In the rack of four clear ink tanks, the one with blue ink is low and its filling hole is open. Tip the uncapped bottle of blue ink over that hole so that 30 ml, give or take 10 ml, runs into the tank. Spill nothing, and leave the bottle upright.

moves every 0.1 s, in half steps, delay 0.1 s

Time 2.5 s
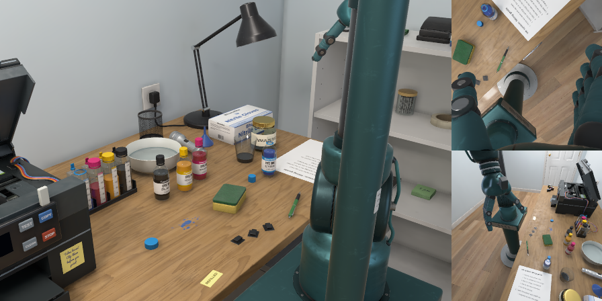C525 R572570535495595531599500515126t500424645i535574647m512574647r488574647l465574647

hold
R497508503500496500500t500502501i500499500m500499500r500499500l500499500
R492518510501488502500t500506502i500498501m500498501r500498501l500498501
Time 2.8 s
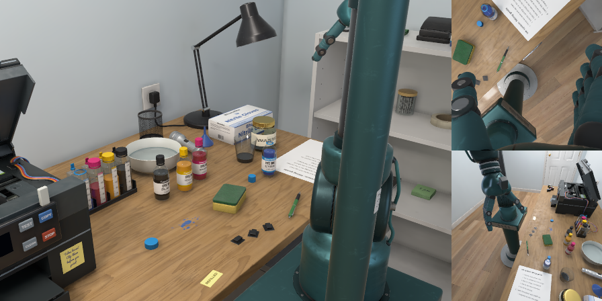C525 R572570535495595531599500516126t500424645i535573647m512573647r488573647l465573647

R486534517502480504500t500503500i500497500m500497500r500497500l500497500
R480546524503474503500t500505502i500498501m500498501r500498501l500498501
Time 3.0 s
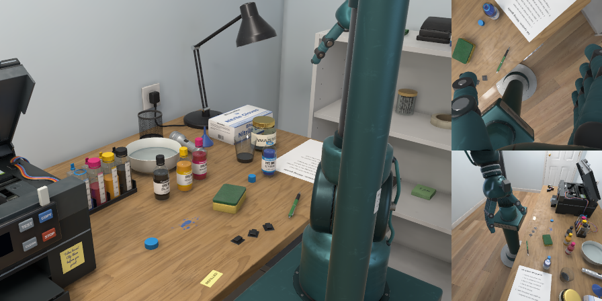C525 R571572536493595531598501520126t500427646i535572647m512572647r488572647l465572647

R476556529506468504500t500511503i500495501m500495501r500495501l500495501
R471562533508464507500t500500498i500499499m500499499r500499499l500499499
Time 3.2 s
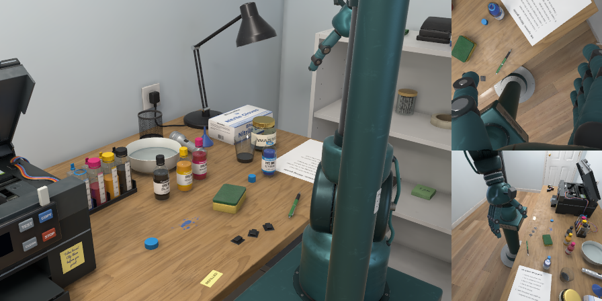C525 R568579540487594531594502533122t500430647i535570648m512570648r488570648l465570648

R471568533509464509500t500500498i500498499m500498499r500498499l500498499
R469572534509464511500t500498497i500498499m500498499r500498499l500498499
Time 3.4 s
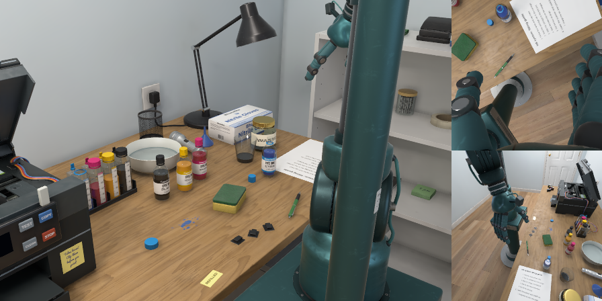C525 R565586543480593532589504545118t500432646i535568647m512568647r488568647l465568647

R466572531512466512500t500501498i500496499m500496499r500496499l500496499
R464574532515466513500t500502499i500496500m500496500r500496500l500496500
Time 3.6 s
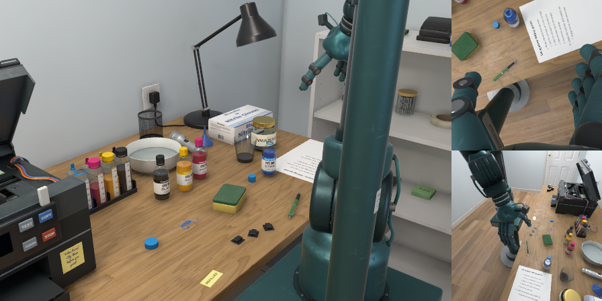C525 R561593547472591532583505556116t500432645i535566647m512566647r488566647l465566647

R464576532516468515500t500503500i500496500m500496500r500496500l500496500
R463580534516470517500t500503500i500495500m500495500r500495500l500495500
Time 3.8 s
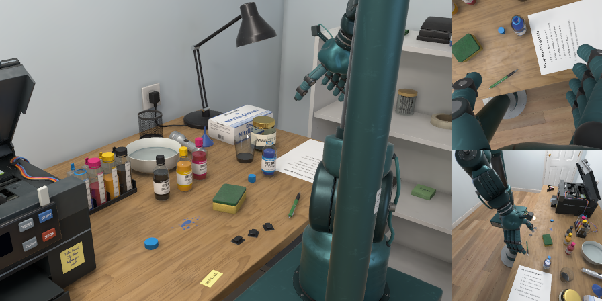C525 R557601550464587533575506566112t500433645i535564647m512564647r488564647l465564647

R460584533520472520500t500506500
R458588532522474521500t500509500i500495500m500495500r500495500l500495500
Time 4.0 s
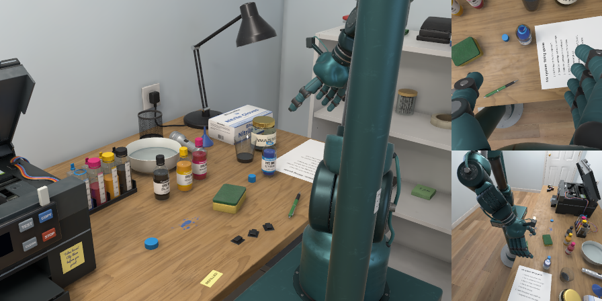C525 R553609553455583534568506573106t500436645i535560647m512560647r488560647l465560647

R459588531524478520500t500510500i500495500m500495500r500495500l500495500
R461586531524484520500i500495500m500495500r500495500l500495500
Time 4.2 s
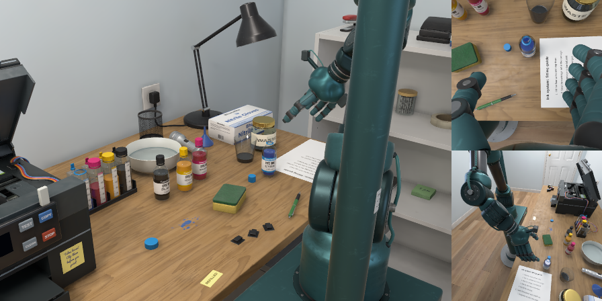C525 R548618557447576537561504579098t500441645i535557647m512557647r488557647l465557647

R466576526521490517500t500507499i500495500m500495500r500495500l500495500
R474560520517494512500t500503500i500495500m500495500r500495500l500495500
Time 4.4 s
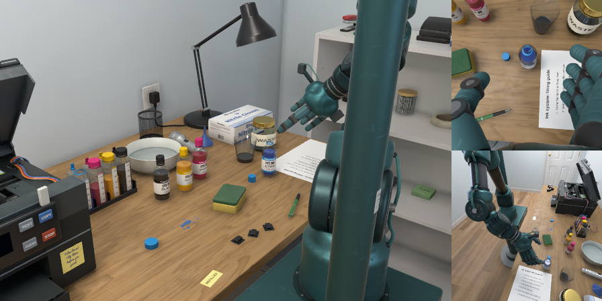C525 R545624559442571539558503582094t500444645i535555647m512555647r488555647l465555647

R484536514510496508500t500500499i500496500m500496500r500496500l500496500
R494518505t500500499
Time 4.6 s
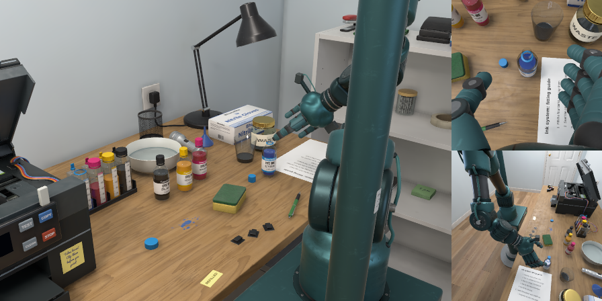C525 R542630561438566542556500583088t500445645i535552647m512552647r488552647l465552647

Rt500502500
Rt500504500i500497500m500497500r500497500l500497500
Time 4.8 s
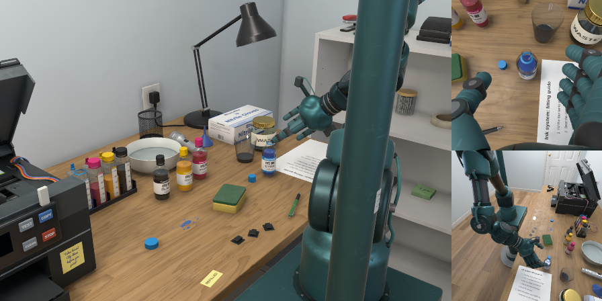C525 R542631561437566542556500583087t500445644i535551647m512551647r488551647l465551647

Rt500512500i500494500m500494500r500494500l500494500
R500504500501500502500t500502500i500498500m500498500r500498500l500498500
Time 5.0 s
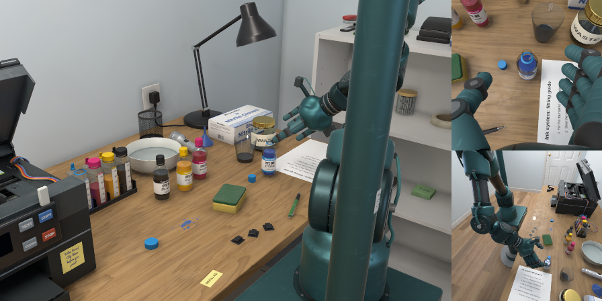C525 R542631561437566542556500583082t500449644i535548647m512548647r488548647l465549647

R495522504507500510500t500501500
R490542507513500518500t500503500i500497500m500497500r500497500l500497500
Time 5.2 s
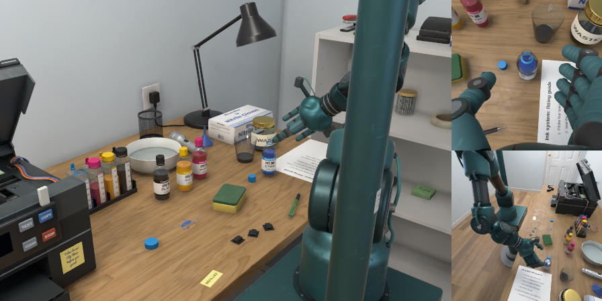C525 R542632562436564543556500583079t500450645i535548647m512548647r488548647l465548647

R487562510518500525500t500499500i500498500m500498500r500498500l500498500
R487566510519500527500t500503500i500495500m500495500r500495500l500495500
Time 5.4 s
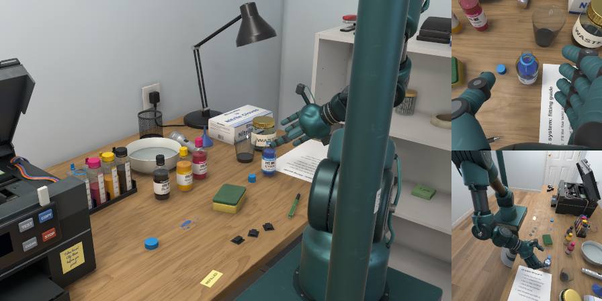C525 R540638563431555546555500583077t500451645i535546647m512546647r488546647l465546647

R489560509516500526500t500504500i500495500m500495500r500495500l500495500
R492544506514502520500i500495500m500495500r500495500l500495500
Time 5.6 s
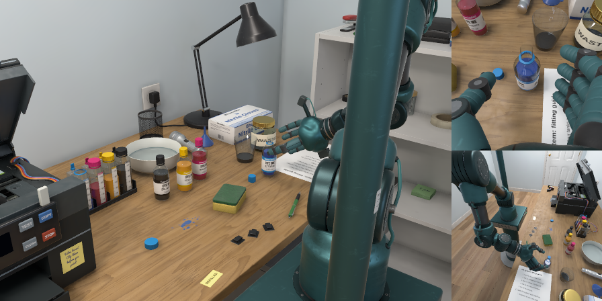C525 R539644564426546549555500583073t500452645i535543647m512543647r488543647l465543647

R497524503t500504500i500495500m500495500r500495500l500495500
R498508501
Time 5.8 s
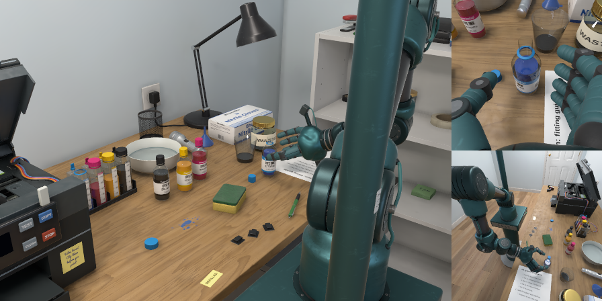C525 R538647564424541551556500583069t500454645i535541647m512541647r488541647l465541647

Rt500504500
Rt500505500
Rt500503500i500499500m500499500r500499500l500499500
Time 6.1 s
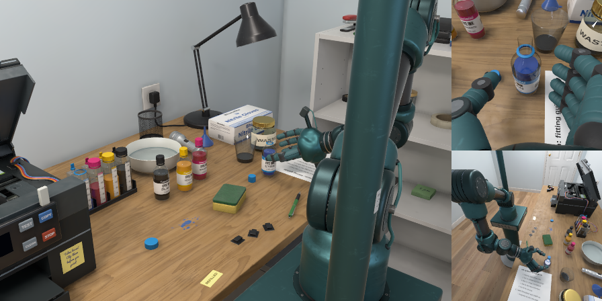C525 R538647564425541551556500583064t500456645i535539647m512539647r488539647l465539647

R495506502502500504500t500508500i500496500m500496500r500496500l500496500
R488516508505498506500t500502500i500498500m500498500r500498500l500498500
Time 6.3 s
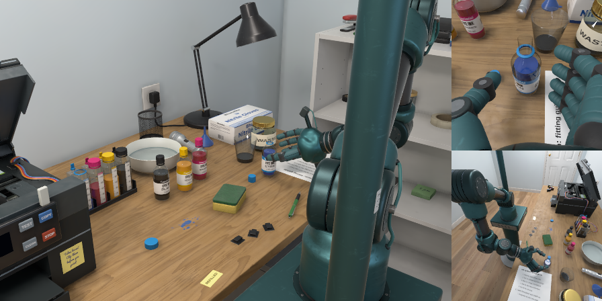C525 R538647564424540551556500583061t500458645i535538647m512538647r488538647l465538647

R483526512506498508500i500499500m500499500r500499500l500499500
R480530514507500510500t500506499i500497500m500497500r500497500l500497500
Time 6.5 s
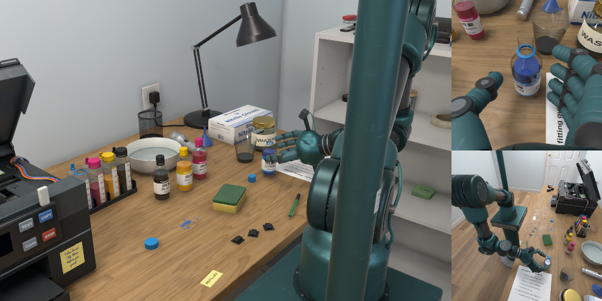C525 R536650565423537551555500583058t500460645i535537647m512537647r488537647l465537647

R481526511506500508500t500502500i500498500m500498500r500498500l500498500
R484522509505500506500t500503500
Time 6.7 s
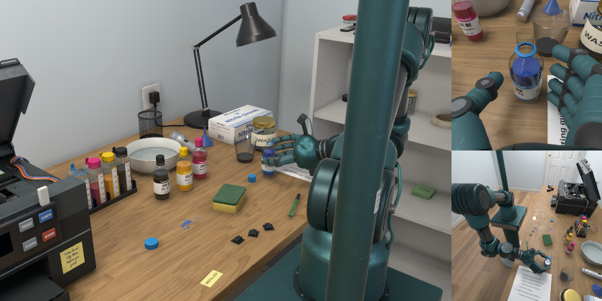C525 R534653567422533552555500583055t500462644i535535647m512535647r488535647l465535647

R492512506504500505500t500510498i500496499m500496499r500496499l500496499
Rt500501500i500499500m500499500r500499500l500499500
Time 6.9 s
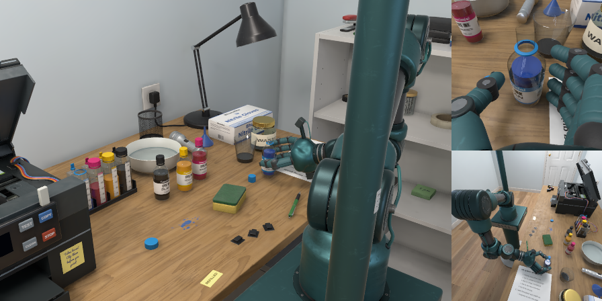C525 R533654567421531553555500583052t500464644i535534646m512534646r488534646l465534646

hold
R500500500t500499500
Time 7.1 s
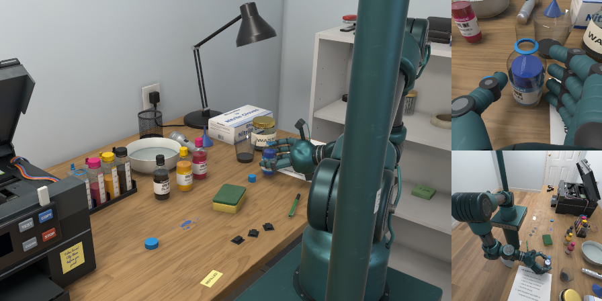C525 R533654567421531553555500583051t500465644i535534647m512534647r488534647l465534647

Rt500504500i500496500m500496500r500496500l500496500
Rt500508500i500493500m500493500r500493500l500493500
Rt500511500i500490500m500490500r500490500l500490500
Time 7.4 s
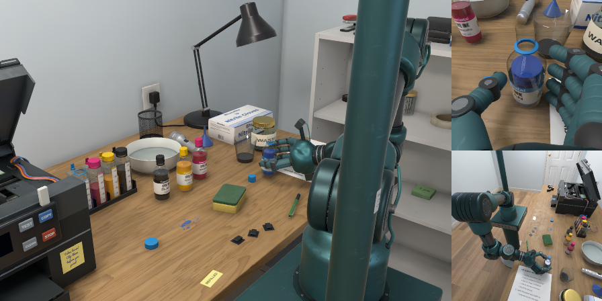C525 R533654567421531553555500583045t500467644i535531647m512531647r488531647l465531647

Rt500504500i500497500m500497500r500497500l500497500
Rt500505499i500499500m500498500r500498500l500499500
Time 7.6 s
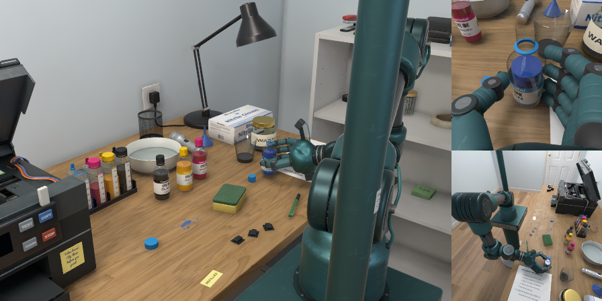C525 R533654567421531553555500583038t500471644i535526647m512527647r488527647l465527647

Rt500511497i500497499m500496499r500496499l500497499
Rt500518494i500494498m500493498r500492498l500493498
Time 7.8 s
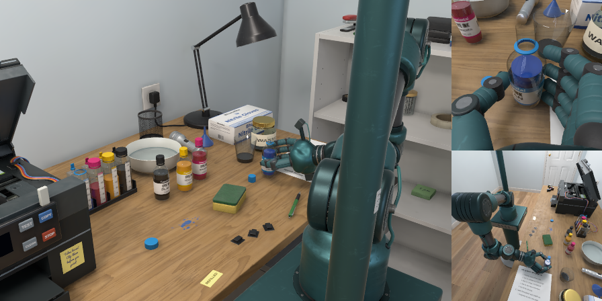C525 R533654567421531553555500583037t500472644i535526646m512527647r488528647l465527647

hold
Rt500517495i500494499m500490498r500490498l500491499
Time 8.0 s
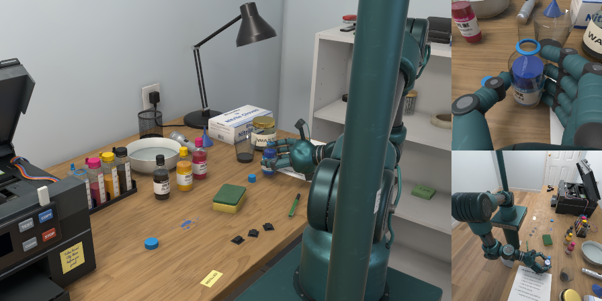C525 R533654567421531553555500583035t500474643i535524646m512527646r488527647l465526646

Rl500492498
hold
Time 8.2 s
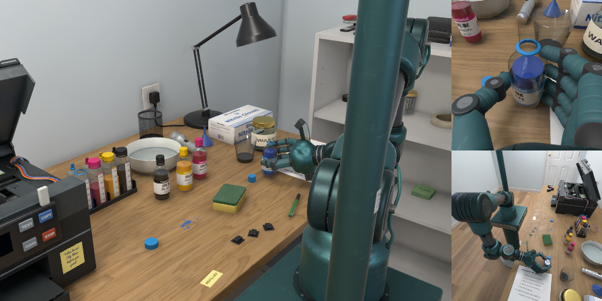C525 R533654567421531553555500583035t500473644i535524646m512526647r488527647l465526647

hold
R499484503497498499500
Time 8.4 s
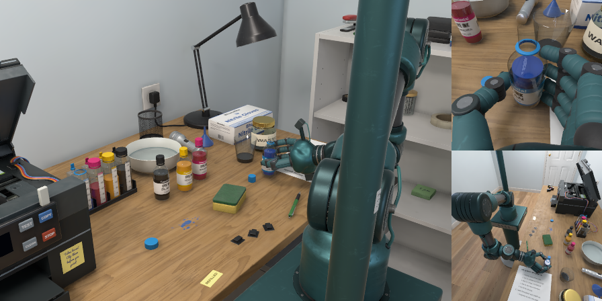C525 R533654567421531553555500583035t500473644i535524646m512526647r488527647l465526646

R498464505496498495500
R497436508494496492500
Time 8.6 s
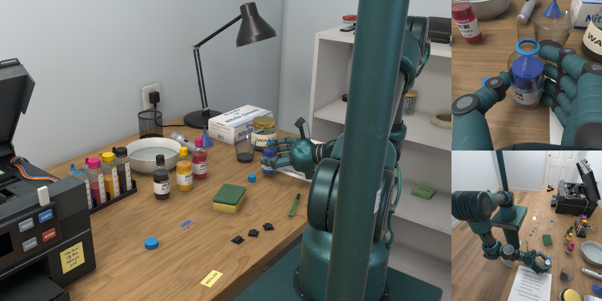C525 R533651568421533552555500584035t500473644i535524646m512526647r488527647l465525646

R494418507492494488500
R491400504489494485500
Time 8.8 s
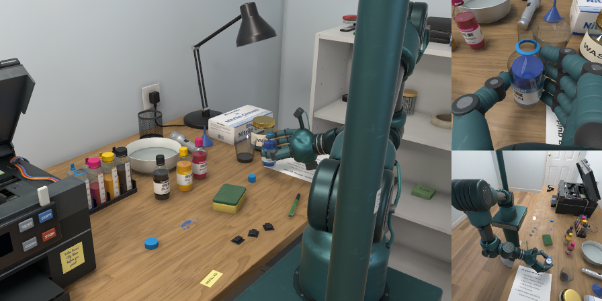C525 R532643569421537549553500585035t500473644i535524646m512526647r488527647l465525646

R485390500485496482500
R467392495482500480500
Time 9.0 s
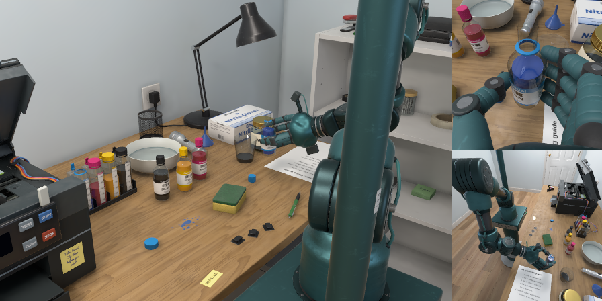C525 R531632569423544546552501585035t500473644i535524646m512526647r488527647l465525646

R448400491481500478500
R423418484481500478500
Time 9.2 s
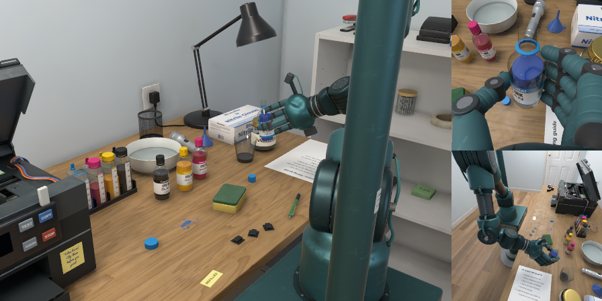C525 R526622568427553543552503585035t500473644i535524646m512526647r488527647l465525646

R409444482480502480500
R393466476481502482500
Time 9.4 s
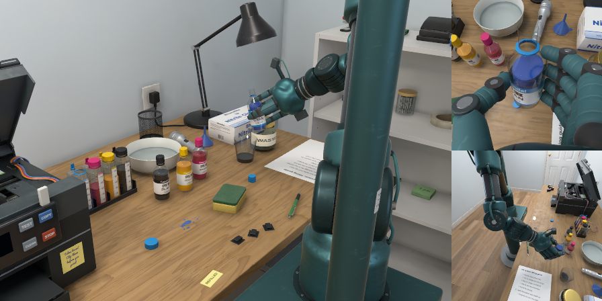C525 R517616566431561539553505585035t500473644i535524646m512526647r488527647l465525646

R391484472484500485500
R389494469487498486500
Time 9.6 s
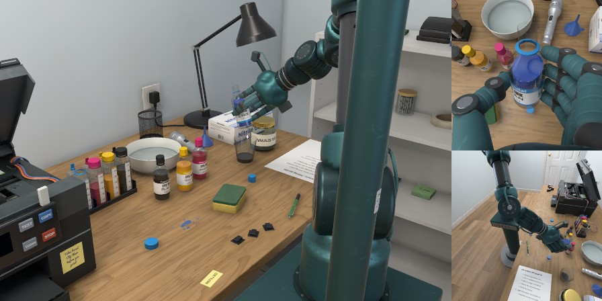C525 R506614563435567536553507584035t500473644i535524646m512526647r488527647l465525646

R392498465488498488500
R392500461491500489500
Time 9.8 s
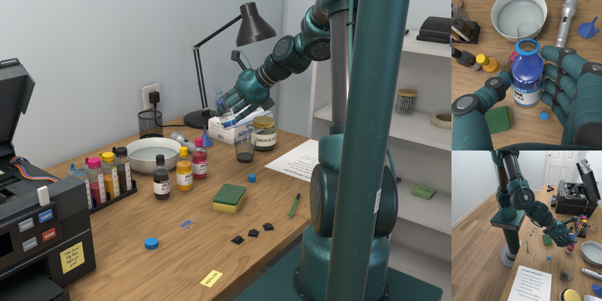C525 R495614559437571532553509584035t500473644i535524646m512526647r488527647l465525646

R392502454492500488500
R398502449494500487500
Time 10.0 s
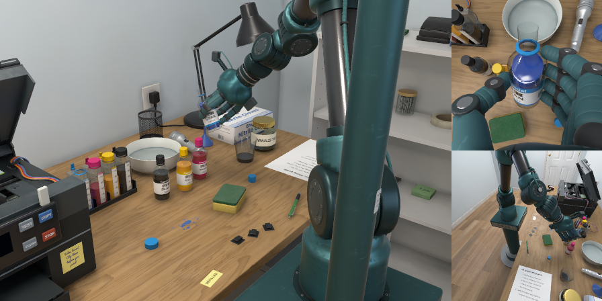C525 R484615555440574530554509584035t500473644i535524646m512526647r488527647l465525646

R399500447495502489500
R401500441498502490500
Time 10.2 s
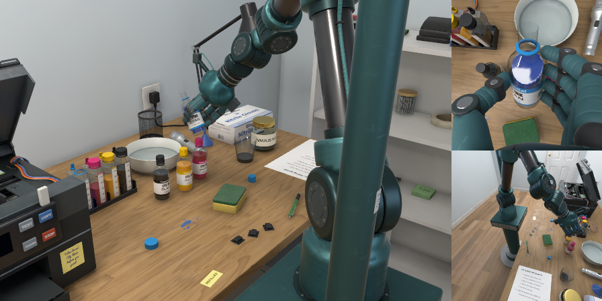C525 R473615549444577529554508583035t500473644i535524646m512526647r488527647l465525646

R405500440500502491500
R406500433501502493500
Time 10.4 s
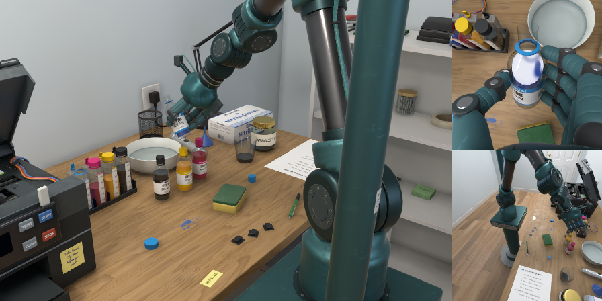C525 R464615543446579529555507583035t500473644i535524646m512526647r488527647l465525646

R407502430502502495500
R412502426505502496500
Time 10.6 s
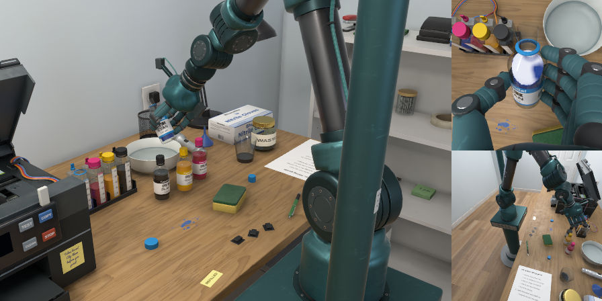C525 R454615536448580530556505583035t500473644i535524646m512526647r488527647l465525646

R415504422505502498500
R423502423506504499500
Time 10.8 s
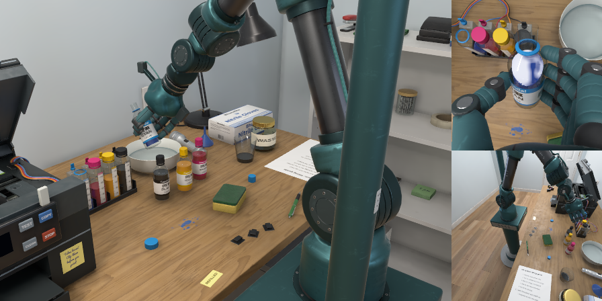C525 R445616528449580532557503582035t500473644i535524646m512526647r488527647l465525646

R432502427
R446500439504502500500
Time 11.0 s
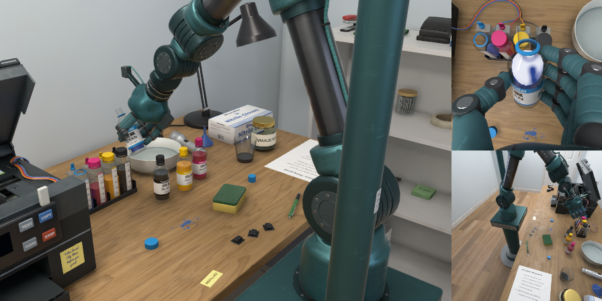C525 R438616521450579534558501582035t500473644i535524646m512526647r488527647l465525646

R462502456
R480500474503500501500
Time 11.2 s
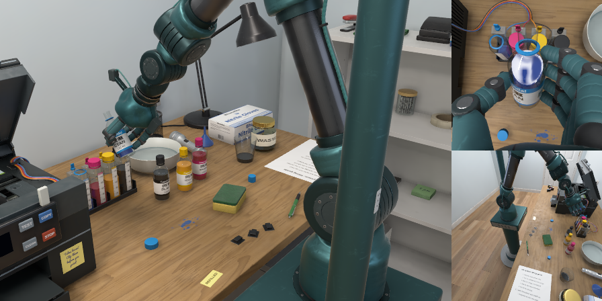C525 R434616516450579536558500581035t500473644i535524646m512526647r488527647l465525646

Rt500519494i500494499m500492498
R500498500501500502500
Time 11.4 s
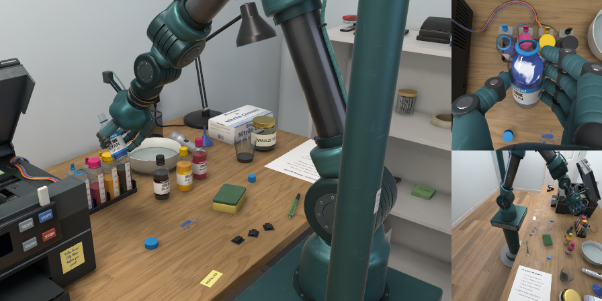C525 R433616514450579536558500581035t500473644i535523646m512526647r488527647l465525646

hold
hold
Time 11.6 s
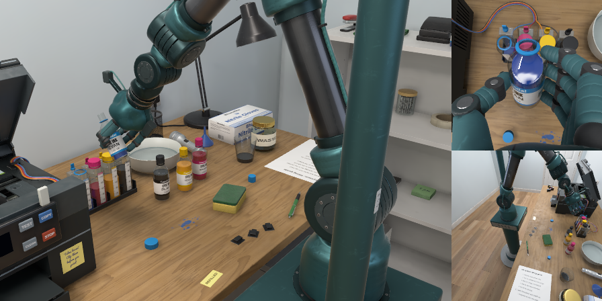C525 R433616514449578536558500581035t500473644i535523646m512526647r488527647l465525646

hold
R500500500
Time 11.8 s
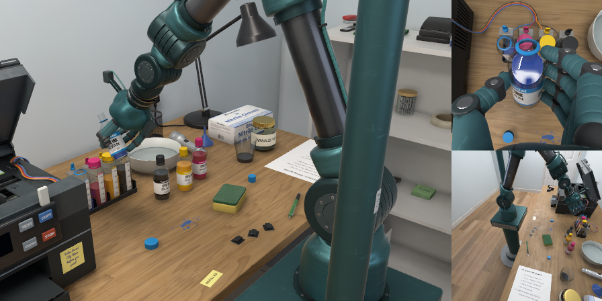C525 R433616515449578536558500581035t500473644i535523646m512526647r488527647l465525646

R499504498499500498500
R496512495495498494500
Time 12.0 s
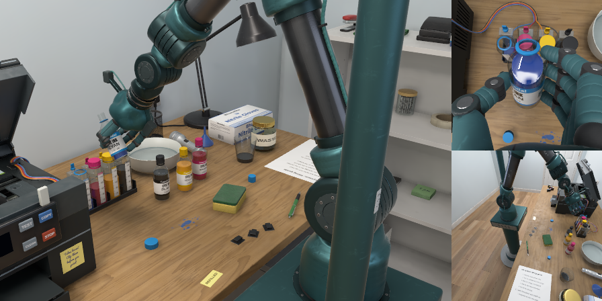C525 R433616515449578536558500581035t500473644i535523646m512526647r488527647l465525646

R491520491492498486500
R486526489487496482500
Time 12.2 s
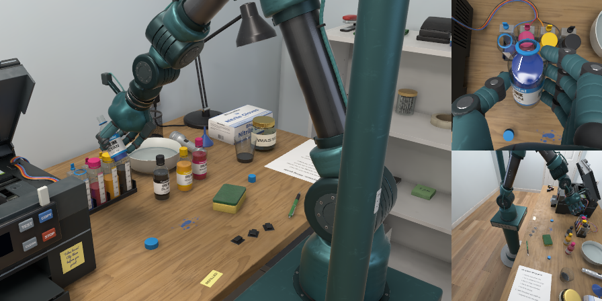C525 R433618514451581534558500582035t500473644i535523646m512526647r488527647l465525646

R483534486486496478500
R481538487485496476500
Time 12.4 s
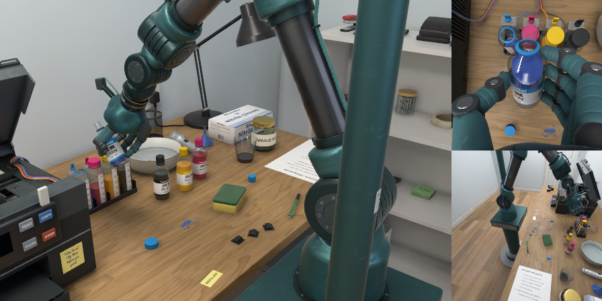C525 R431622512459587528556500583035t500473644i535523646m512526647r488527647l465525646

R480540485481496473500
R481540487481494471500
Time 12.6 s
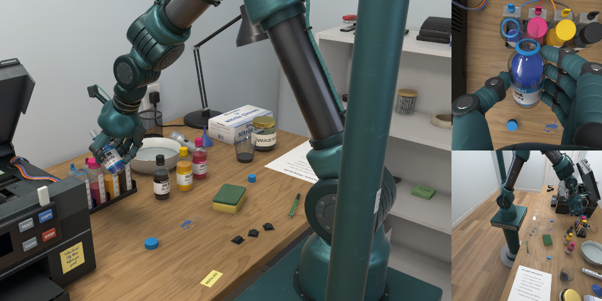C525 R430625511464590524555499583035t500473644i535523646m512526647r488527647l465525646

R481536487481494471500
R482532489483496472500
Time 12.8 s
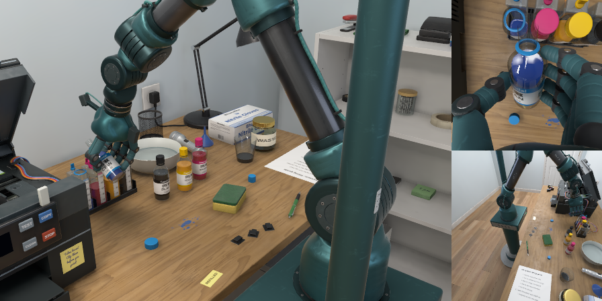C525 R427630509476596515553500585035t500473644i535523646m512526647r488527647l465525646

R485526491484498474500
R489522494486498478500
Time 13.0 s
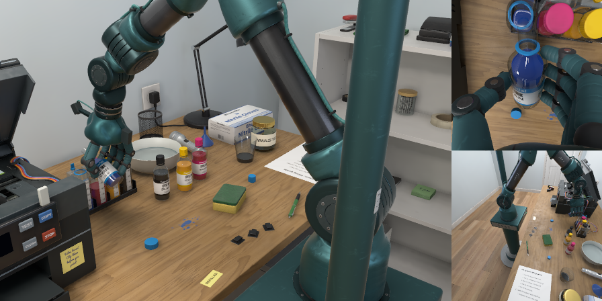C525 R426633508485598510553500585035t500473644i535523646m512526647r488527647l465525646

R492516497488498483500
R495510498492498488500
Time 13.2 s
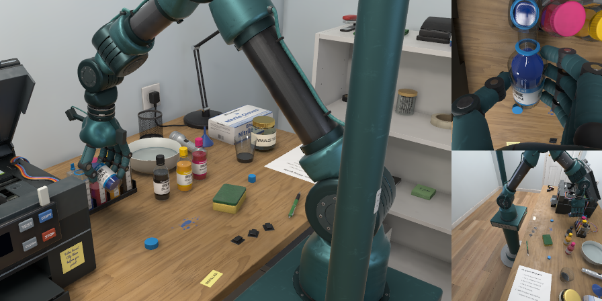C525 R425635507491599505552500585035t500473644i535523646m512526647r488527647l465525646

R497506499494500492500
hold
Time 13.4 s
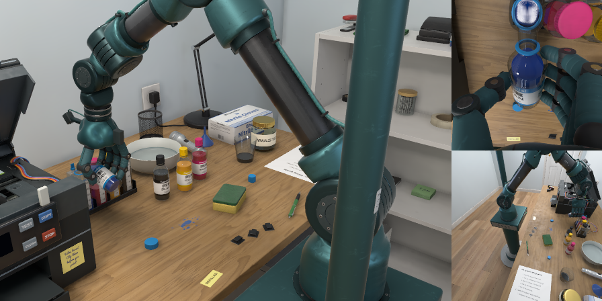C525 R425636507494600503552500586035t500473644i535523646m512526647r488527647l465525646

R500500500
hold
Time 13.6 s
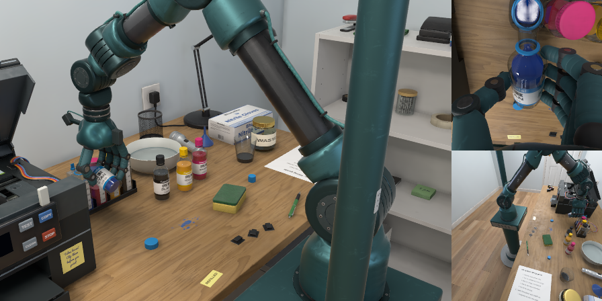C525 R425636507495600503552500585035t500473644i535523646m512526647r488527647l465525646

hold
hold
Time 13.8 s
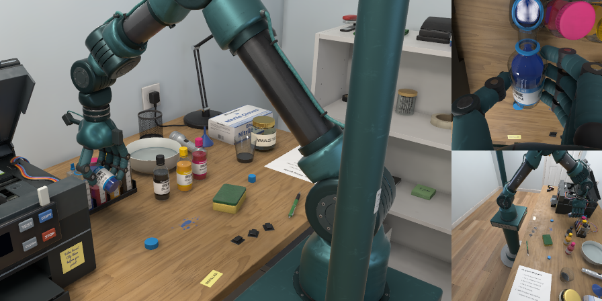C525 R425636507495600503552500585035t500473644i535523646m512526647r488527647l465525646

hold
R500496500497500493500
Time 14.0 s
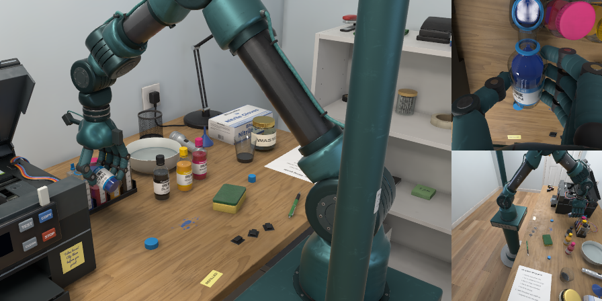C525 R425636507495600503552500585035t500473644i535523646m512526647r488527647l465525646

R500494500492500488500
R500494500491500484500
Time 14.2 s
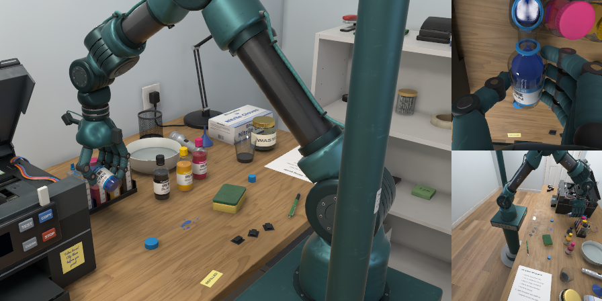C525 R425635507499600500552500585035t500473644i535523646m512526647r488527647l465525646

R500494500490500483500
R500492500490500483500
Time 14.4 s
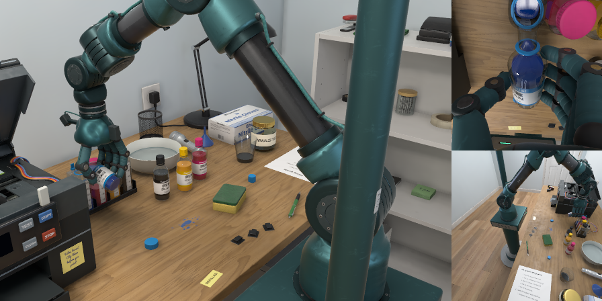C525 R425634507505600497552500585035t500473644i535523646m512526647r488527647l465525646

R500494500492500486500
R500494500492500488500
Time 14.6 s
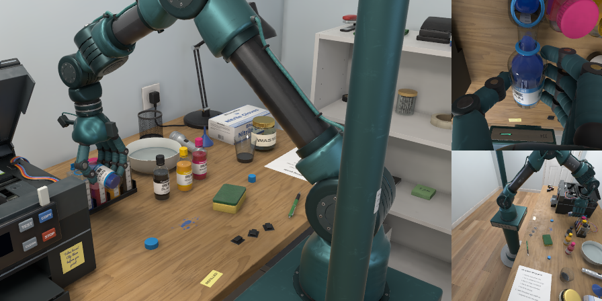C525 R425634507510599494552500585035t500473644i535523646m512526647r488527647l465525646

R498496501493500490500
R498498501495500494500
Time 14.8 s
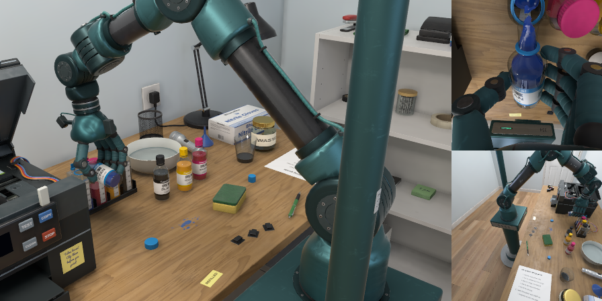C525 R425633507514599492552500585035t500473644i535523646m512526647r488527647l465525646

R500498500498500496500
R500498500499500498500
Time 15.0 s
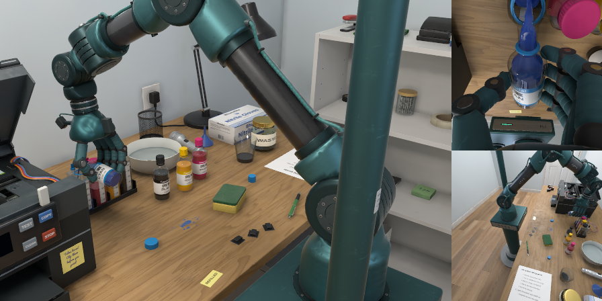C525 R425633507515598491552500585035t500473644i535523646m512526647r488527647l465525646

R500498500499500498500
R501498502498500496500
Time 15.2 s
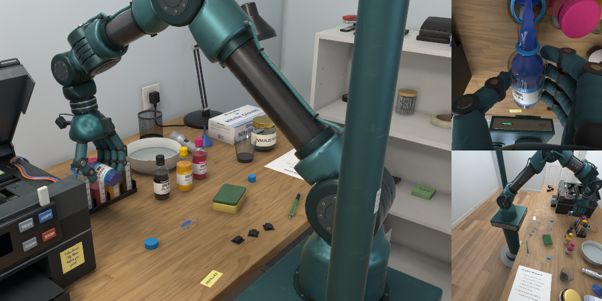C525 R425633507516598490552500585035t500473644i535523646m512526647r488527647l465525646

hold
hold
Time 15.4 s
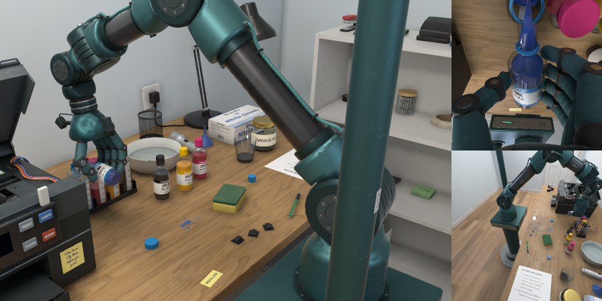C525 R425633507517598490552500585035t500473644i535523646m512526647r488527647l465525646

R500498500499500498500
hold
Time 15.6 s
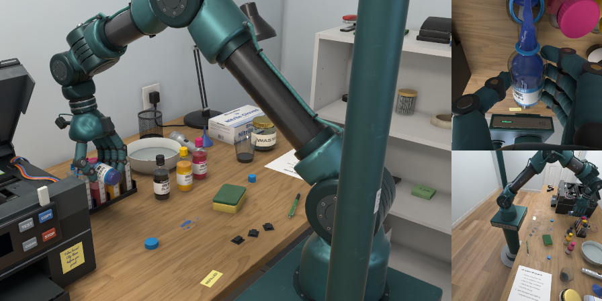C525 R425633507517598490552500585035t500473644i535523646m512526647r488527647l465525646

R500498500497500497500
hold
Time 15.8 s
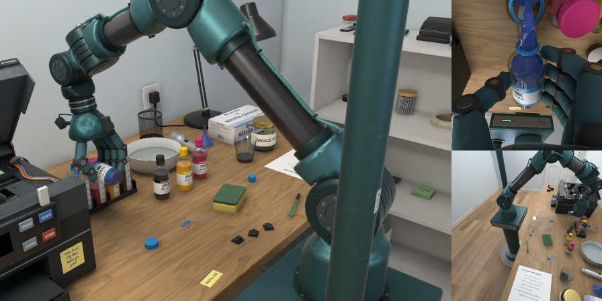C525 R425633507518598489552500585035t500473644i535523646m512526647r488527647l465525646

R498498501499500498500
R500498500499500498500
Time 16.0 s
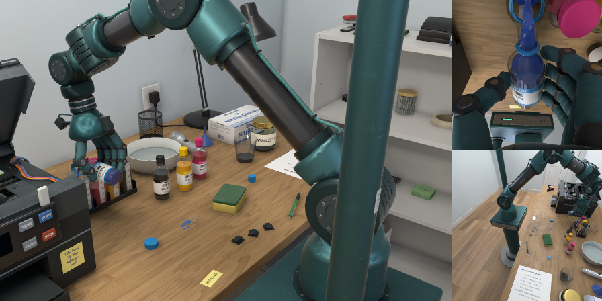C525 R425633507519598488552500585035t500473644i535523646m512526647r488527647l465525646

R500498500
R500498500498500496500
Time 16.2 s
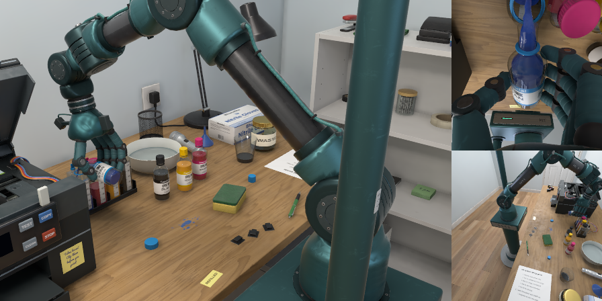C525 R425632507519597488552500585035t500473644i535523646m512526647r488527647l465525646

hold
R498498501
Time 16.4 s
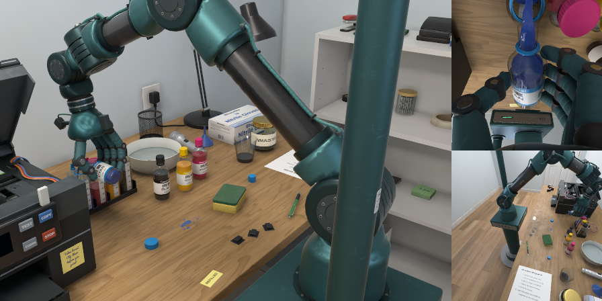C525 R425632507521597488552500585035t500473644i535523646m512526647r488527647l465525646

R500498500499500498500
R500498500
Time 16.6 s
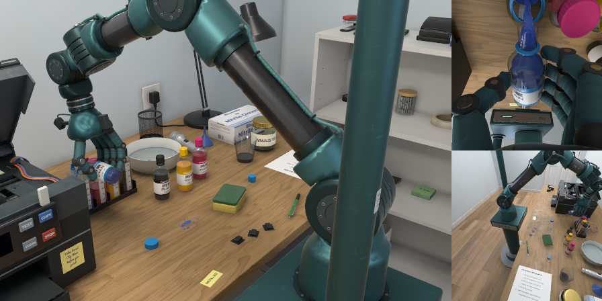C525 R425632507521597487552500585035t500473644i535523646m512526647r488527647l465525646

R500498500498500496500
hold
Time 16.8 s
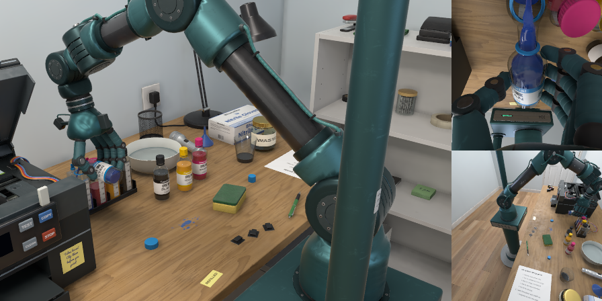C525 R425632507522597487552500585035t500473644i535523646m512526647r488527647l465525646

R500500500497500499500
R500498500497500499500
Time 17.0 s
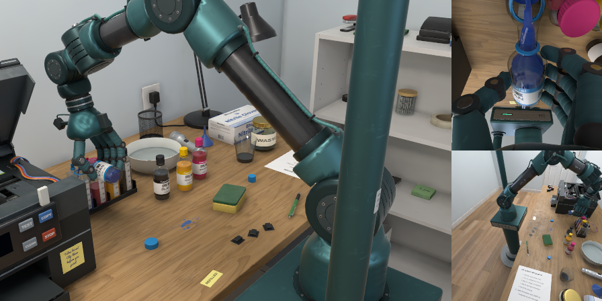C525 R425632507522596486552500585035t500473644i535523646m512526647r488527647l465525646

R498498501498500496500
R498498501
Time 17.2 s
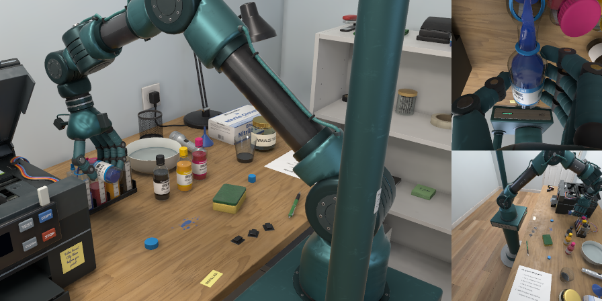C525 R425632507523596486552500585035t500473644i535523646m512526647r488527647l465525646

R500498500499500498500
R500498500499500498500
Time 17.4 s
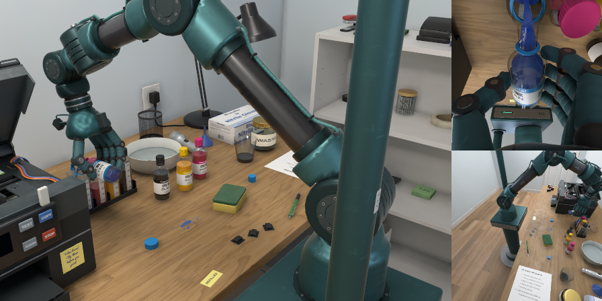C525 R425631507524596485552500585035t500473644i535523646m512526647r488527647l465525646

hold
R500502500502500504500
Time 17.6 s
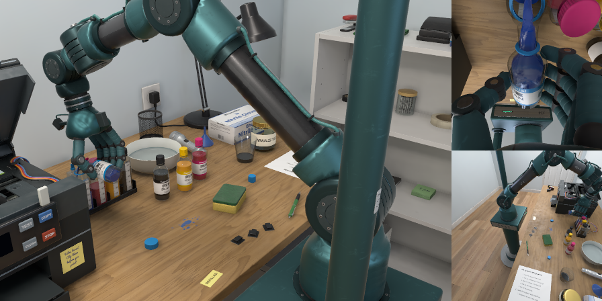C525 R425631507525596485552500585035t500473644i535523646m512526647r488527647l465525646

R502506499506500513500
R504510498512500521500
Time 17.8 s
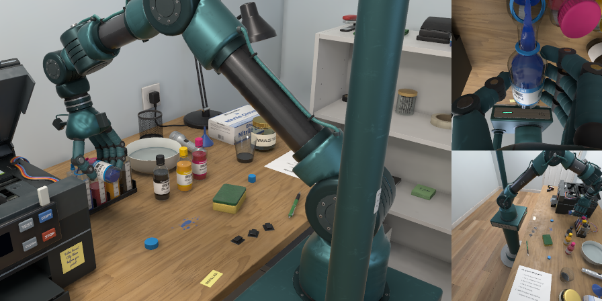C525 R425632507521597487552500585035t500473644i535523646m512526647r488527647l465525646

R504512498516500526500
R504512498519500527500
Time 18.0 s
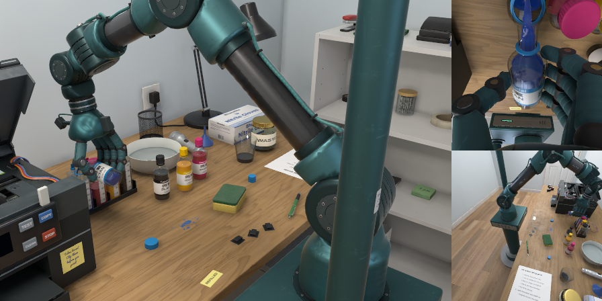C525 R425633507513599492552500586035t500473644i535523646m512526647r488527647l465525646

R502512499517500528500
R500508500515500524500
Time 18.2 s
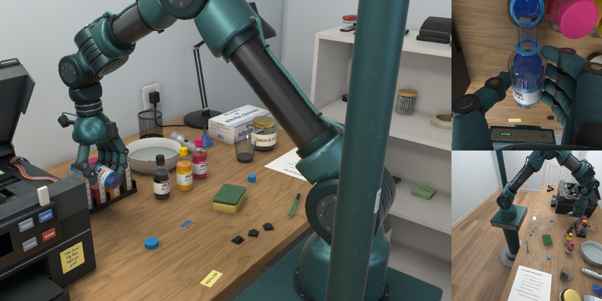C525 R425635507503600498552500586035t500473644i535523646m512526647r488527647l465525646

R500506500511500519500
hold
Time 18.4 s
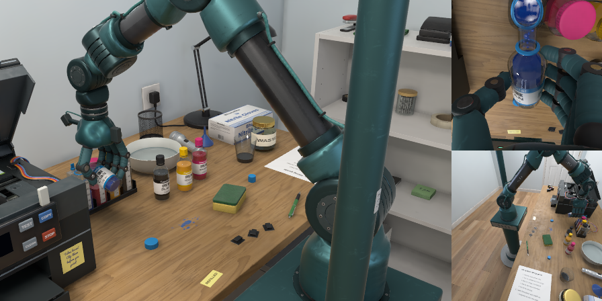C525 R425635507496600502552500586035t500473644i535523646m512526647r488527647l465525646

hold
hold
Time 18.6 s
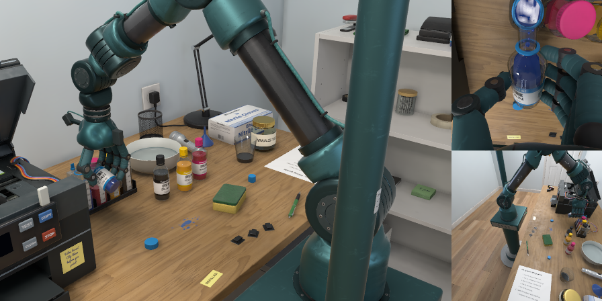C525 R425636507495600503552500586035t500473644i535523646m512526647r488527647l465525646

hold
hold
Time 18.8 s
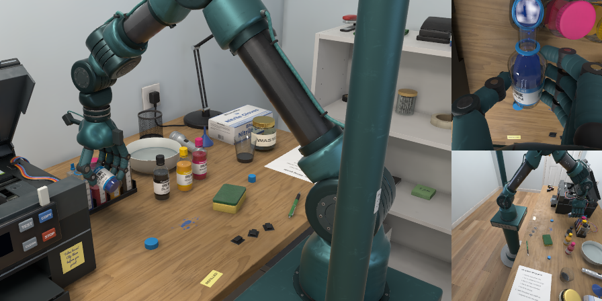C525 R425636507495600503552500586035t500473644i535523646m512526647r488527647l465525646

hold
R501490502504500505500
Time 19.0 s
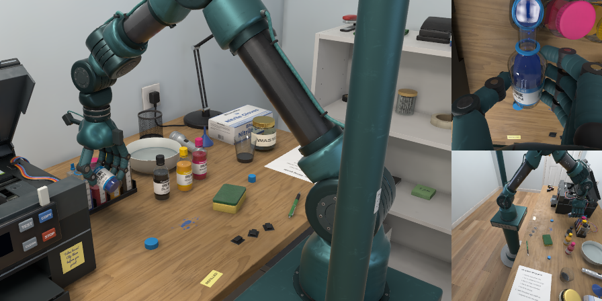C525 R425636507495600503552500586035t500473644i535523646m512526647r488527647l465525646

R504478505508502512500
R507466506512502517500
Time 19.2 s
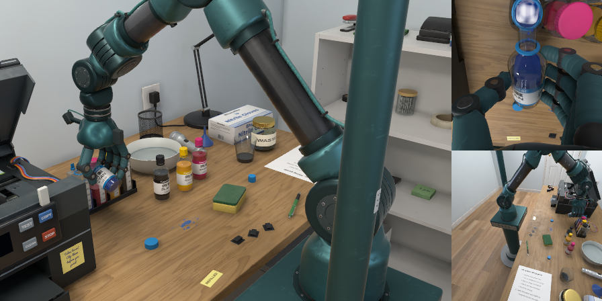C525 R425634508491599506552500585035t500473644i535523646m512526647r488527647l465525646

R510460507514502522500
R513450509517502528500
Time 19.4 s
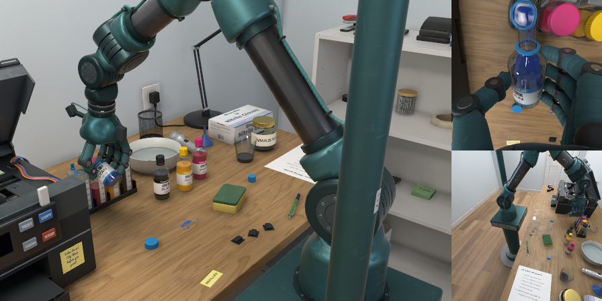C525 R426630508484598510553500585035t500473644i535523646m512526647r488527647l465525646

R522442514518502531500
R535440524518502531500
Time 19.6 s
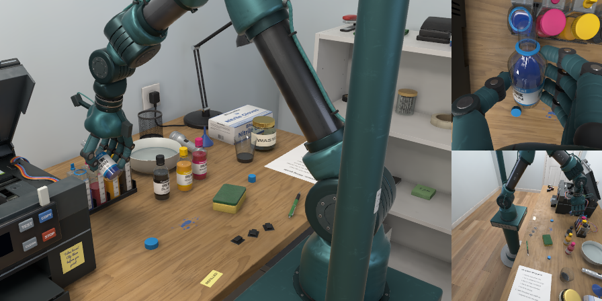C525 R427624510473595517553500585035t500473644i535523646m512526647r488527647l465525646

R550444537518500529500
R561460558511500524500
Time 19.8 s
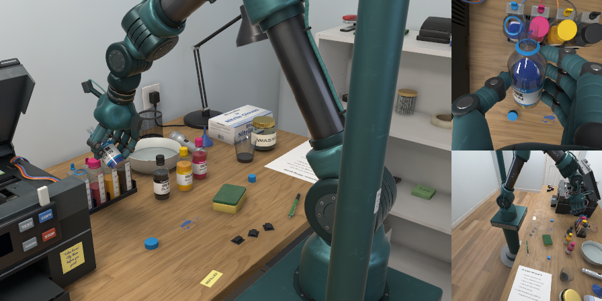C525 R432618513464590523553500585035t500473644i535523646m512526647r488527647l465525646

R572476573503498516500
R577490579498496510500
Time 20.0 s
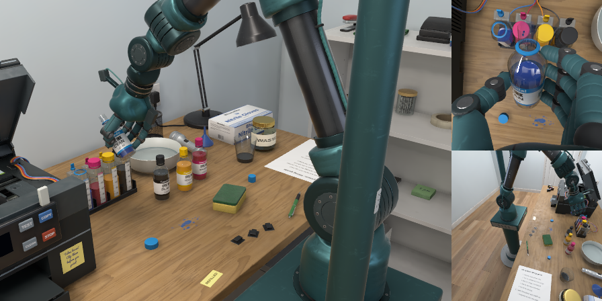C525 R439615521458587524553502585035t500473644i535523646m512526647r488527647l465525646

R582496579497496508500
R583498577497496508500
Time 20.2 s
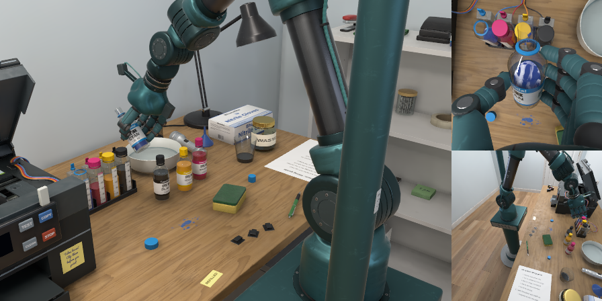C525 R447615529455586522551505586035t500473644i535523646m512526647r488527647l465525646

R586500575499496507500
R591500571500498509500
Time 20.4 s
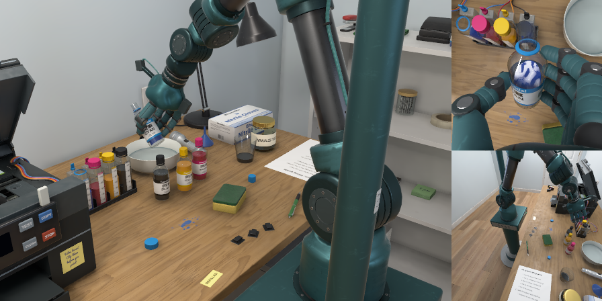C525 R456615537452585521550507586035t500473644i535523646m512526647r488527647l465525646

R592500564500498511500
R596498562502500514500
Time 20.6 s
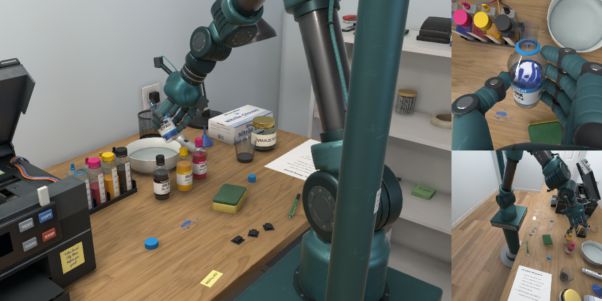C525 R463615542450584521550508586035t500473644i535523646m512526647r488527647l465525646

R596498558504500514500
R599500554507500515500
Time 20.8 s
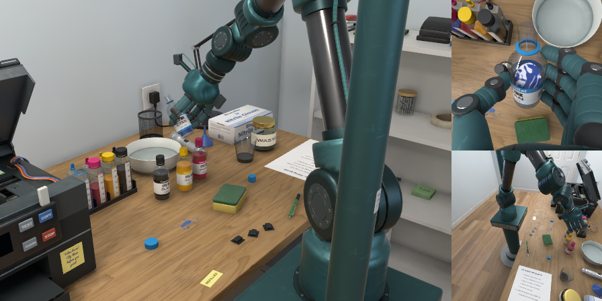C525 R475614549445580522549510587035t500473644i535523646m512526647r488527647l465525646

R601500549508502514500
R606500545509504516500
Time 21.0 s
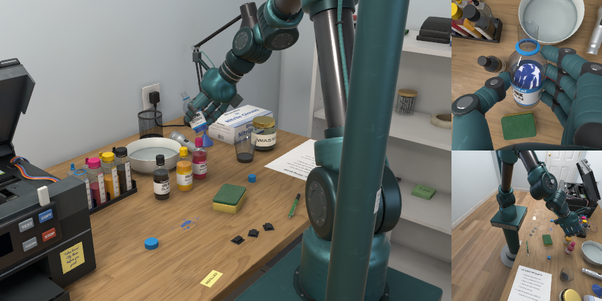C525 R485614555441577524549510587035t500473644i535523646m512526647r488527647l465525646

R606500540511504515500
R607502537513504514500
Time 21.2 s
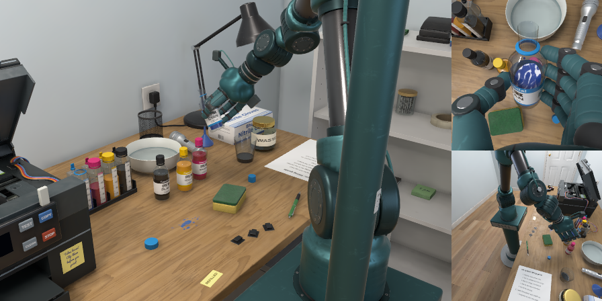C525 R493614558438574527549510587035t500473644i535523646m512526647r488527647l465525646

R608502535516504515500
R608512530516504517500
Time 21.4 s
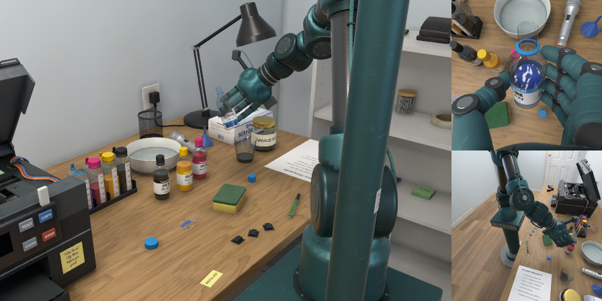C525 R504614562435569531550508586035t500473644i535523646m512526647r488527647l465525646

R606526527519504518500
R596548523520504520500
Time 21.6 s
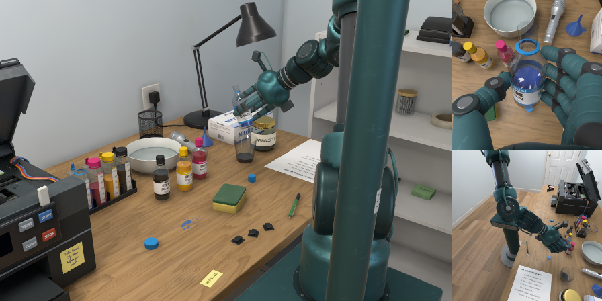C525 R518616566430561538551505586035t500473644i535523646m512526647r488527647l465525646

R583570518521502521500
R560592512521502521500
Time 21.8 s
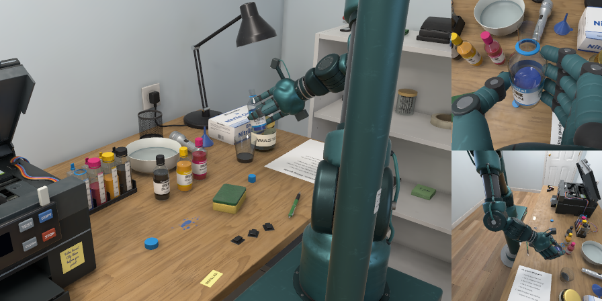C525 R526623568426553542551502586035t500473644i535523646m512526647r488527647l465525646

R541602508520502520500
R521604504516502517500
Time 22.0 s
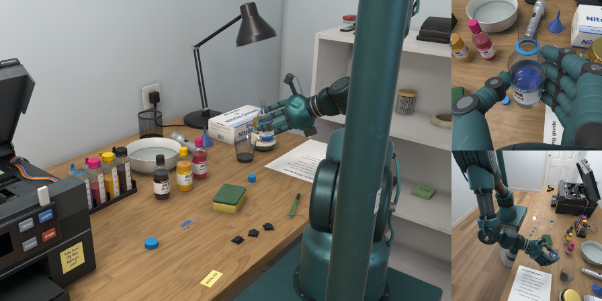C525 R531633569423544546552500586035t500473644i535523646m512526647r488527647l465525646

R510598498513504514500
R504584494509506511500
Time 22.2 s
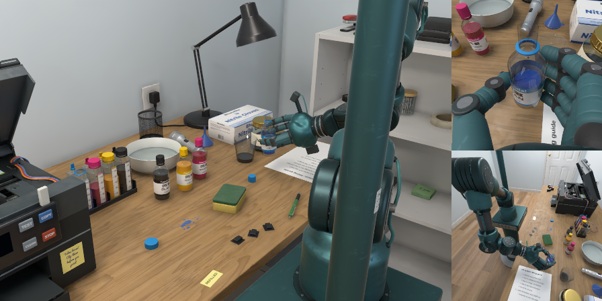C525 R532643569422538549553498585035t500473644i535523646m512526647r488527647l465525646

R503568492507506510500
R504548494505504506500
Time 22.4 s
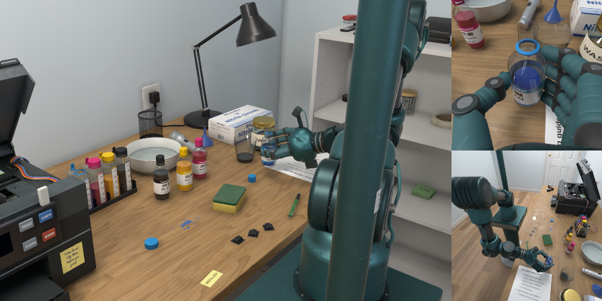C525 R532650568422534552555498584035t500473644i535523646m512526647r488527647l465525646

R502532495
R501514497501502502500
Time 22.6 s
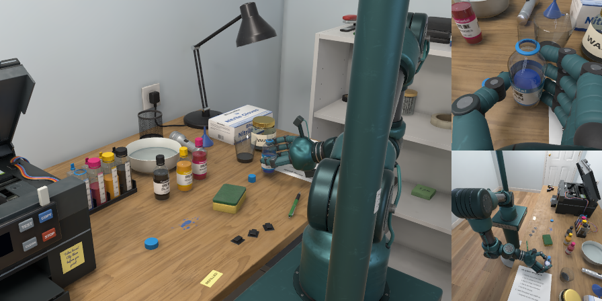C525 R533653568421532553555498583035t500473644i535523646m512526647r488527647l465525646

R500506500
hold
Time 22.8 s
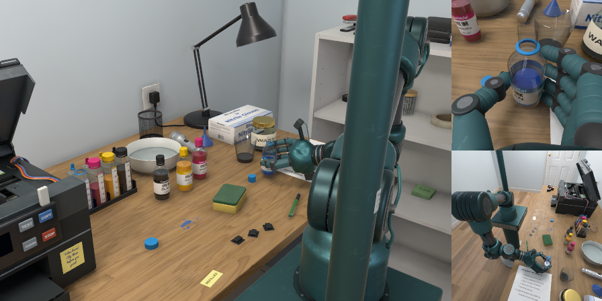C525 R533654567422532553556498583035t500473644i535523646m512526647r488527647l465525646

hold
Rt500516495i500496499m500493498r500493498l500494499
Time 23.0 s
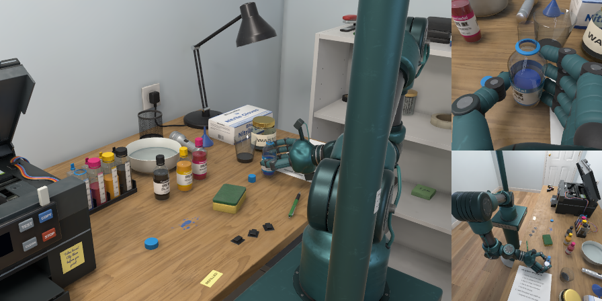C525 R533654567422532553556498583035t500473644i535523646m512526647r488527647l465525646

Rt500506498i500502499m500499499r500499499l500500499
Rt500494500i500509500m500506500r500505500l500506500
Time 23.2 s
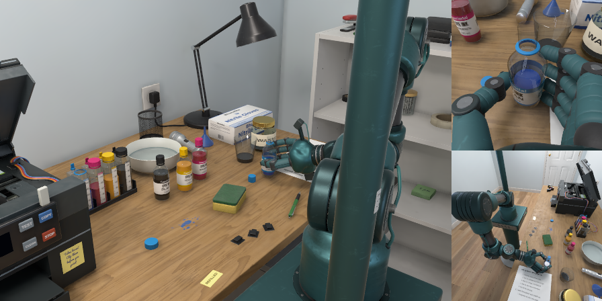C525 R533654567422532553556498583036t500473644i535524646m512527647r488527647l465526646

Rt500490500i500510500m500507500r500507500l500508500
Rt500489501i500509501m500507500r500507500l500508501
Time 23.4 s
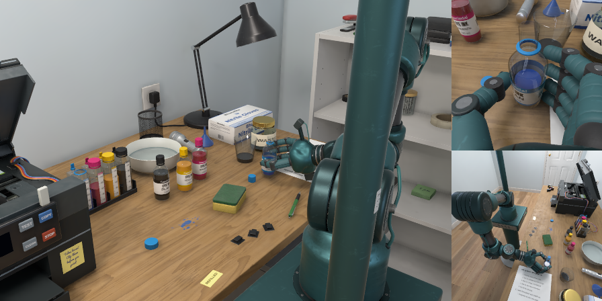C525 R533654567422532553556498583043t500470644i535530646m512531647r488531647l465530646

Rt500492501i500504501m500504500r500504500l500504501
Rt500496500l500502500
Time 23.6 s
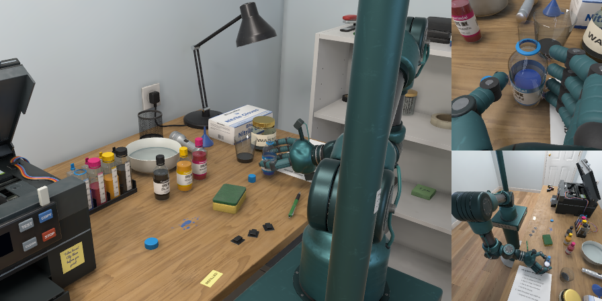C525 R533654567422532553556498583052t500464644i535534647m512534647r488534646l465534647

Rt500499500
R503494497499500498500t500498500i500502500m500502500r500502500l500502500
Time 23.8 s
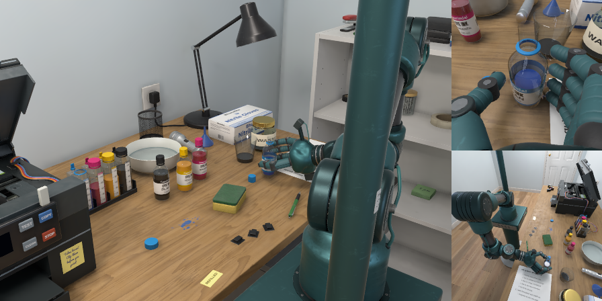C525 R533654567422532553556498583053t500463644i535534647m512534646r488534646l465534647

R510484493495500494500
R518468487491500489500t500497500i500503500m500503500r500503500l500503500
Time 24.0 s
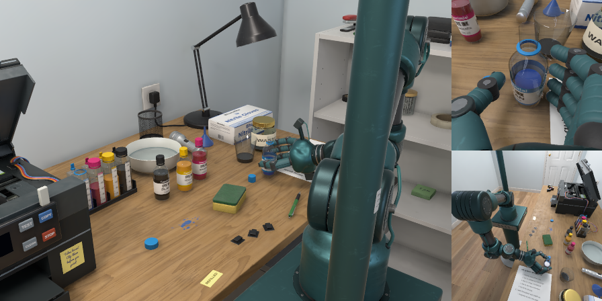C525 R533653567422534553556498583054t500463644i535535647m512535646r488536646l465536647

R526450484485500482500t500495500i500504500m500504500r500504500l500504500
R529434481481500478500t500497500i500503500m500503500r500503500l500503500
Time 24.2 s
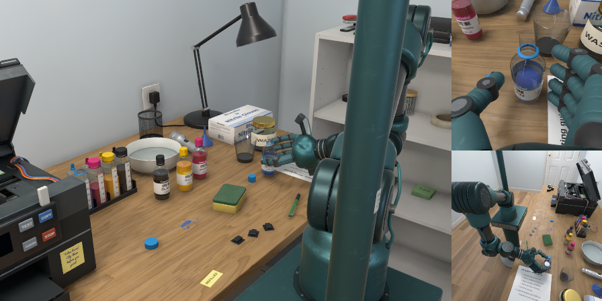C525 R535650566424538552556499583057t500462644i535537647m512537646r488537646l465537647

R527420481480500474500t500494500i500505500m500505500r500505500l500505500
R525414482479500472500t500497500i500502500m500502500r500502500l500502500
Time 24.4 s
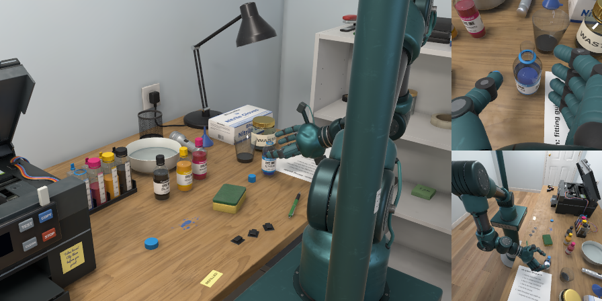C525 R539641563428550548556500583062t500459644i535539647m512539646r488539646l465539647

R522412486481500471500t500495500i500504500m500505500r500504500l500504500
R518420487481500473500t500497500i500502500m500502500r500502500l500502500
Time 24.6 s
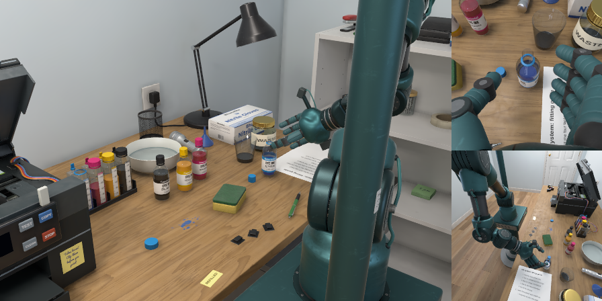C525 R542632561434560545556500583065t500457644i535541647m512541646r488541646l465541647

R513434490486500478500t500495500i500505500m500505500r500505500l500505500
R509458496491500484500t500494500i500506500m500505500r500506500l500506500
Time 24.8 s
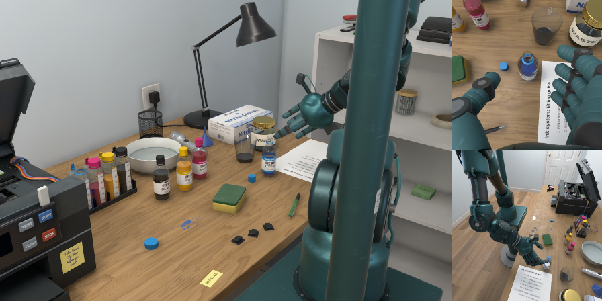C525 R543627560438566542556500583068t500456644i535542647m512543647r488542646l465542647

R504480498
hold
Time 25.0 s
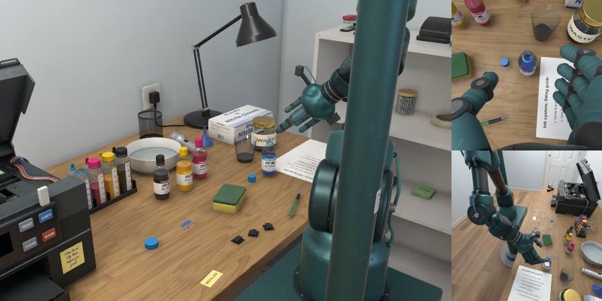C525 R544623560441570540556500583076t500453644i535547647m512546647r488547647l465547647

Rr500501500l500501500
hold
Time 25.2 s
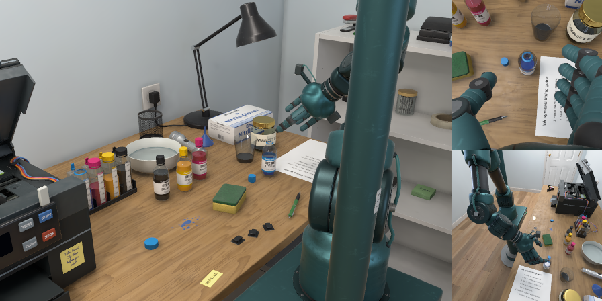C525 R544623560441570540556500583077t500452644i535547647m512547647r488547647l465548647

hold
hold
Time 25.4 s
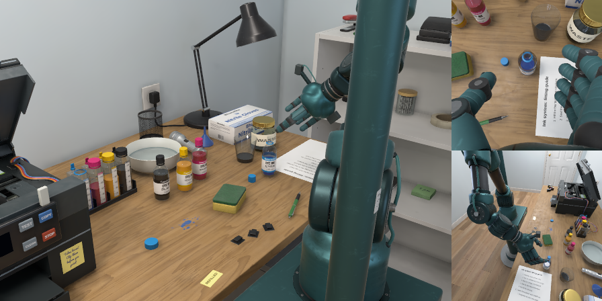C525 R544623560441570540556500583078t500451644i535548647m512547647r488547647l465548647

hold
hold
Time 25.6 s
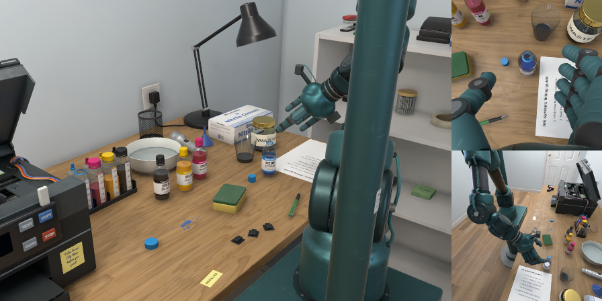C525 R544623560441570540556500583078t500451644i535548647m512547647r488547647l465548647

hold
hold
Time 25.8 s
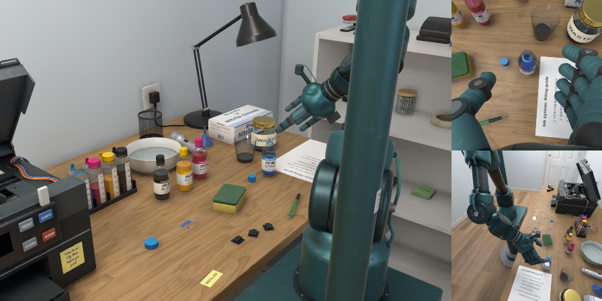C525 R544623560441570540556500583078t500451644i535548647m512547647r488547647l465548647

hold
hold
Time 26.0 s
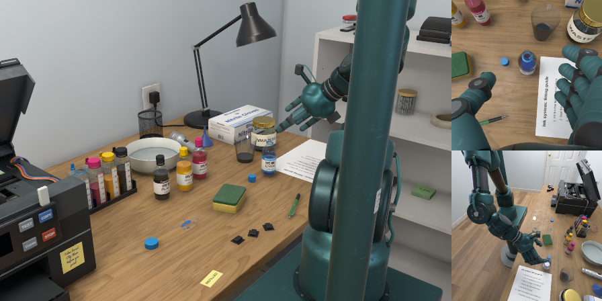C525 R544623560441570540556500583078t500451644i535548647m512547647r488547647l465548647

hold
hold
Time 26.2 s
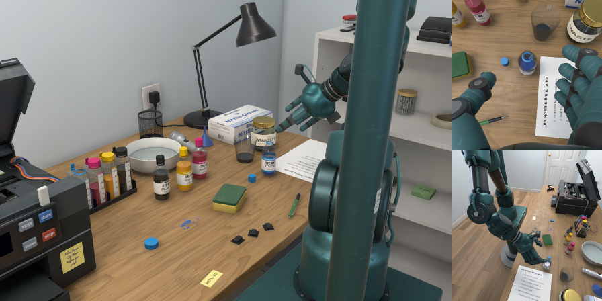C525 R544623560441570540556500583078t500451644i535548647m512547647r488547647l465548647

hold
hold
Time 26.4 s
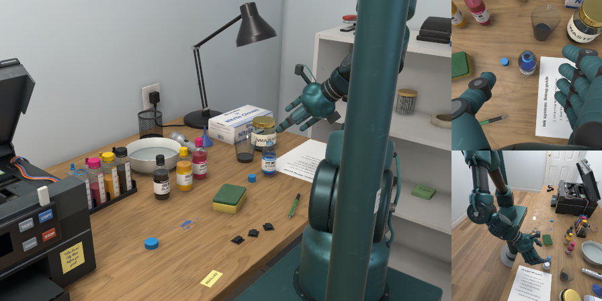C525 R544623560441570540556500583078t500451644i535548647m512547647r488547647l465548647

done
